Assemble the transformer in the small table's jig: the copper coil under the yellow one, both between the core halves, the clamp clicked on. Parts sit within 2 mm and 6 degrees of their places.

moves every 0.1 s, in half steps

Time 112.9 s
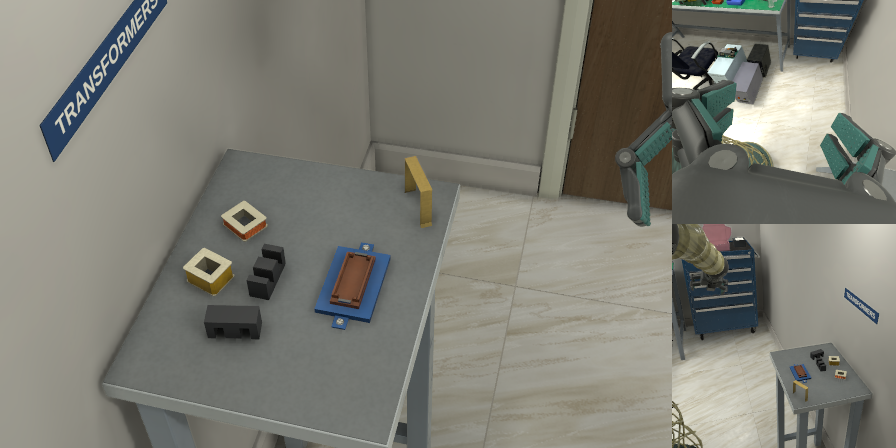C546 R567631376495561421407526526112e631547513

hold
R491506505503496501500
R479516513506492504500
R459534528512484511500
R441552543520474516500
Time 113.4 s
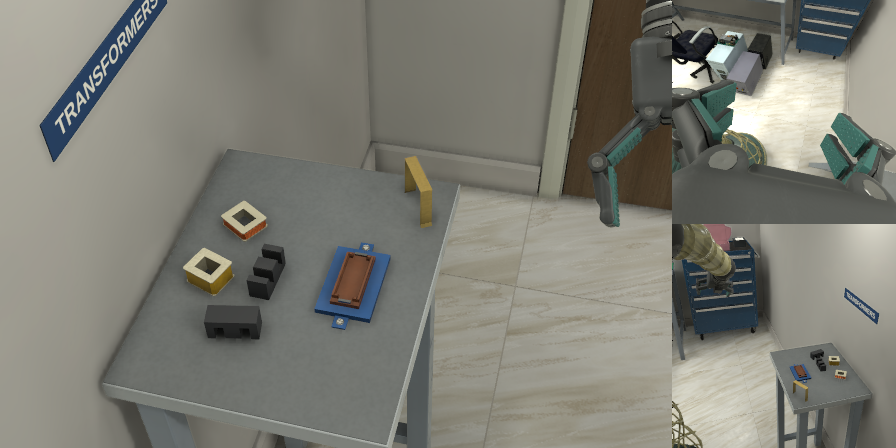C546 R560636380499566425404519518112e628548512

R423566553526468521500e451512472
R412572559528466522500e443516468
R409576562531464523500e441518463
R410576564531462523472
R410576564531462523500
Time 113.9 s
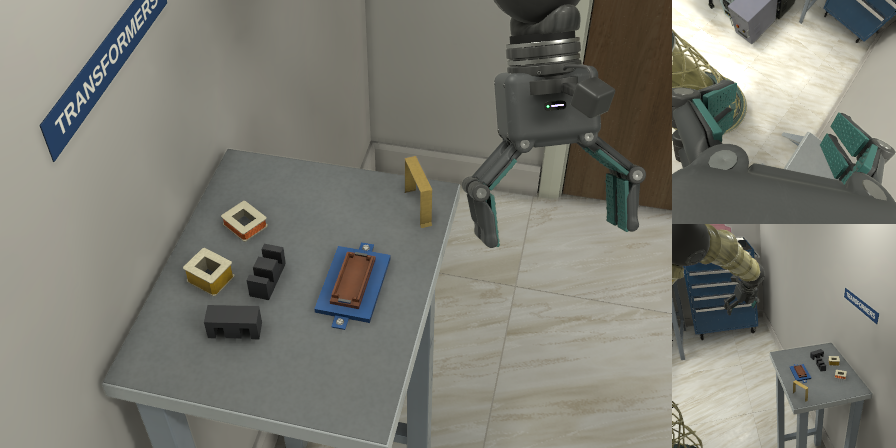C546 R537655397506583445401498487106e613554504

R410576564532464525500
R410576564532464525500e446522457
R410576564530464526500
R408576565530462526500
R408576565532462525500e449526454
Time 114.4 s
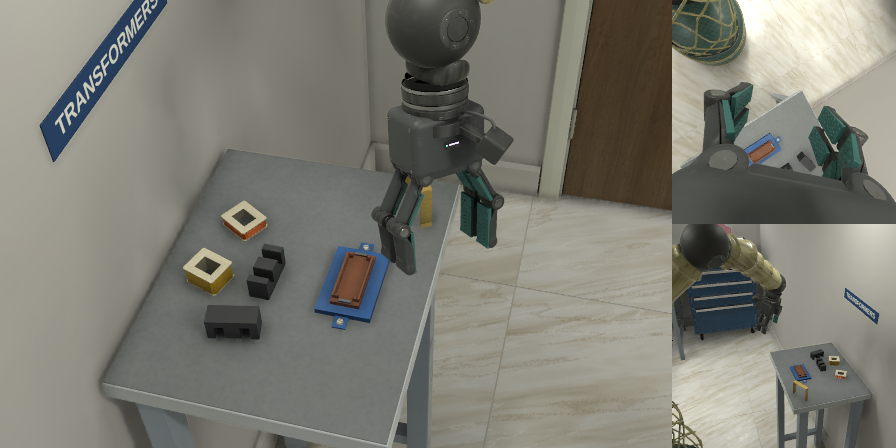C546 R512675414500596471414485452084e598561494

R407574563532464525500e449530456
R407574563530464526500e452532457
R408574565530462526500e454534456
R408574565532462525500e454536456
R407574563532462525500e456538456
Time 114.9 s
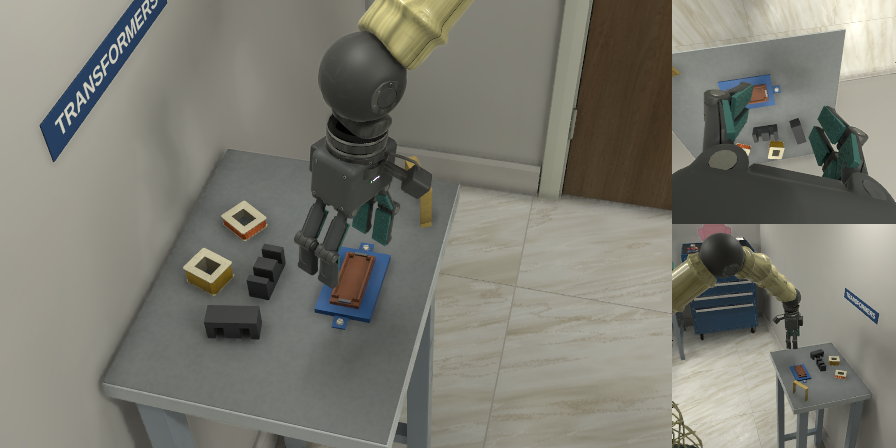C546 R488695432485599495439487422084e585571485

R408574560530462526500e456540458
R412570559528464527500e460542461
R418564557527468525500e464542461
R433554546522474520500
R453536530516480516500
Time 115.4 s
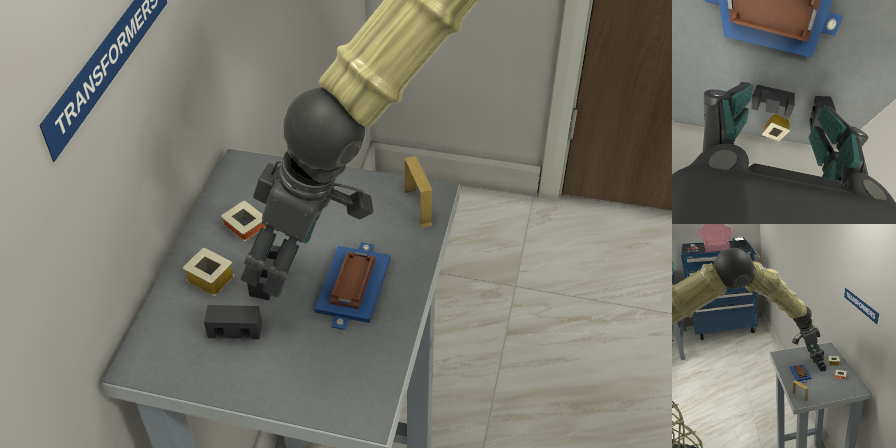C546 R466712446466594510466498406084e574584476

R474518517509488509500
hold
R497500499
R499500498501500502500
hold
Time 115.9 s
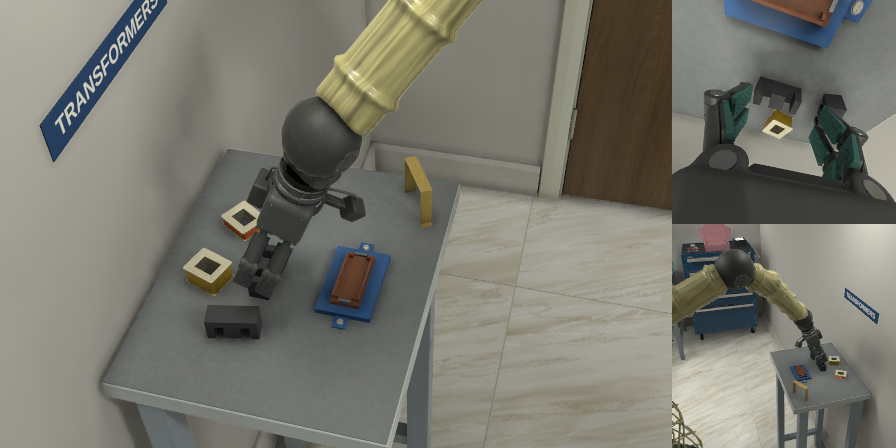C546 R464713448463592512470500405084e573585474

hold
R499504504
R496512512
R494524515
R494534515501500502500
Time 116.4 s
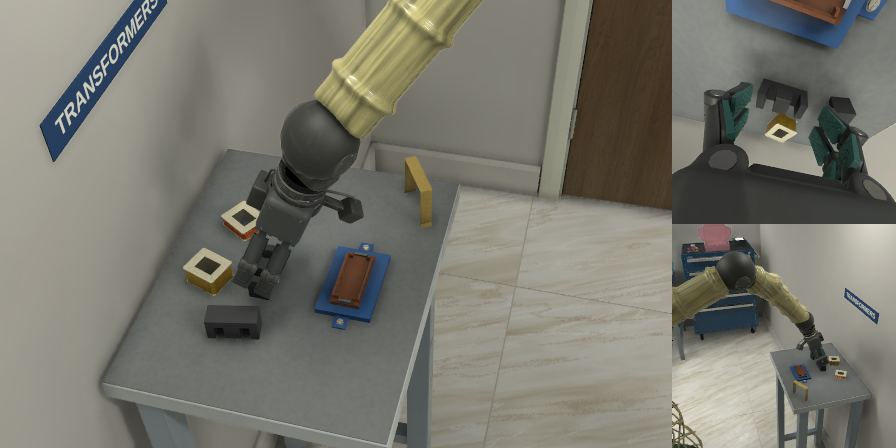C546 R463717450463592512470500405084e572587474

R495534510
R497526505
R501516502
hold
hold
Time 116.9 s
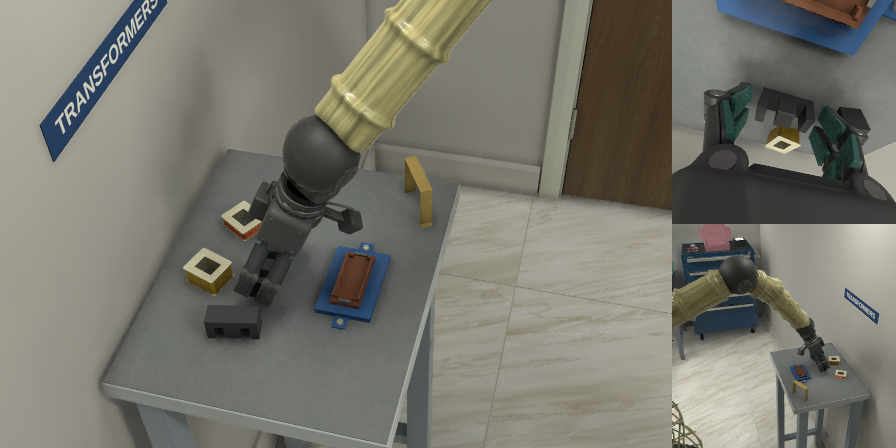C546 R463722451462592512470500405084e570591473

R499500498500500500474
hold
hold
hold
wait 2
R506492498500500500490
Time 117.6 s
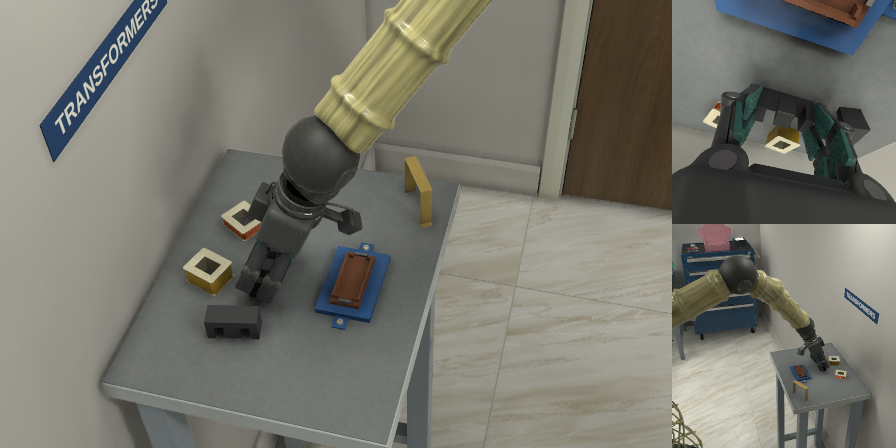C546 R463722451462592512470500405065e570591473

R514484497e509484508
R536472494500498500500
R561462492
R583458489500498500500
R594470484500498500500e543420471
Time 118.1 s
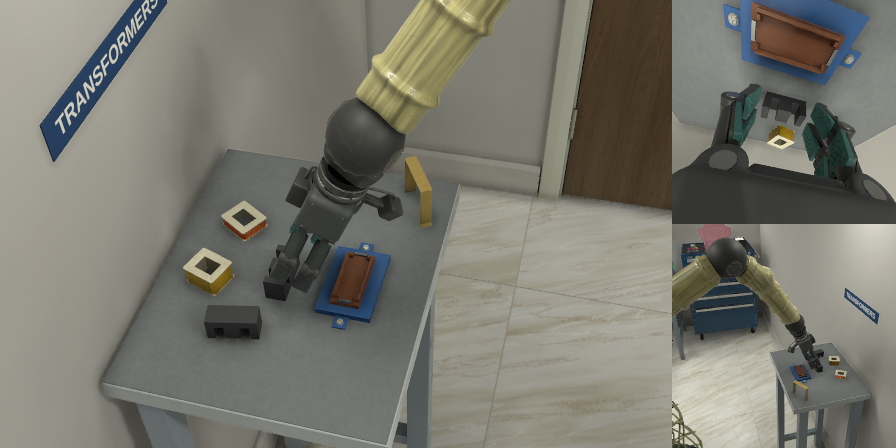C546 R477714449461591512471500404066e576578471

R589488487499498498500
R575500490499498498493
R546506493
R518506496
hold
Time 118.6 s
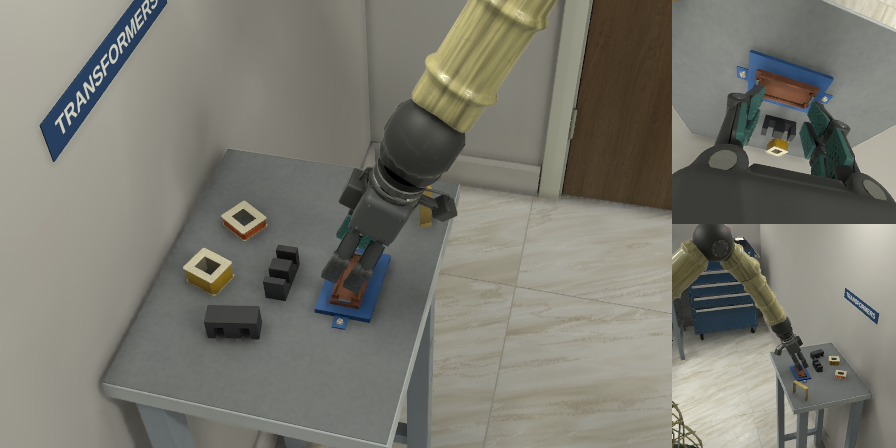C546 R490714447461591511472500404058e582567461

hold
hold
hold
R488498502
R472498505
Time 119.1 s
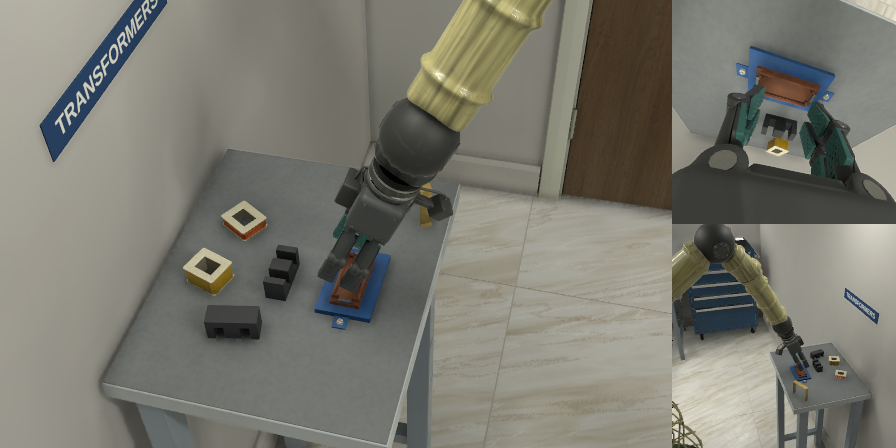C546 R489714447461592511472500404058e582568463

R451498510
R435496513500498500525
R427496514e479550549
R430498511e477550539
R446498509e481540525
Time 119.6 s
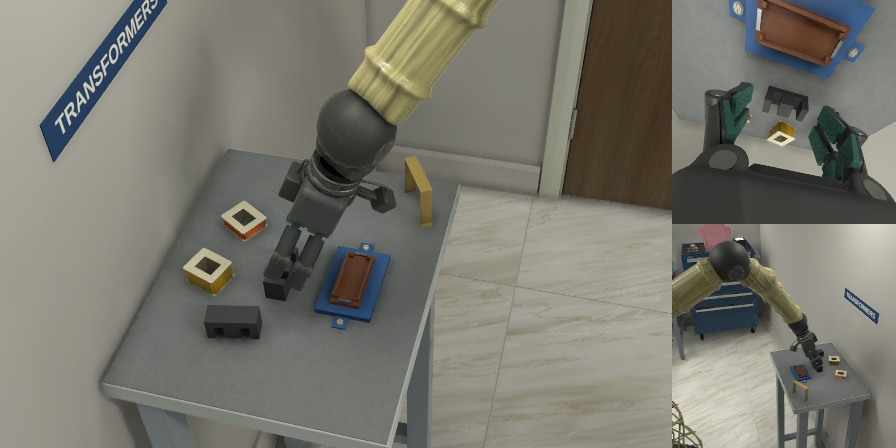C546 R472713450462592510473500404083e577579475

R464500506
R482500502
R494498500
hold
hold
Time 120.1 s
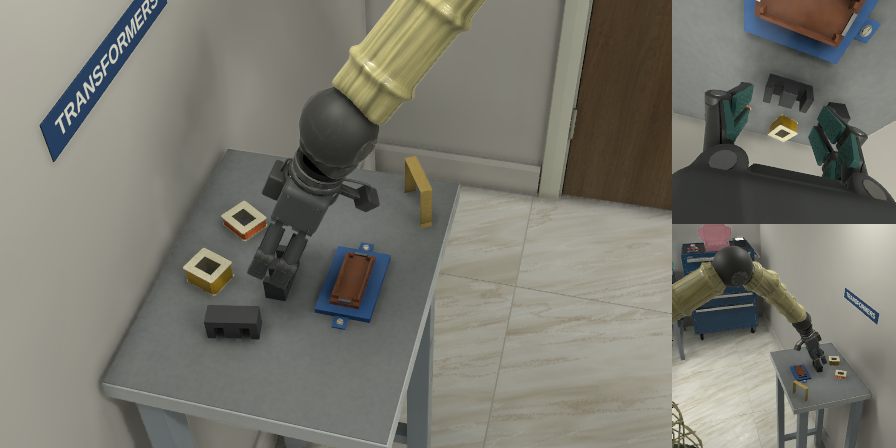C546 R468713451462592511473500404083e575582476

R501516497
R501534496
R501538496
R499532498
R500518500
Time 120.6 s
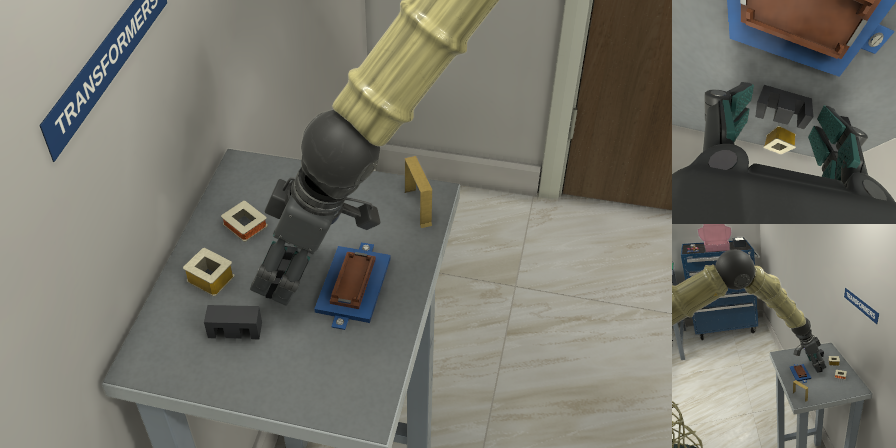C546 R468721450462592511473500404083e572586474

R500508500
R500502500
hold
R502500499500500500475
hold
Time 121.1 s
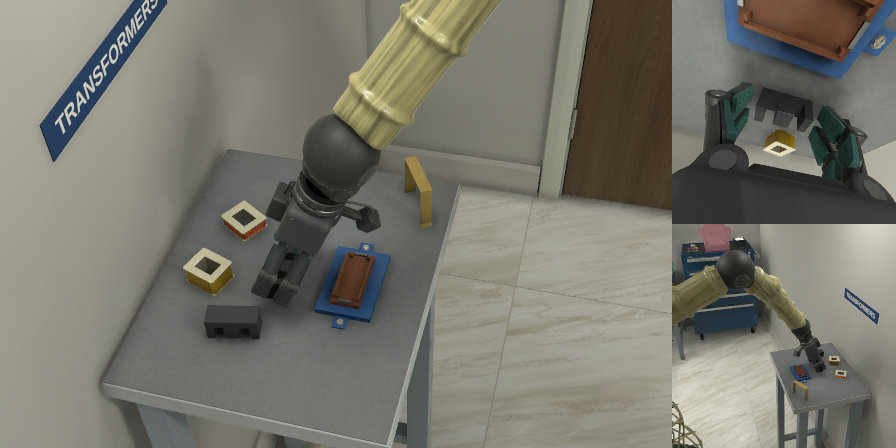C546 R468722450461592510473500404077e572587473

hold
hold
hold
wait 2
R500500500500500500490
hold
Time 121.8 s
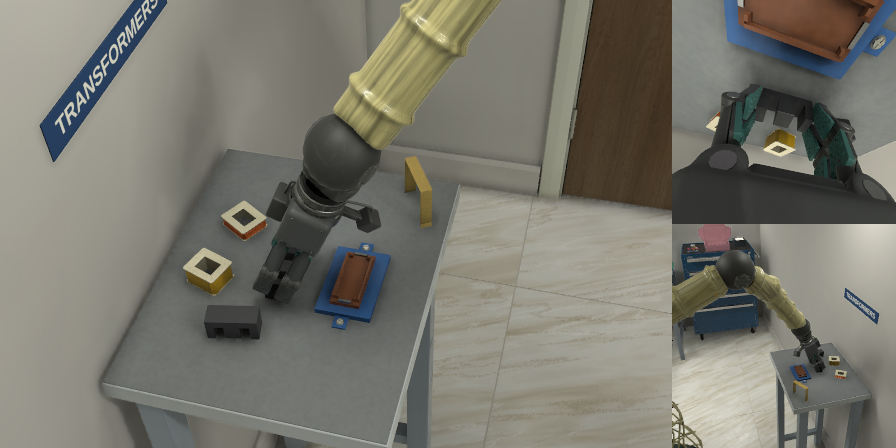C546 R468722450461592510473500404065e572586473

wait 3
R500492500
R502484499
R516472497e515474506
R536464494e525456498
R562458490e534436482
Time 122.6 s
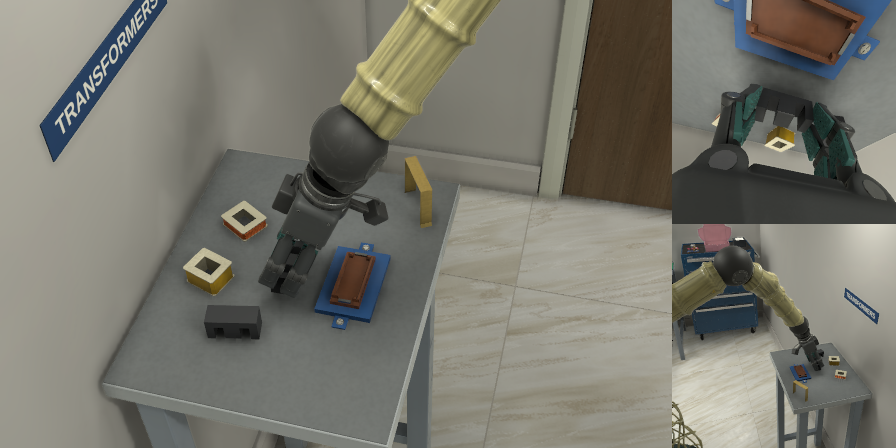C546 R472717450461592510473500404065e575581473

R582466487500502500500e540426468
R586480486e535432454
R577494489e526450451
R550504492e513474462
R524508496500502500500e501492478
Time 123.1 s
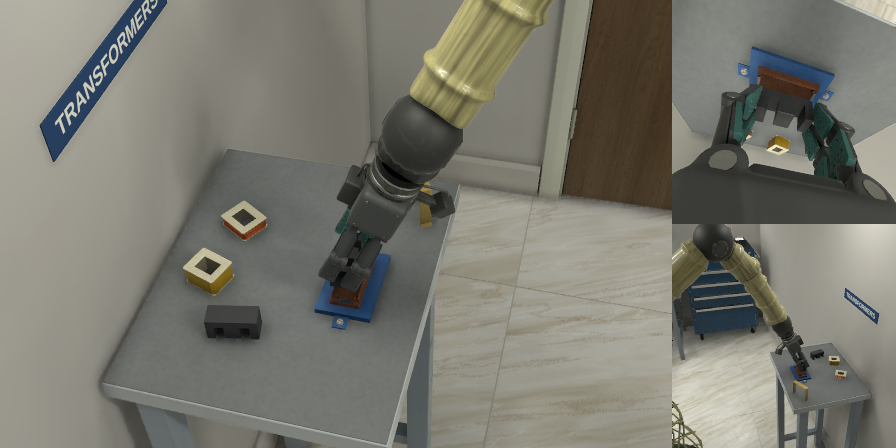C546 R491714447461591511472500404065e583566462

R508508499e497502492
Re499502498
hold
hold
hold
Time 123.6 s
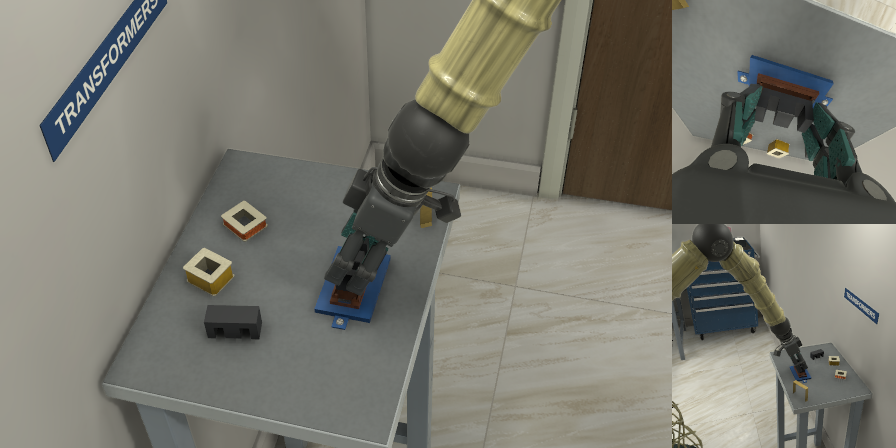C546 R492715447461591511472499404065e582566461

hold
R500498500
R500504500
R501508502
R501510502
R502508499
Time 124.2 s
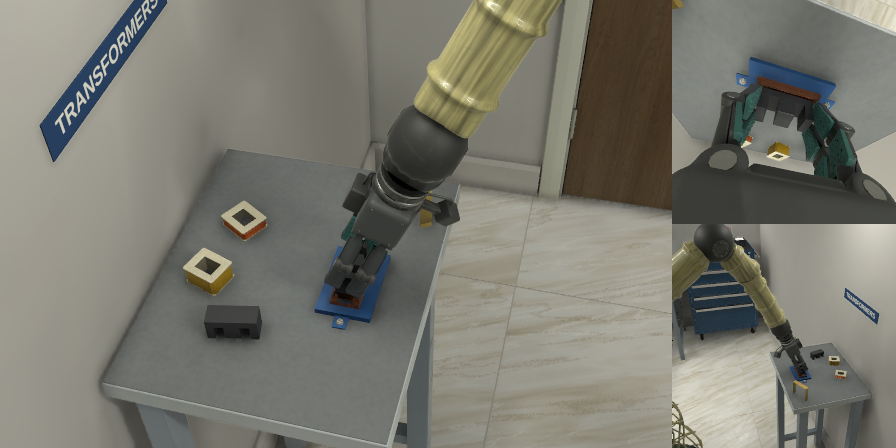C546 R491717448461591511472499404065e581567460

R501508497
R501506497
hold
hold
hold
R500502500500500500511
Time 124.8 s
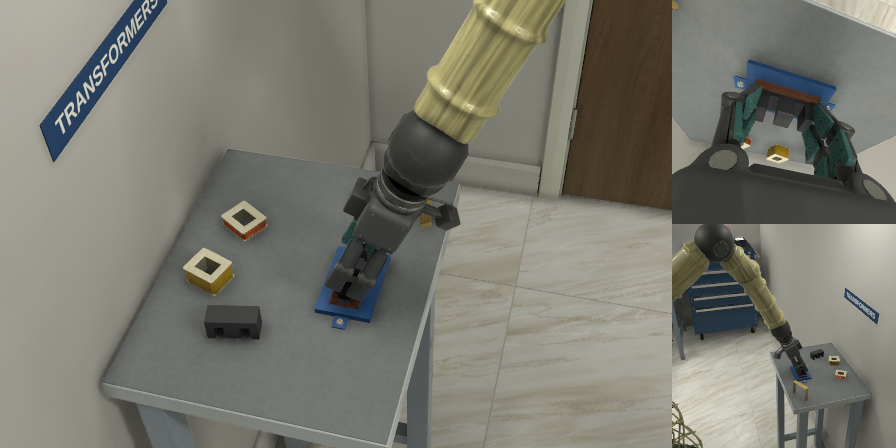C546 R491718447461591511472500404065e581568458

hold
hold
hold
hold
hold
R500490500
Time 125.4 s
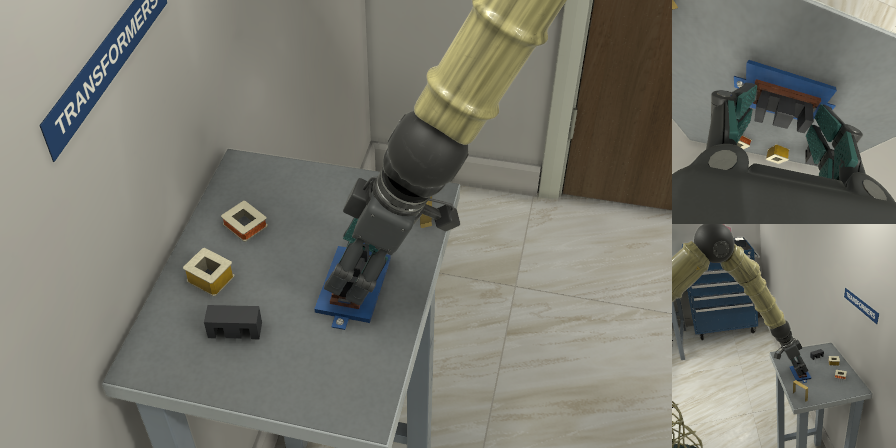C546 R491719447461591511472500404076e580568458

R500478500
R497464503500498500500
R492456507500492500500
R472454522500476500500
R451460537499462498500
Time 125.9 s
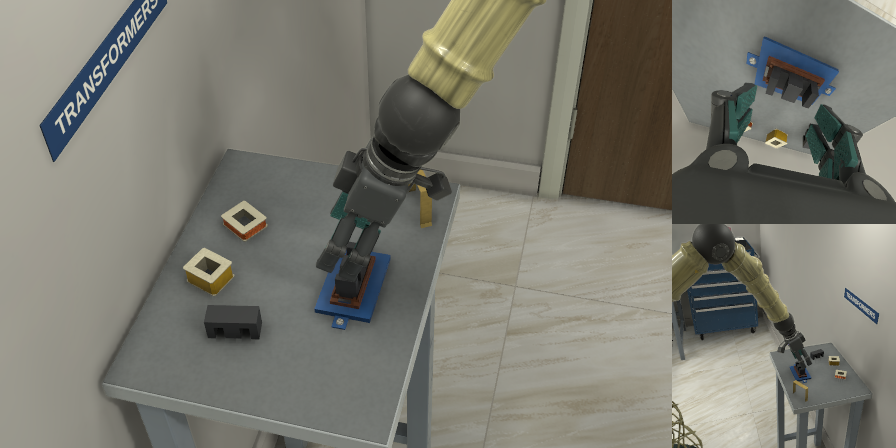C546 R487708450460591507483500401076e585566470

R436476553499452498500e510578688
R431490559499446498500e508606681
R429504558500444500492e506624656
R430516555500444500500e499636625
R430526557500444500500e494640595
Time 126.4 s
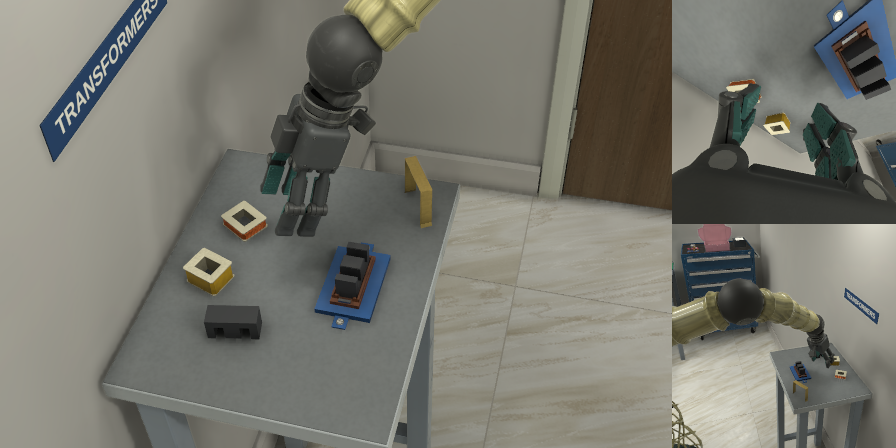C546 R469708465464593488533501405068e586594513

R431534559500444500500e489640567
R430540557500444500500e481638538
R444538546500454500500e480614515
R458530533501468502500
R478516516501482502500
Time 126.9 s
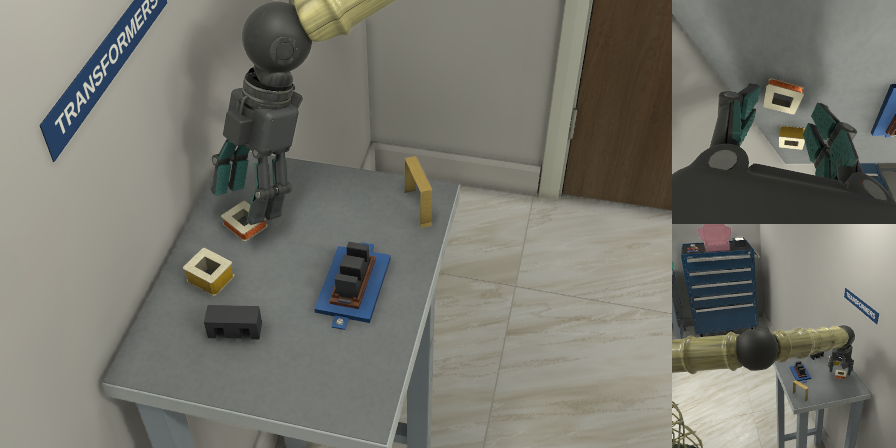C546 R455717478473593475567500426068e582626522

R492504503501492502500
hold
hold
hold
hold
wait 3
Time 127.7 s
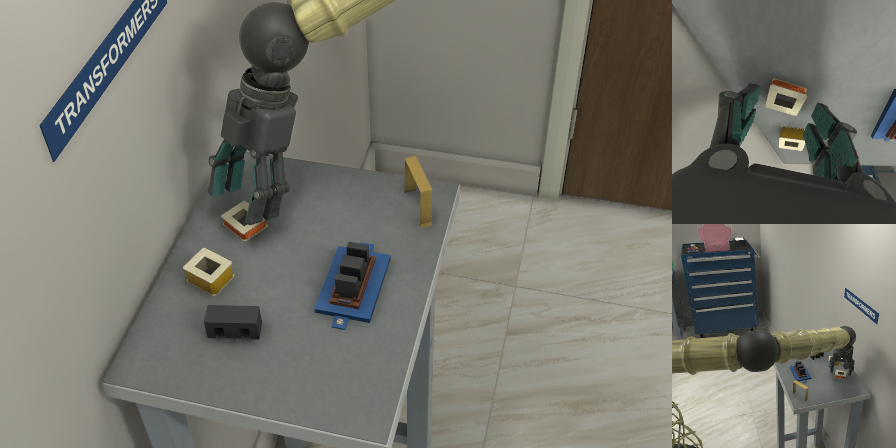C546 R454717478473593475569501427068e581627522

R499512498
R499524498
R499528498
R499524498
R500514500
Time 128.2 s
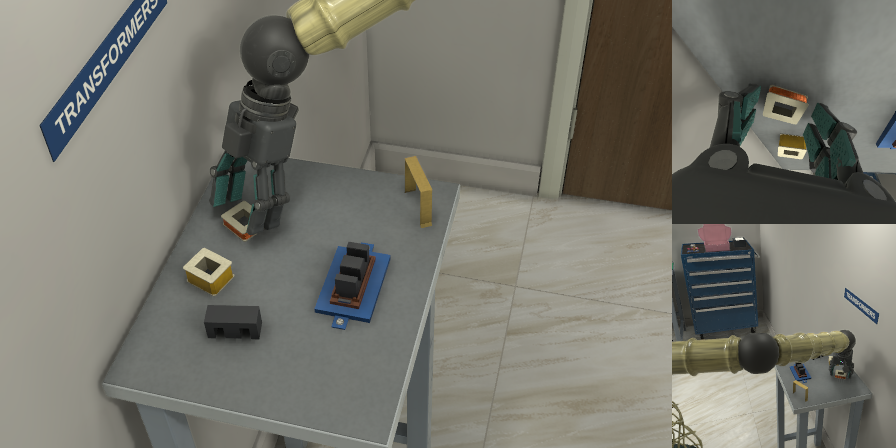C546 R454722477473593475569500427068e580630521

R500506500
R500502500
R499500498500502500478
hold
R500498500
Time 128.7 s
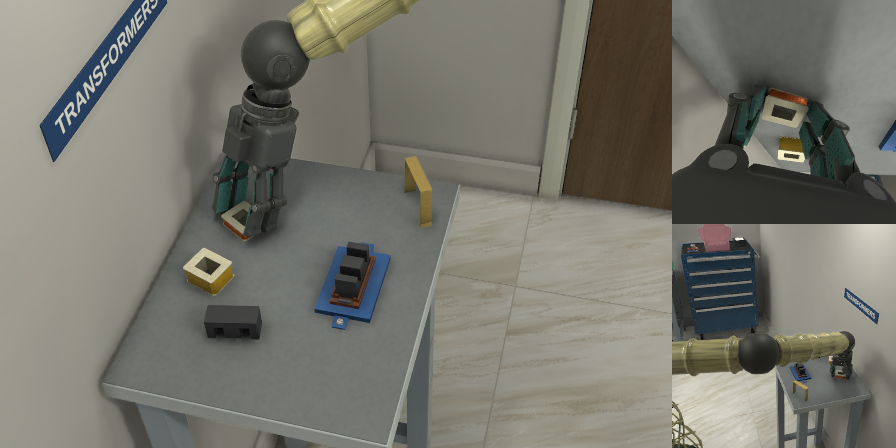C546 R454723477473593475568500427050e580631521

hold
R502500499500500500494
hold
R500500500
hold
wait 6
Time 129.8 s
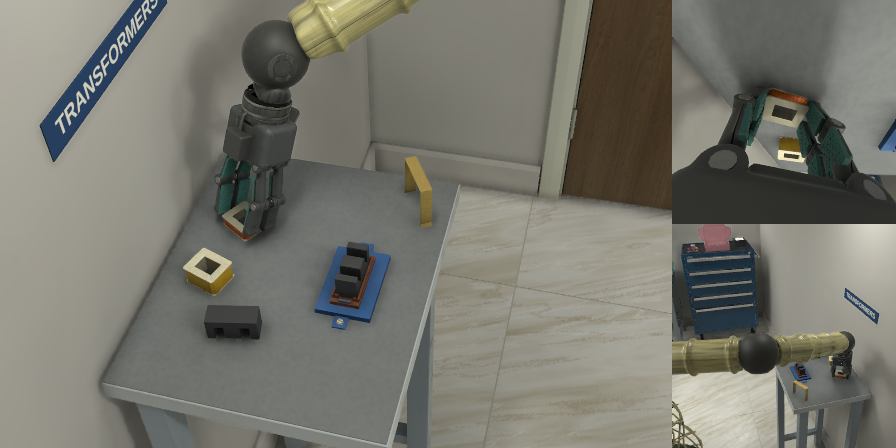C546 R454723478473593475568500427050e580630521

R503490497500498500500
R512478492500494500500
R532460475500486500500e519474519
R557448456500478500500e528462528
R578440438500468500500e536450532
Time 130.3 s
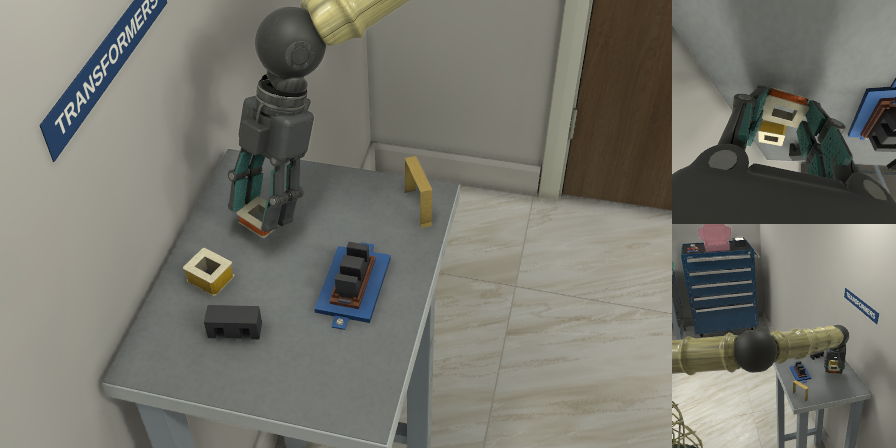C546 R463714471475593472576501436050e584625525

R592440427499460498500e538452532
R598452421499458498500e535462528
R597468423499460498500e527476523
R587490433499464498500e519492519
R570508445499470498500e511504513
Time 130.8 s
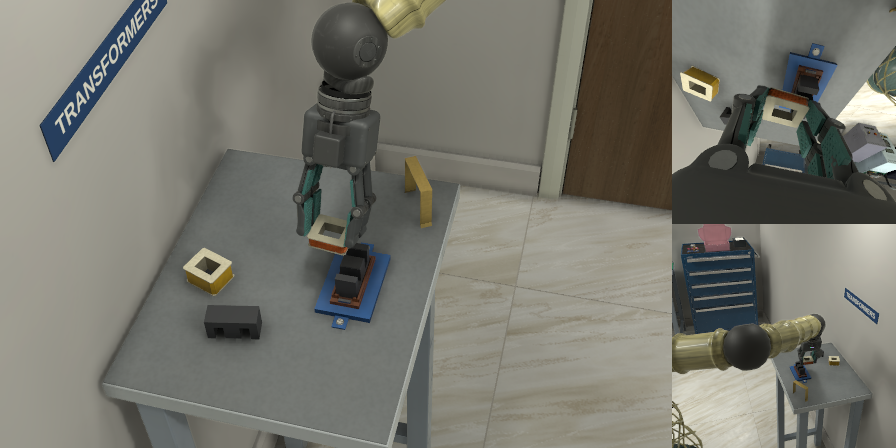C546 R487706452486593466594501466050e592615532

R543516465499480498500
R520518483
R506512494
hold
hold
hold
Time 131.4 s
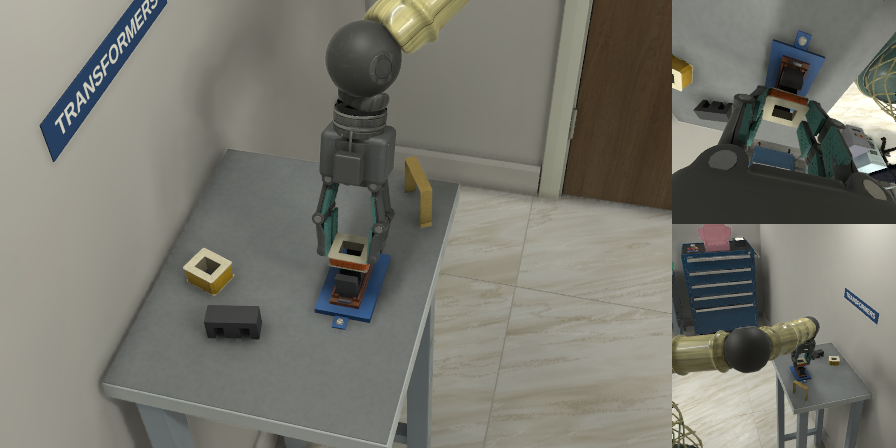C546 R491709449489593466596501471050e592617532

R500502500
R500506500
R500510500
R500510500
R500510500
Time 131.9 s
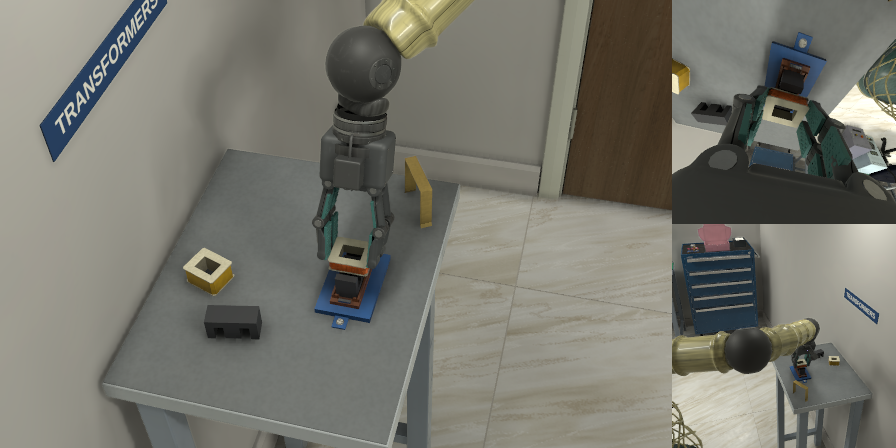C546 R491712449489593466596501471050e591618532

R500510500
R501512497
R501512497
R500510500
R500510500
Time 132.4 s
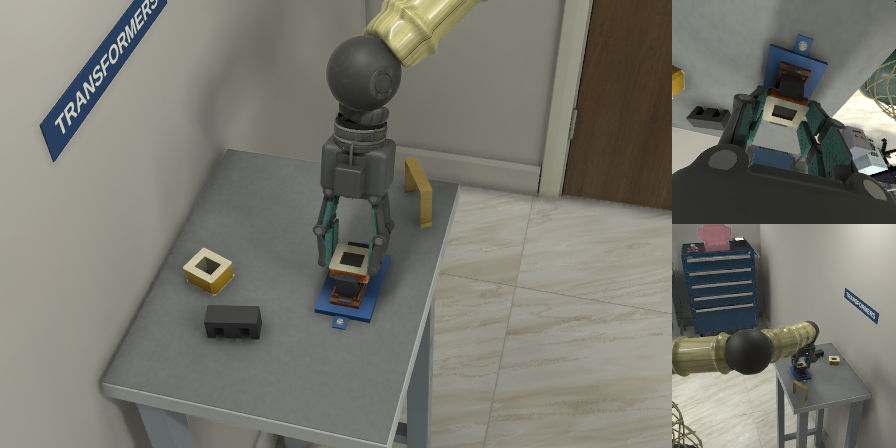C546 R491715449489593466596501471050e591619532

R500510500
R500510500
R500510500
hold
hold
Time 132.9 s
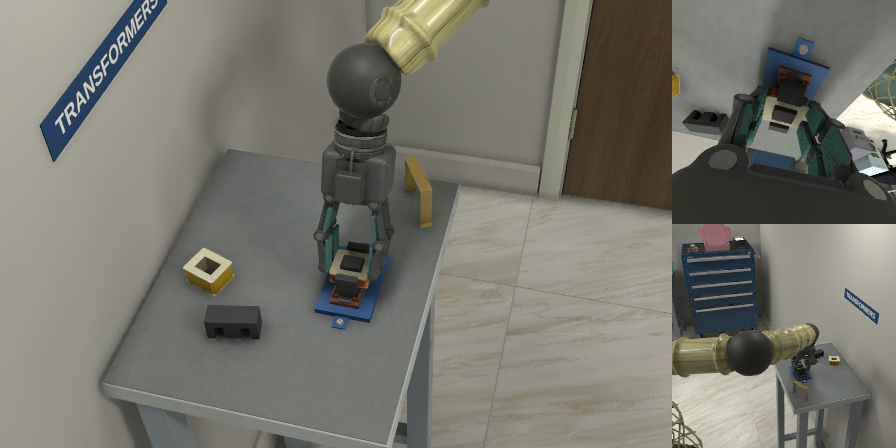C546 R491717449489593466596501471050e590620531

hold
R501500497500498500512
hold
R500500500
hold
hold
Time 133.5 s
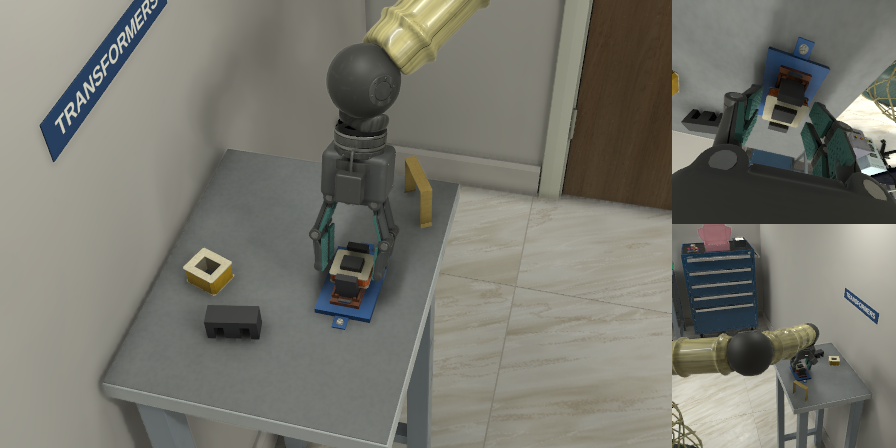C546 R491717449489593465596501472062e590620532

hold
R500490500
R497478499500502500500
R482464502500504500500e499492496
R461456503500508500500
R429458507498514501500
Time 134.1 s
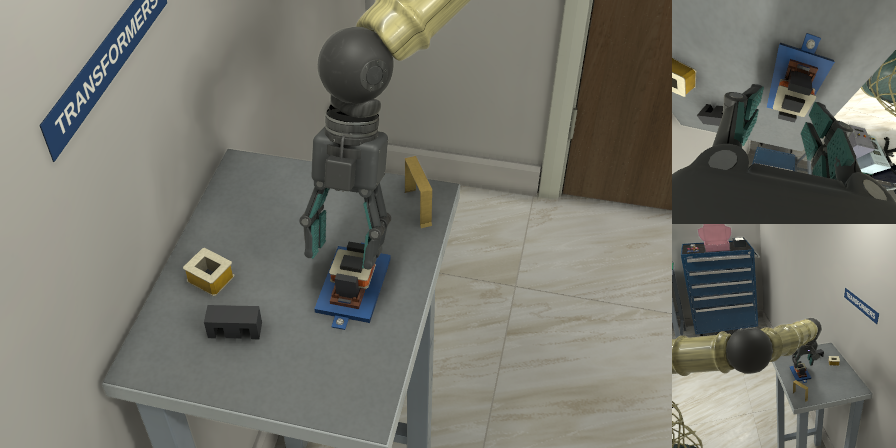C546 R487711449488593466595500469062e590618530

R399466508498518501500e462506456
R382488512498522501500e449524443
R374508513499526503507e442540435
R377528511499526503500e441552429
R389538510499522503500e444556426
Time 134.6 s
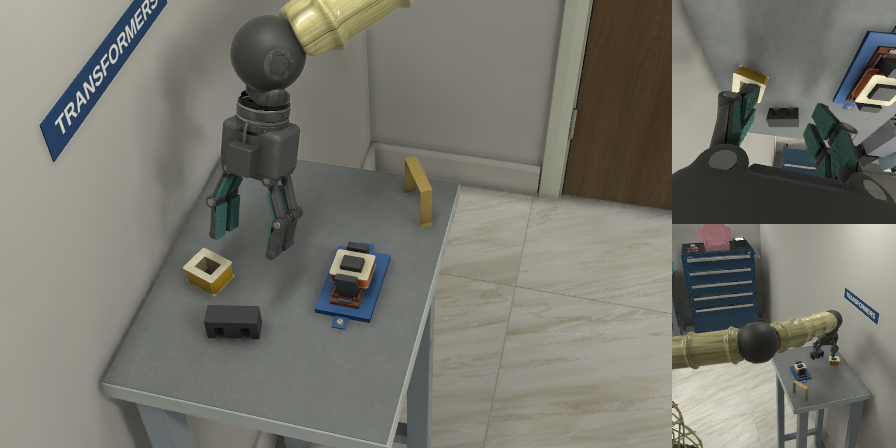C546 R457708452481592466587500451069e576626515

R417536509501518502500e456550439
R445528506501512502500e475534458
R474514504501506504500e489512480
Re497504497
R500500500
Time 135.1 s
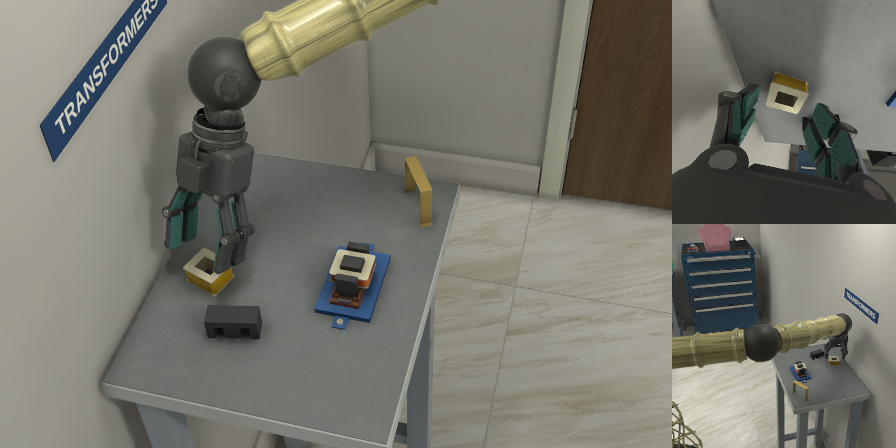C546 R444714453478592468582500443069e569634505

hold
R500504500
R500516500
R500532500
R500538500
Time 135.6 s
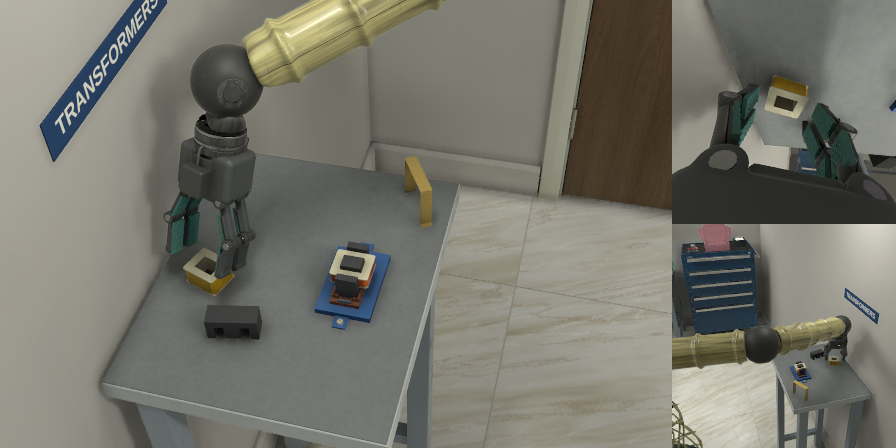C546 R444717453477592468582501443069e569636504

R500534500
R502520499
R502510499
hold
hold
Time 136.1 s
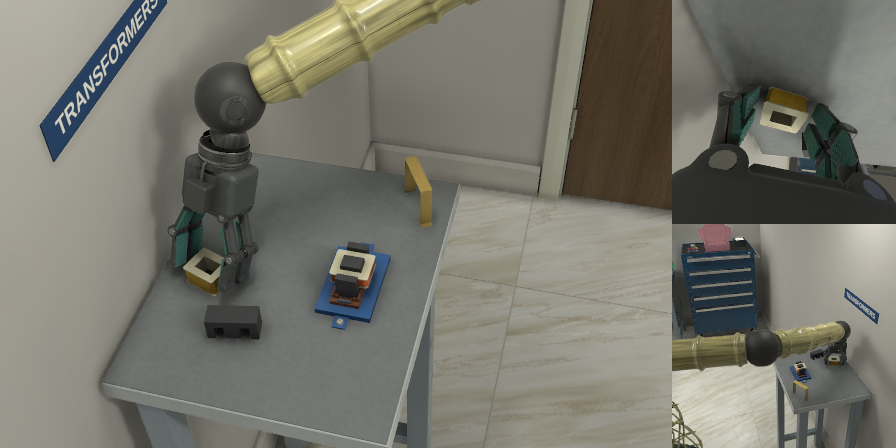C546 R444723453477592468582501443069e569639504

R500500500500500500477
hold
hold
hold
hold
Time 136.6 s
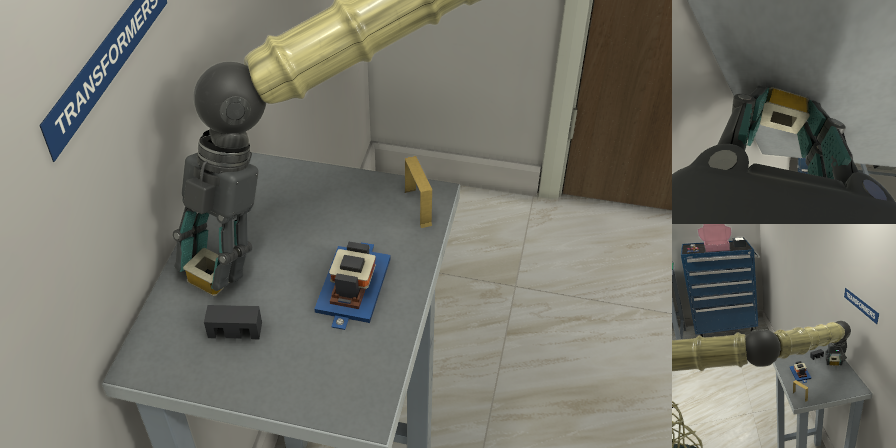C546 R444723454477592468582501443050e569639504

R499498498500500500494
hold
hold
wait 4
R502496499
hold
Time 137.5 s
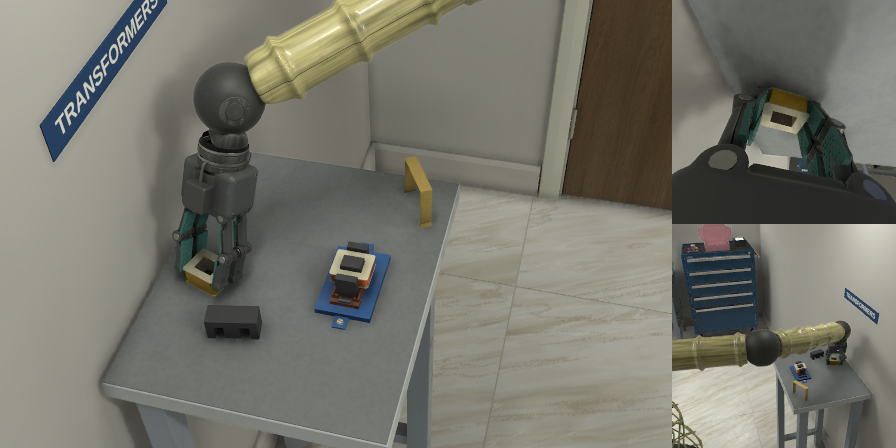C546 R444723453477592468582501443050e569639504

hold
hold
R504490501
R515478499500498500500
R541458497500492500500
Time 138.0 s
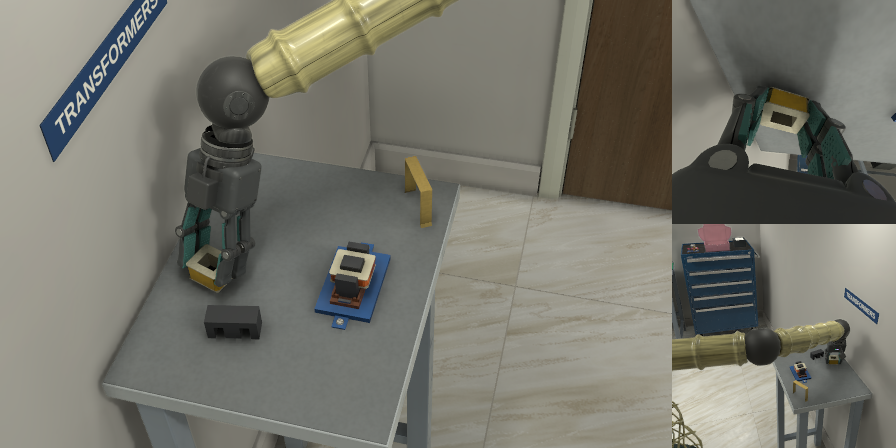C546 R446720453477592468583501444050e570637505

R571444493500486500500e539448561
R600438490500480500500
R620442487499474498500
R628452487499472498500e566448577
R626468487499474496500e563464570
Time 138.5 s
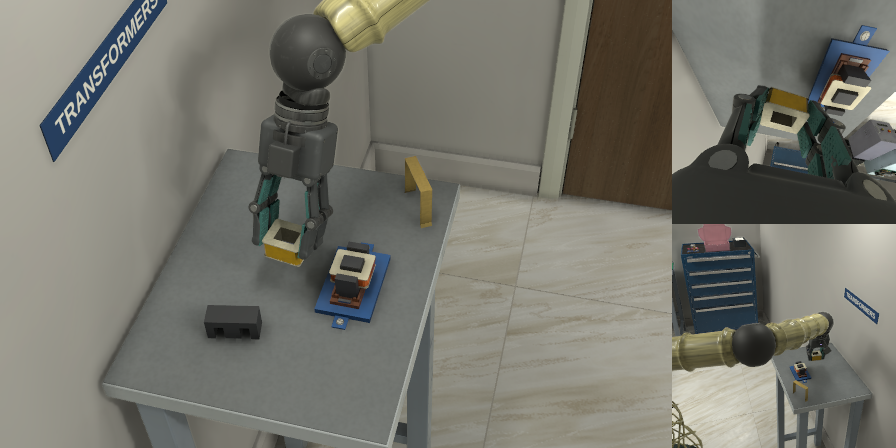C546 R475706450483592465592502462050e584621524

R610490489499478496500e553480556
R588508492499482498500
R554516492499488498500
R526518496499492498500
R508512499
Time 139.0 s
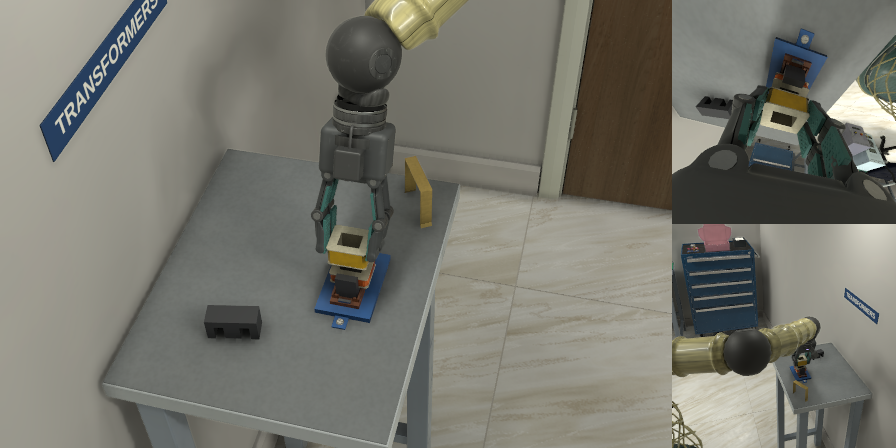C546 R491709449489592463596501473050e593618533

R502504499
hold
hold
R500500500
R500504500
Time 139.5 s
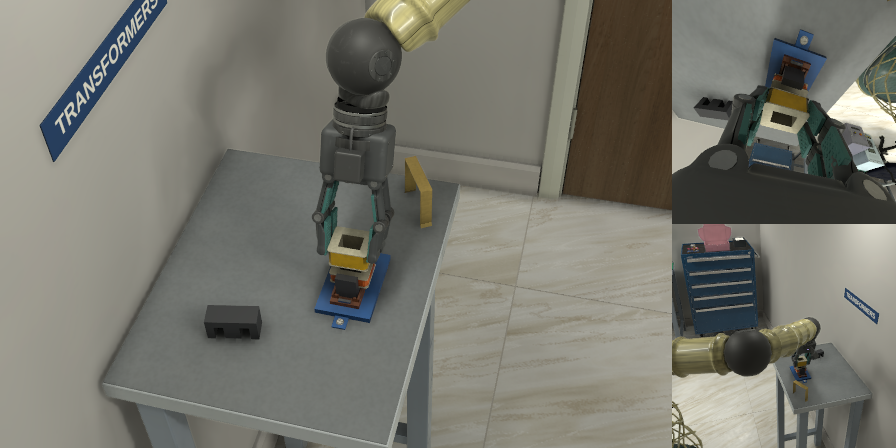C546 R491709449489592463596501473050e593618533

R502508499
R502510499
R500510500
R500510500
R499510498
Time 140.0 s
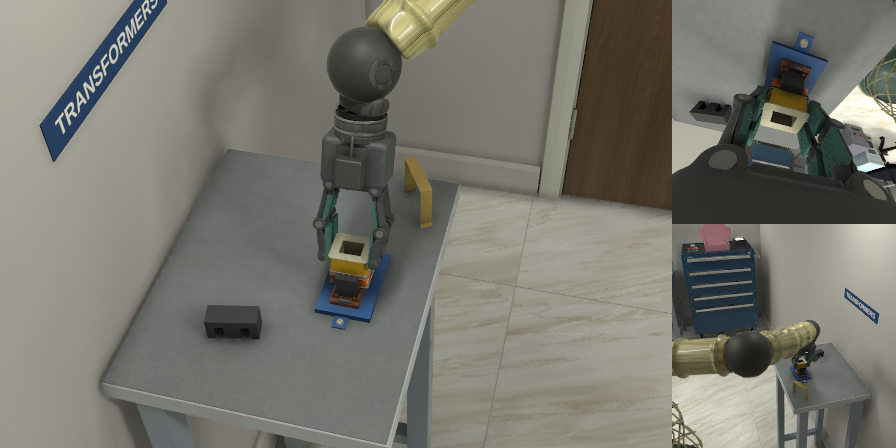C546 R491713449489592463596501473050e592619533

hold
hold
hold
R502500499500500500511
hold
hold
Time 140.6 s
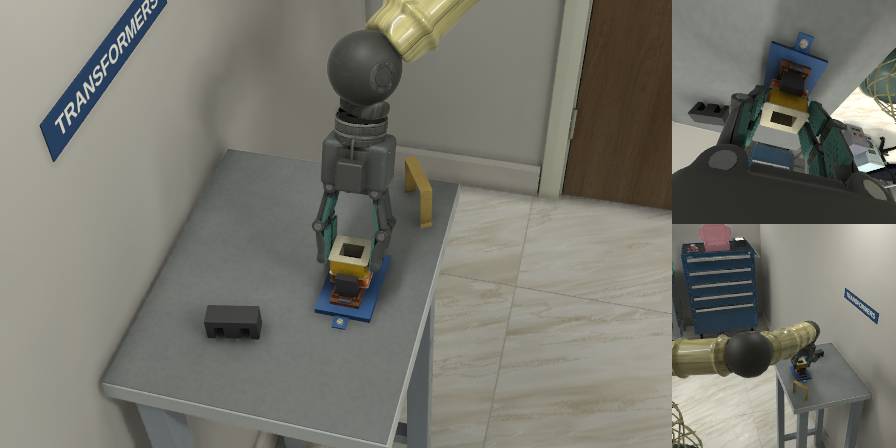C546 R491713449489592463596501473061e592620533

hold
hold
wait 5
R500492500
R500482500
R497468497
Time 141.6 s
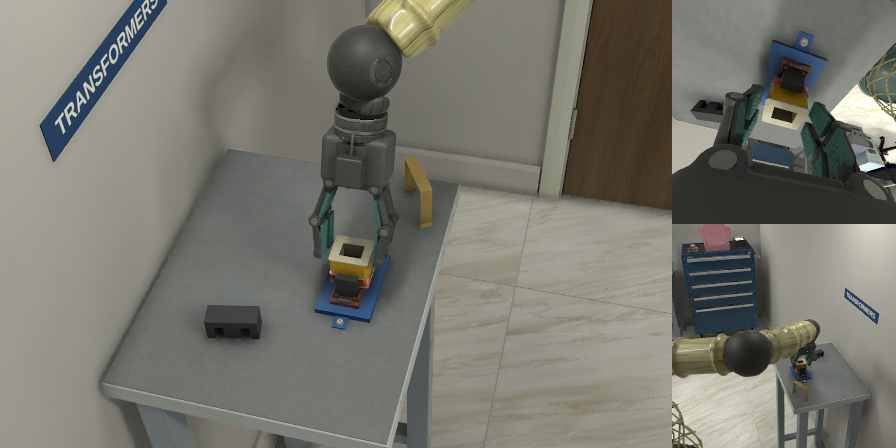C546 R491711449489592463596501473061e592619533

R490458495e499492496
R470458487500496500500e486498484
R451468479500492500500
R428482467500490500500
R417498460500488500522
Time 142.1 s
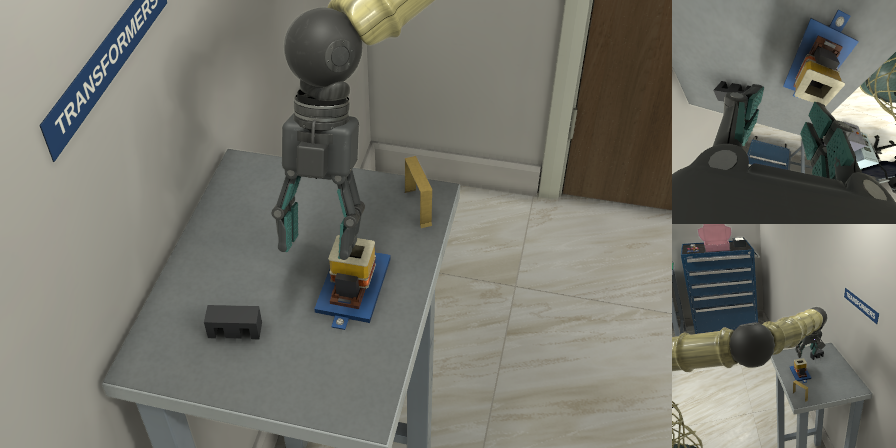C546 R479702443491592462598500479061e586619526

R410518458500486500500e432552423
R410534458500486500500
R415544459501488502500
R422544463501490502500
R442536471501492502500
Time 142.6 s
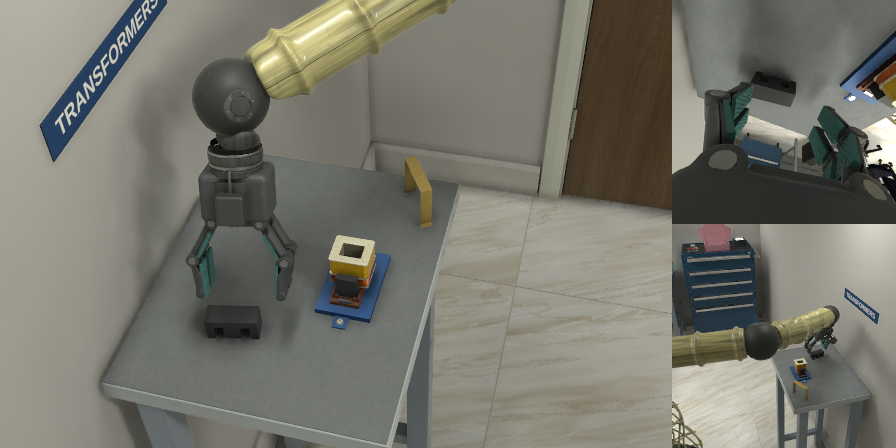C546 R457711433497592461600499491083e569633503

R463526483501494502500
R481514494
hold
hold
hold
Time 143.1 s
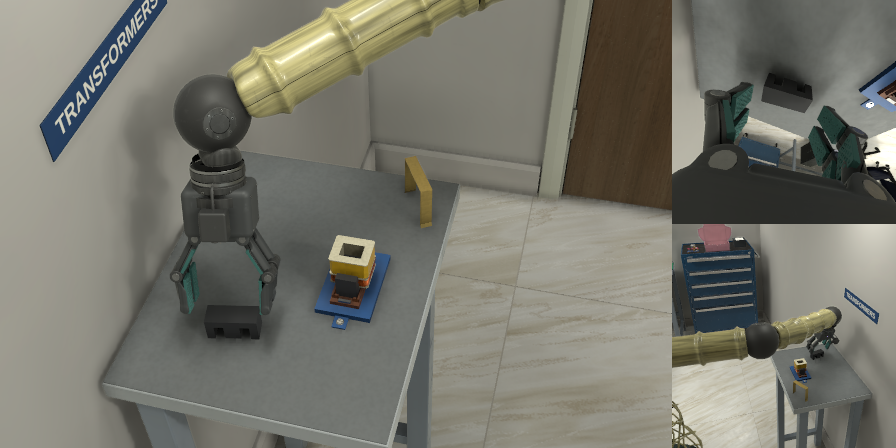C546 R453714431497592461600500493083e565638496

R500512500
R500524500
R502532499e501522502
R502532499e498528501
R502530499e500522500
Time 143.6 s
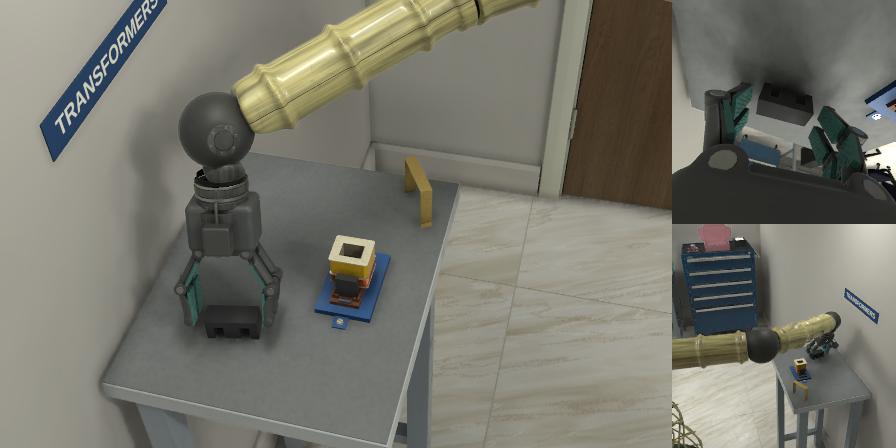C546 R453721431497592461600500493083e565642496

R499524498
R500512500
R502508499
hold
R500500500500500500474
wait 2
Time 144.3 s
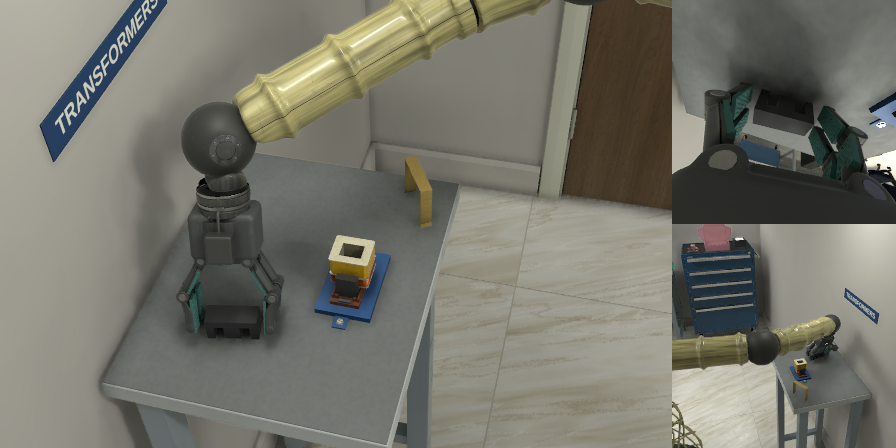C546 R453723431497592461600500493083e565644496

hold
hold
hold
hold
hold
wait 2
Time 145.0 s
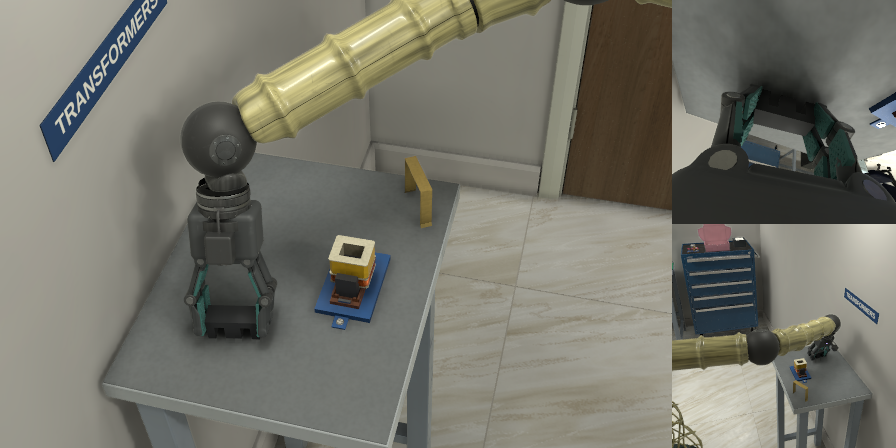C546 R453723431497592461600500493065e565644496

R502494499500502500500
R504484501500506500500
R515470506500520500500
R527458512500536500500
R539448516498548501500
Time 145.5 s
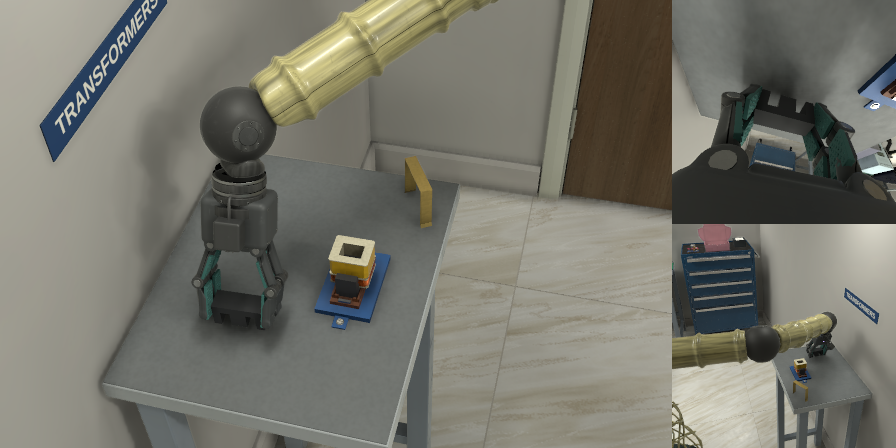C546 R457717433489592463596501473065e568636502

R544444517498556501500
R546446518500562500500e545396546
R548448518499564498500e542388526
R551454519499564498500e539378504
R549460520499564498500
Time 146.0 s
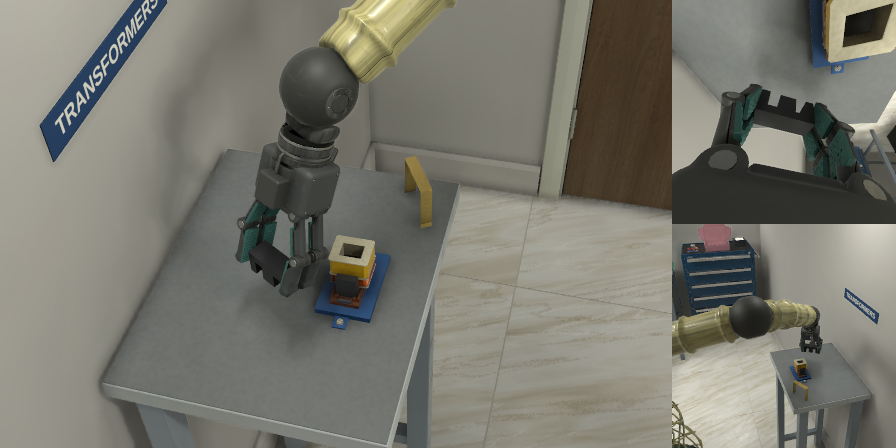C546 R470705438469592474566501425065e579607512

R548474518499564498500
R548486518499564498500
R549494520501564497500e516384410
R549496520501564497500e515392392
R549498520501564497500e513402375
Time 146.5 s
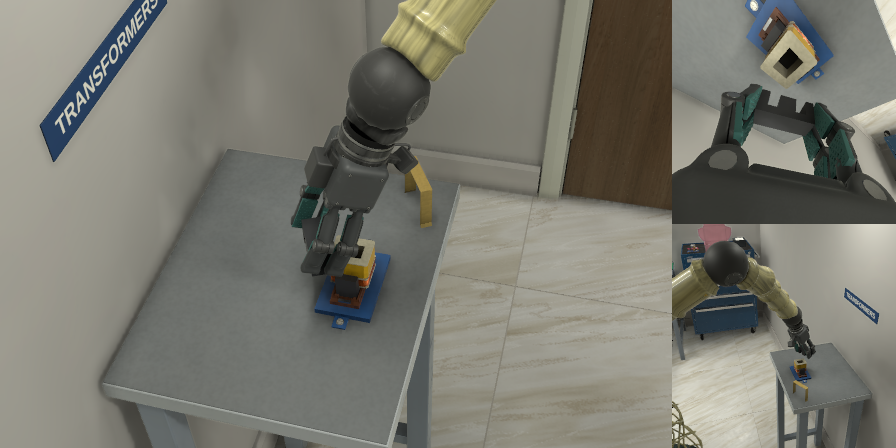C546 R483703444460592495512500401065e586575492

R547498520502562499500e513418367
R542500518502554499500e509440381
R534502514502544499500
R520506508500528500500
R508508504499512498500
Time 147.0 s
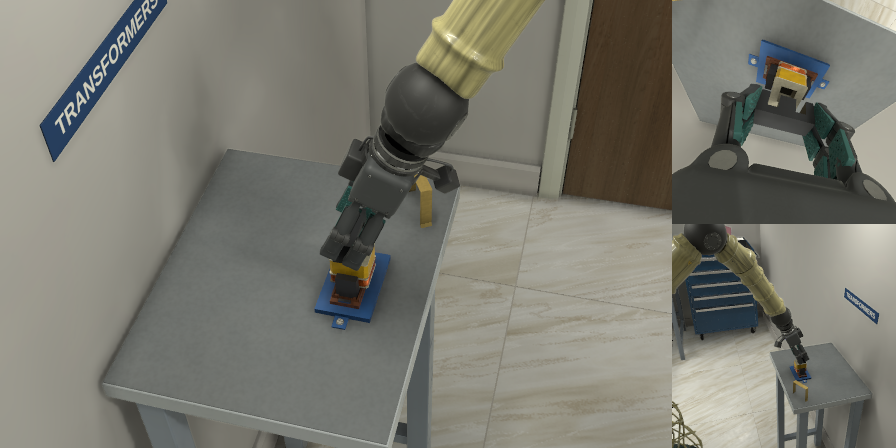C546 R491704447461591511473500404065e588560464

R503506501499504498500
hold
hold
hold
hold
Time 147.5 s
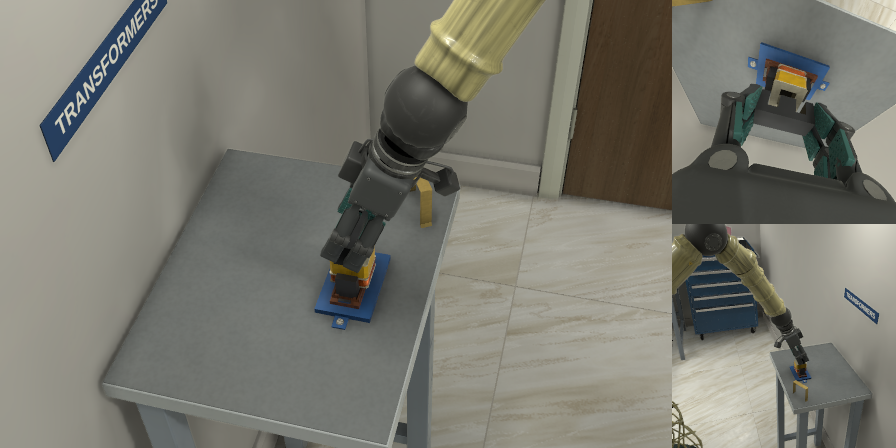C546 R491705448462592511472500404065e587561464

hold
R502500499
R501504497
R502508499
R502510499
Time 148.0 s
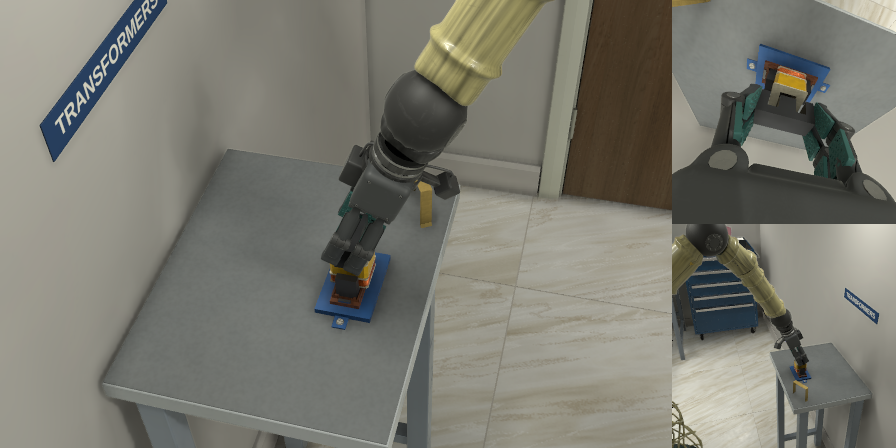C546 R491706448462592511472500404065e587561463

R502510499
R500510500
R500508500
R500508500
R502508499
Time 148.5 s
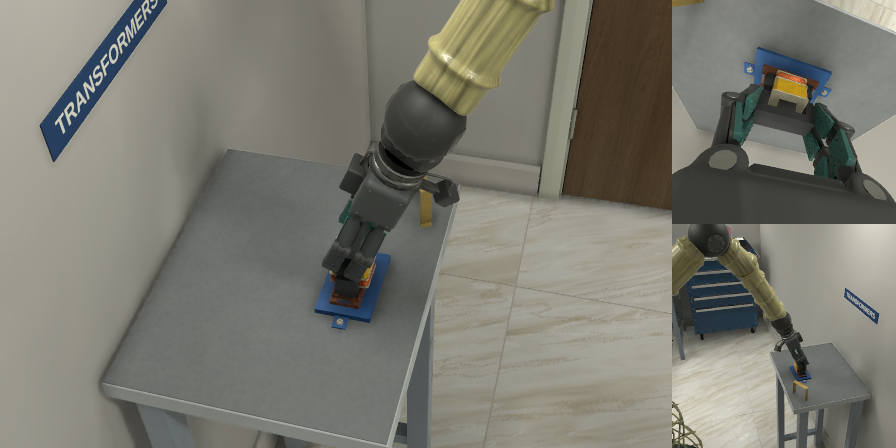C546 R491709448462592511472500404065e585563461

R502510499
R500510500
R500510500
R500506500
hold
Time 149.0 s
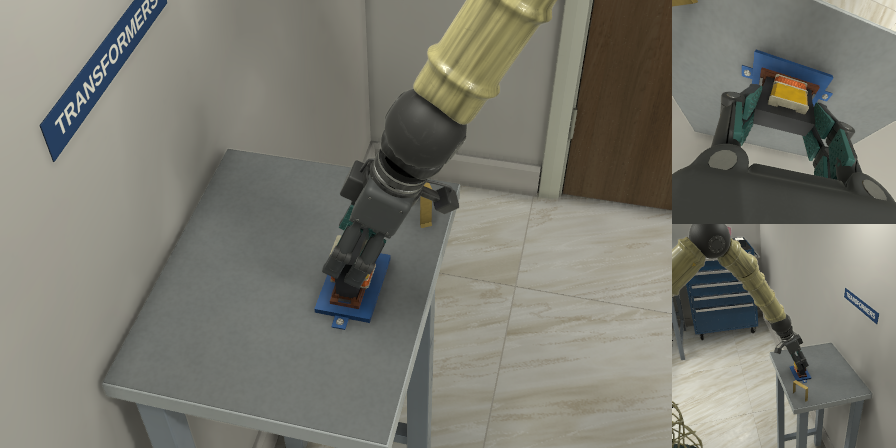C546 R491712448461592511472500404065e584564459

hold
R502502499500500500511
hold
R500502500
hold
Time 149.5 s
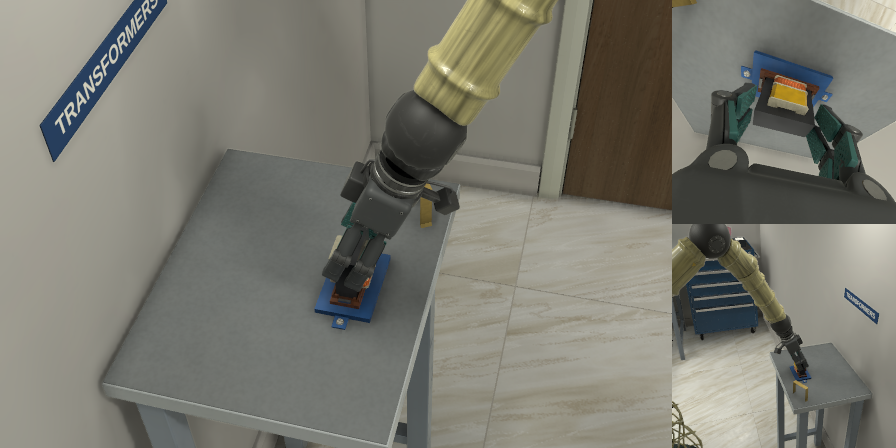C546 R491712448462592511472500404076e584564459

hold
hold
R500490500
R500478500
R504464505500498500500e520482527
R508454512500494500500e527476544
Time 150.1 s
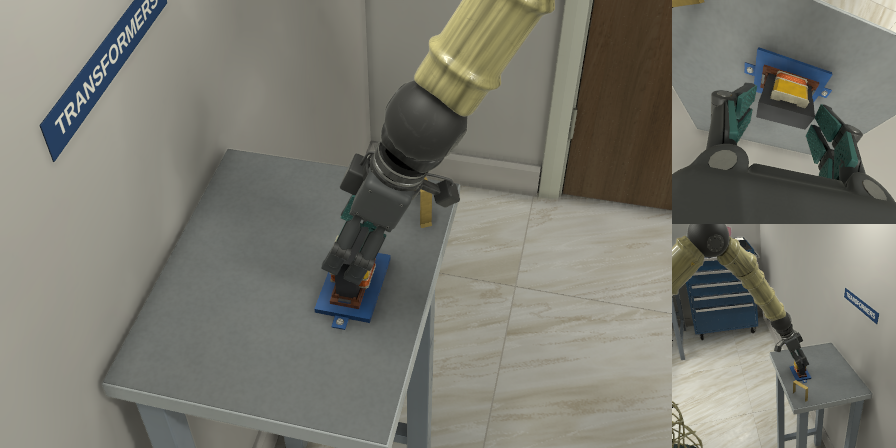C546 R491708448462592511473500404076e586562462

R522454533500484500500e540474575
R539460561500474500500e552476611
R556476585499464498500e561482625
R565492599499456498511e564490628
R566512598499454498500e561510638
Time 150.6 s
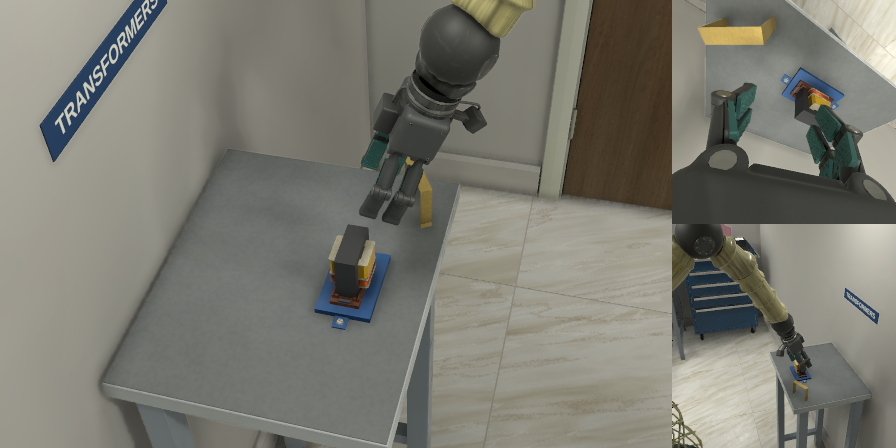C546 R503700465461592501499501400082e600556488

R560526590499458498500e554524630
R546530569499468498500e539528597
R530524547500480500500e527524567
R515510518500490500500e515514537
Re504506511
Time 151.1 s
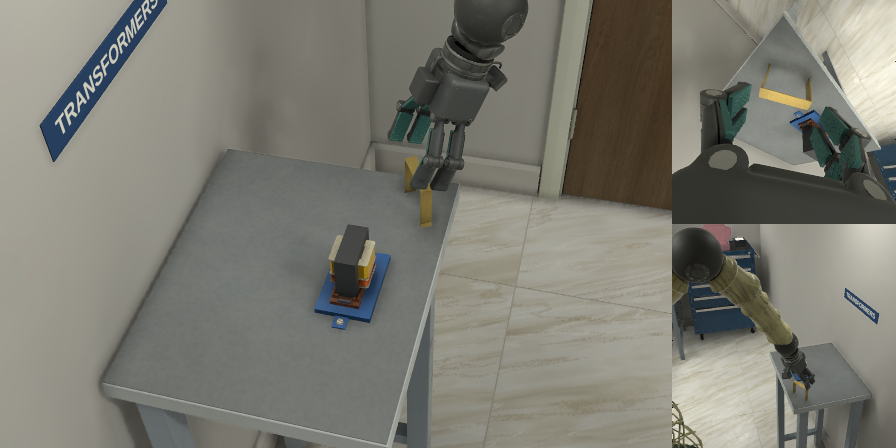C546 R514706482462592491525500403087e609562512

R500500500
hold
R500502500
R500514500
R500528500502500499500
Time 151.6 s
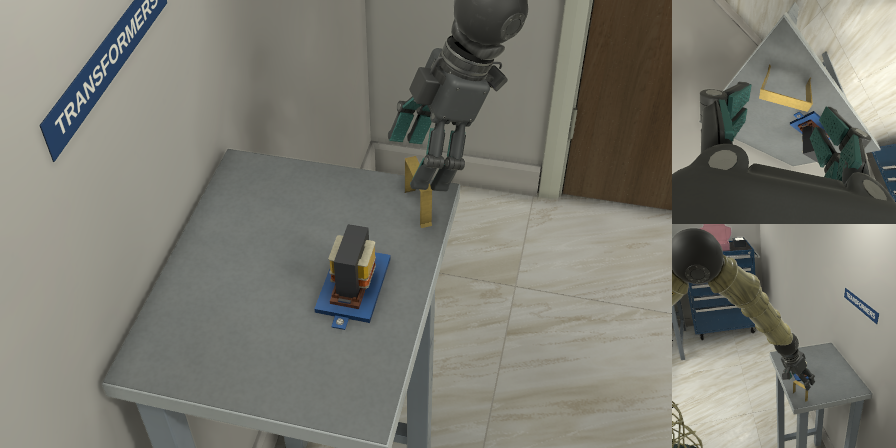C546 R514707482462592491525500403087e608563511

R500540500
R500544500
R500538500
R501528502
R500518500
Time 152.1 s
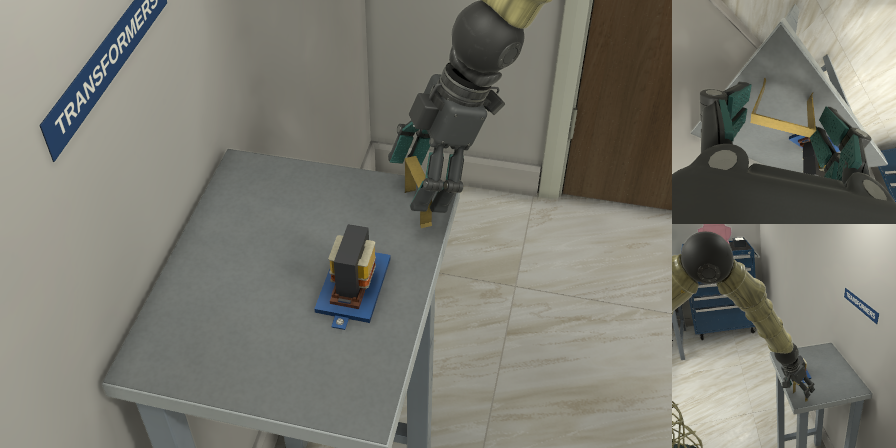C546 R513717482463592491525501403087e601566506

R499508498
R500502500
hold
R500500500500500500474
hold
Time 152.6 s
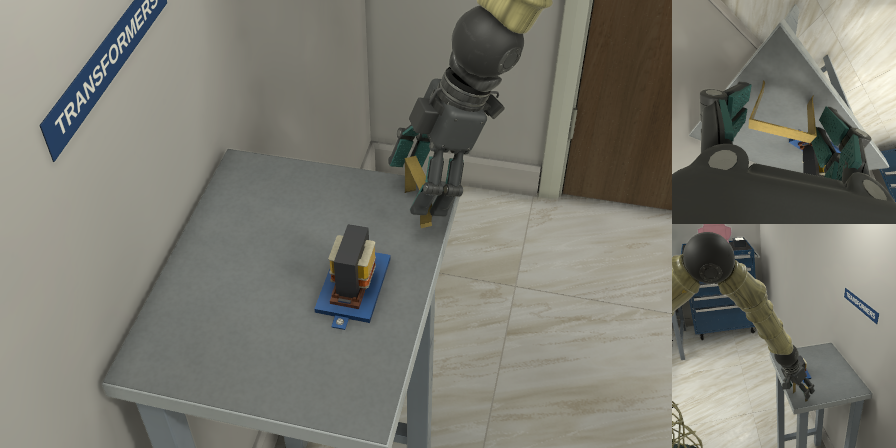C546 R513718482462592491525501403085e600566505

hold
hold
hold
hold
R500486500500500500490e514498516
R499470496
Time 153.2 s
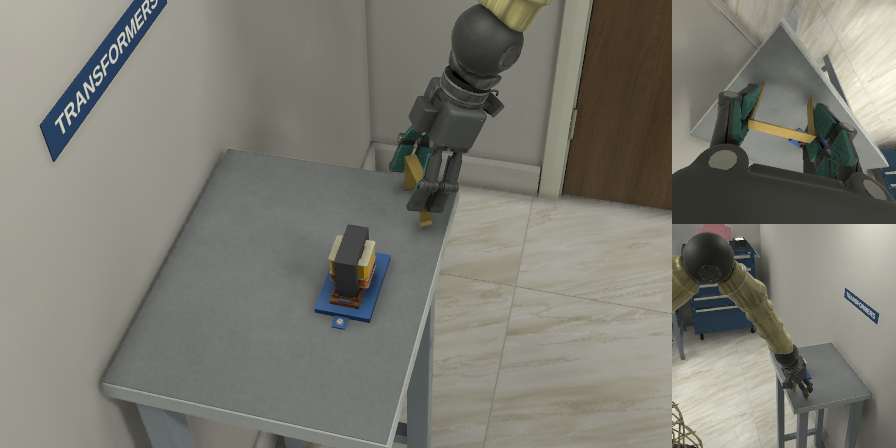C546 R513716482463592492525501403069e601566506

R491448484500506500500
R478432465500514500500
R460422435500528500500
R444422413500538500500
R433432400502544499500e470456346
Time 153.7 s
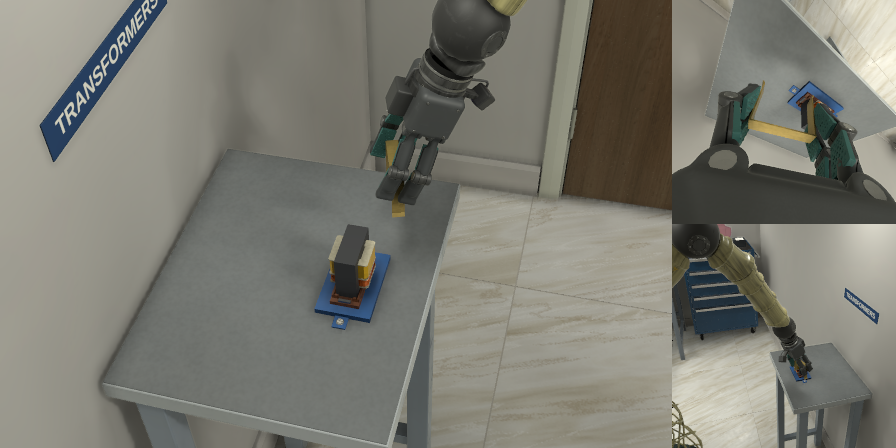C546 R504698467461592500502501400069e602555489

R432448398502546499500e466474347
R438476409500540500500e463494356
R450498426498532501500e463510382
R470514455499520503500e473516425
R487518481501508502500
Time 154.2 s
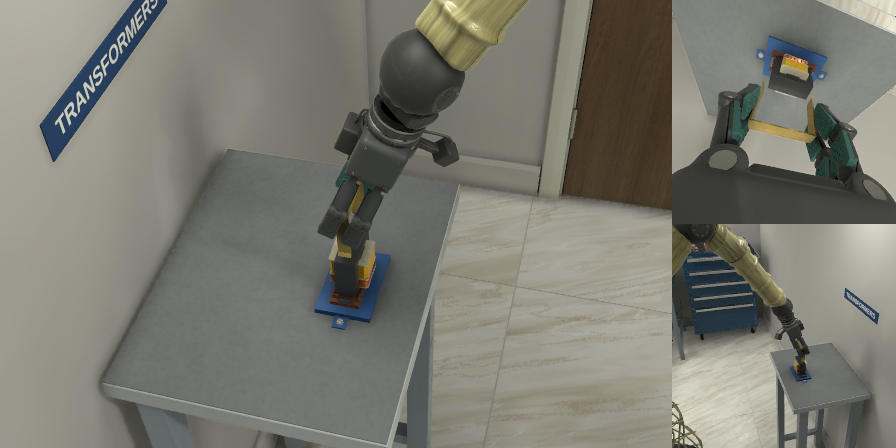C546 R491695448463592511473500404069e593554456

R499514496
R500504500
R500500500500500500500
hold
hold
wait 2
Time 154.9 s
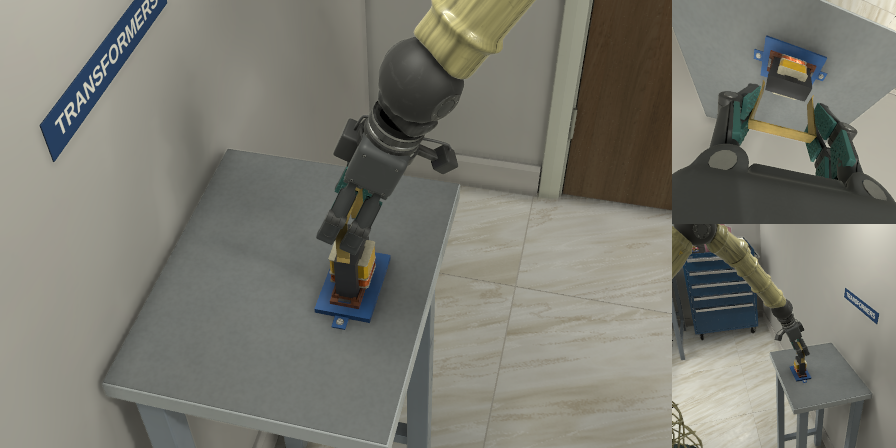C546 R491696447463592511472500404069e592555455

hold
hold
R501504502
R501510502500502500500
R500514500
R500518500
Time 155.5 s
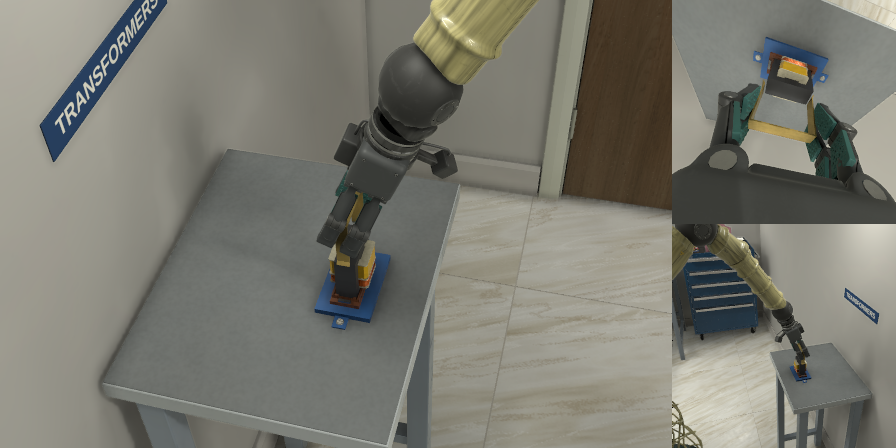C546 R491698448463592511472500404069e591556454

R502524499
R502532499e483516499
R500538500e480522504
R498540501e480524498
R500538500e480522498
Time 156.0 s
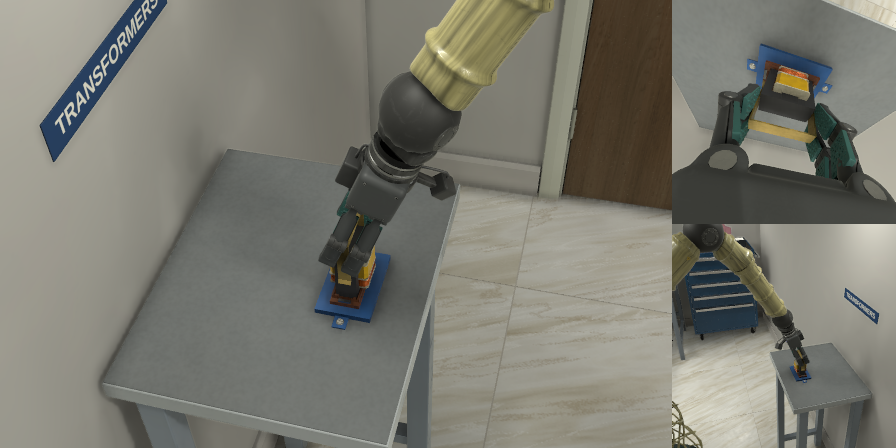C546 R490708448463592511472500404069e586561453

R502534499e482520502
R502526499e487516498
R502522499
R499516498
R499512498e492508503
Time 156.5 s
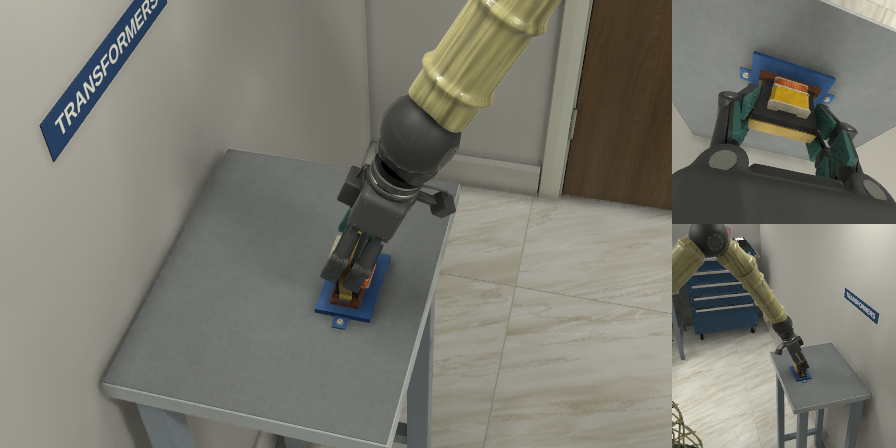C546 R490714448463592512472501404069e582565452

R500512500e495508510
R501514502e494510508
R500516500e494510500
R502518499
R502520499
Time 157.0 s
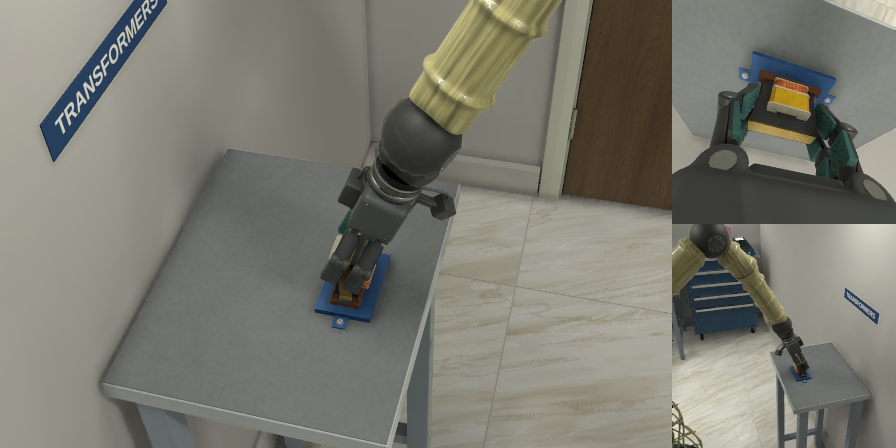C546 R490715448462592512472500404069e582566454

hold
hold
hold
R500506500
R500500500
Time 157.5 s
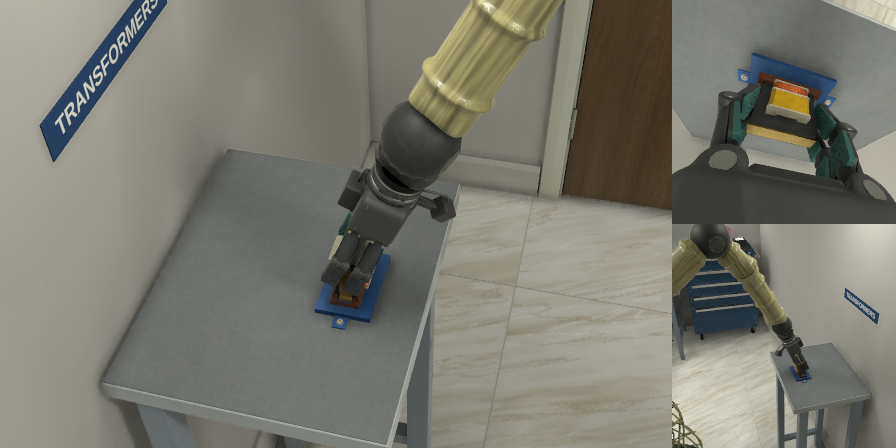C546 R490716448462592512472500404069e581566453

R500498500
R500496500
hold
hold
R500498500500500500517
hold
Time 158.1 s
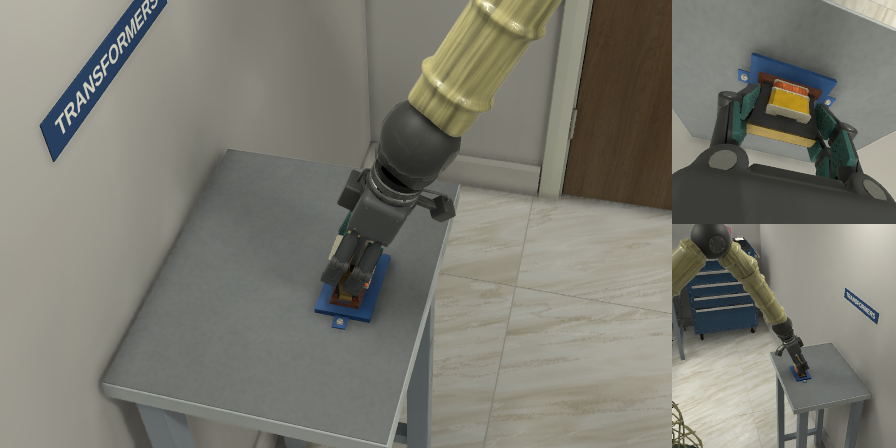C546 R490716448463592512472500404075e582566453

R500488500
R502476499
R503460501
R503446501
R506436500e536464539
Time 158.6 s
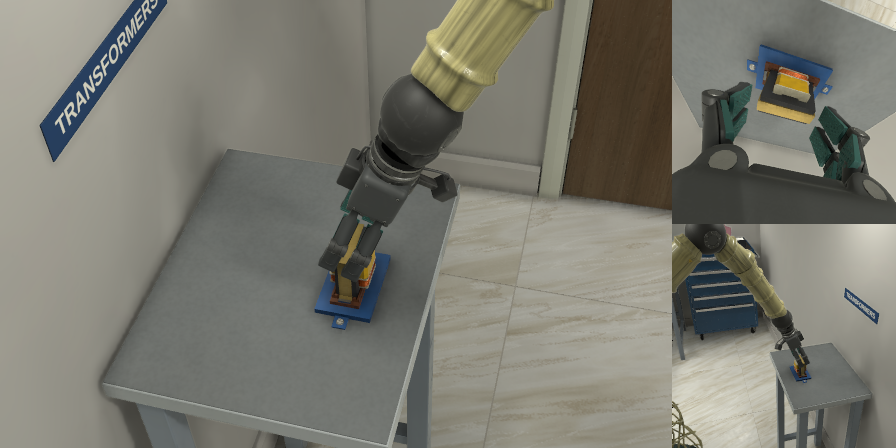C546 R491706448463592512472501404086e586562457

R516434499e540460537
R523434501e542456526
R529442499
R528458497
R523474501
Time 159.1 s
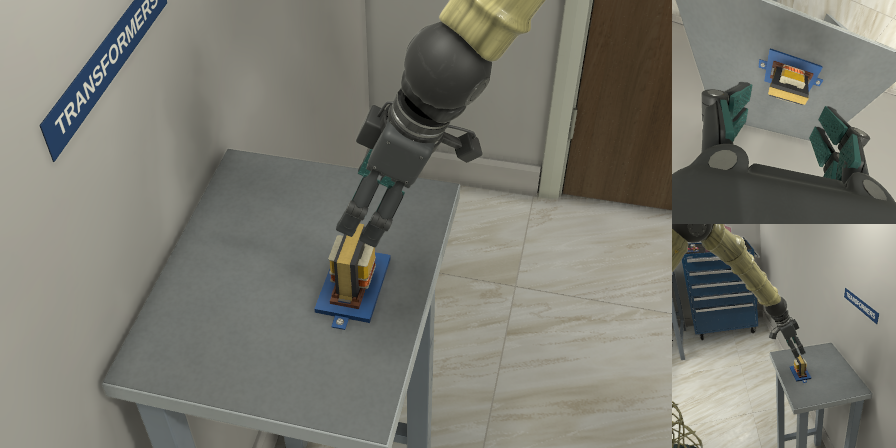C546 R498691448462592512472500404086e596551462

R513488502
hold
hold
hold
hold
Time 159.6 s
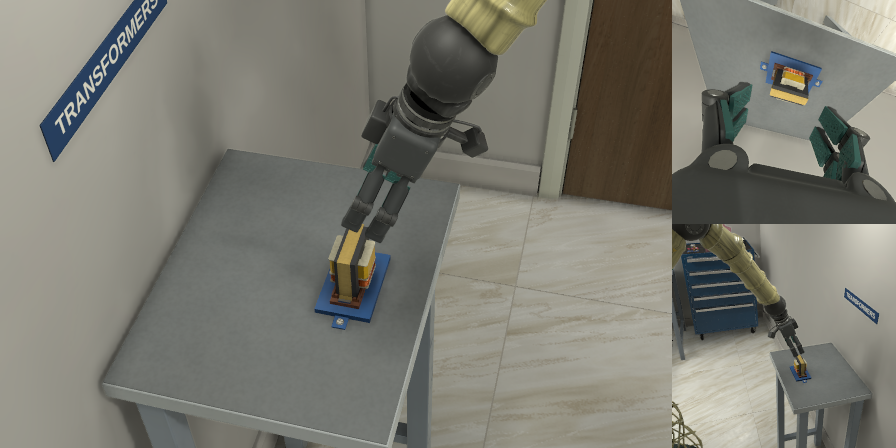C546 R499690448463592511472500404086e598549463

hold
hold
hold
hold
hold
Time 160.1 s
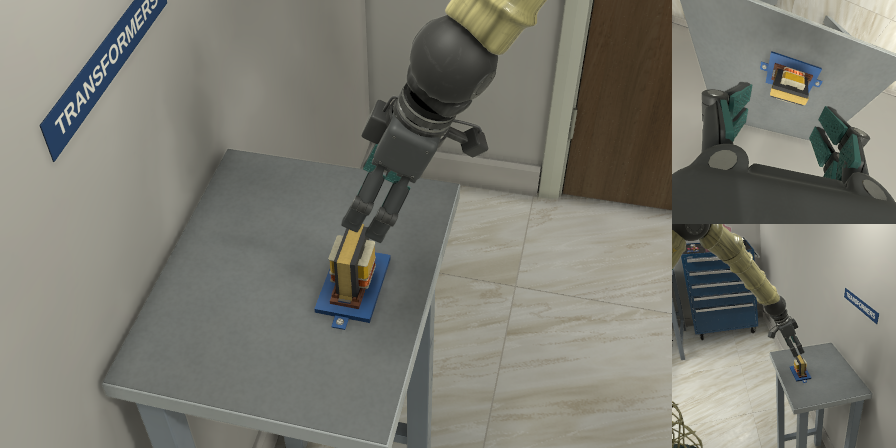C546 R499690448463592511472500404086e598549463

done
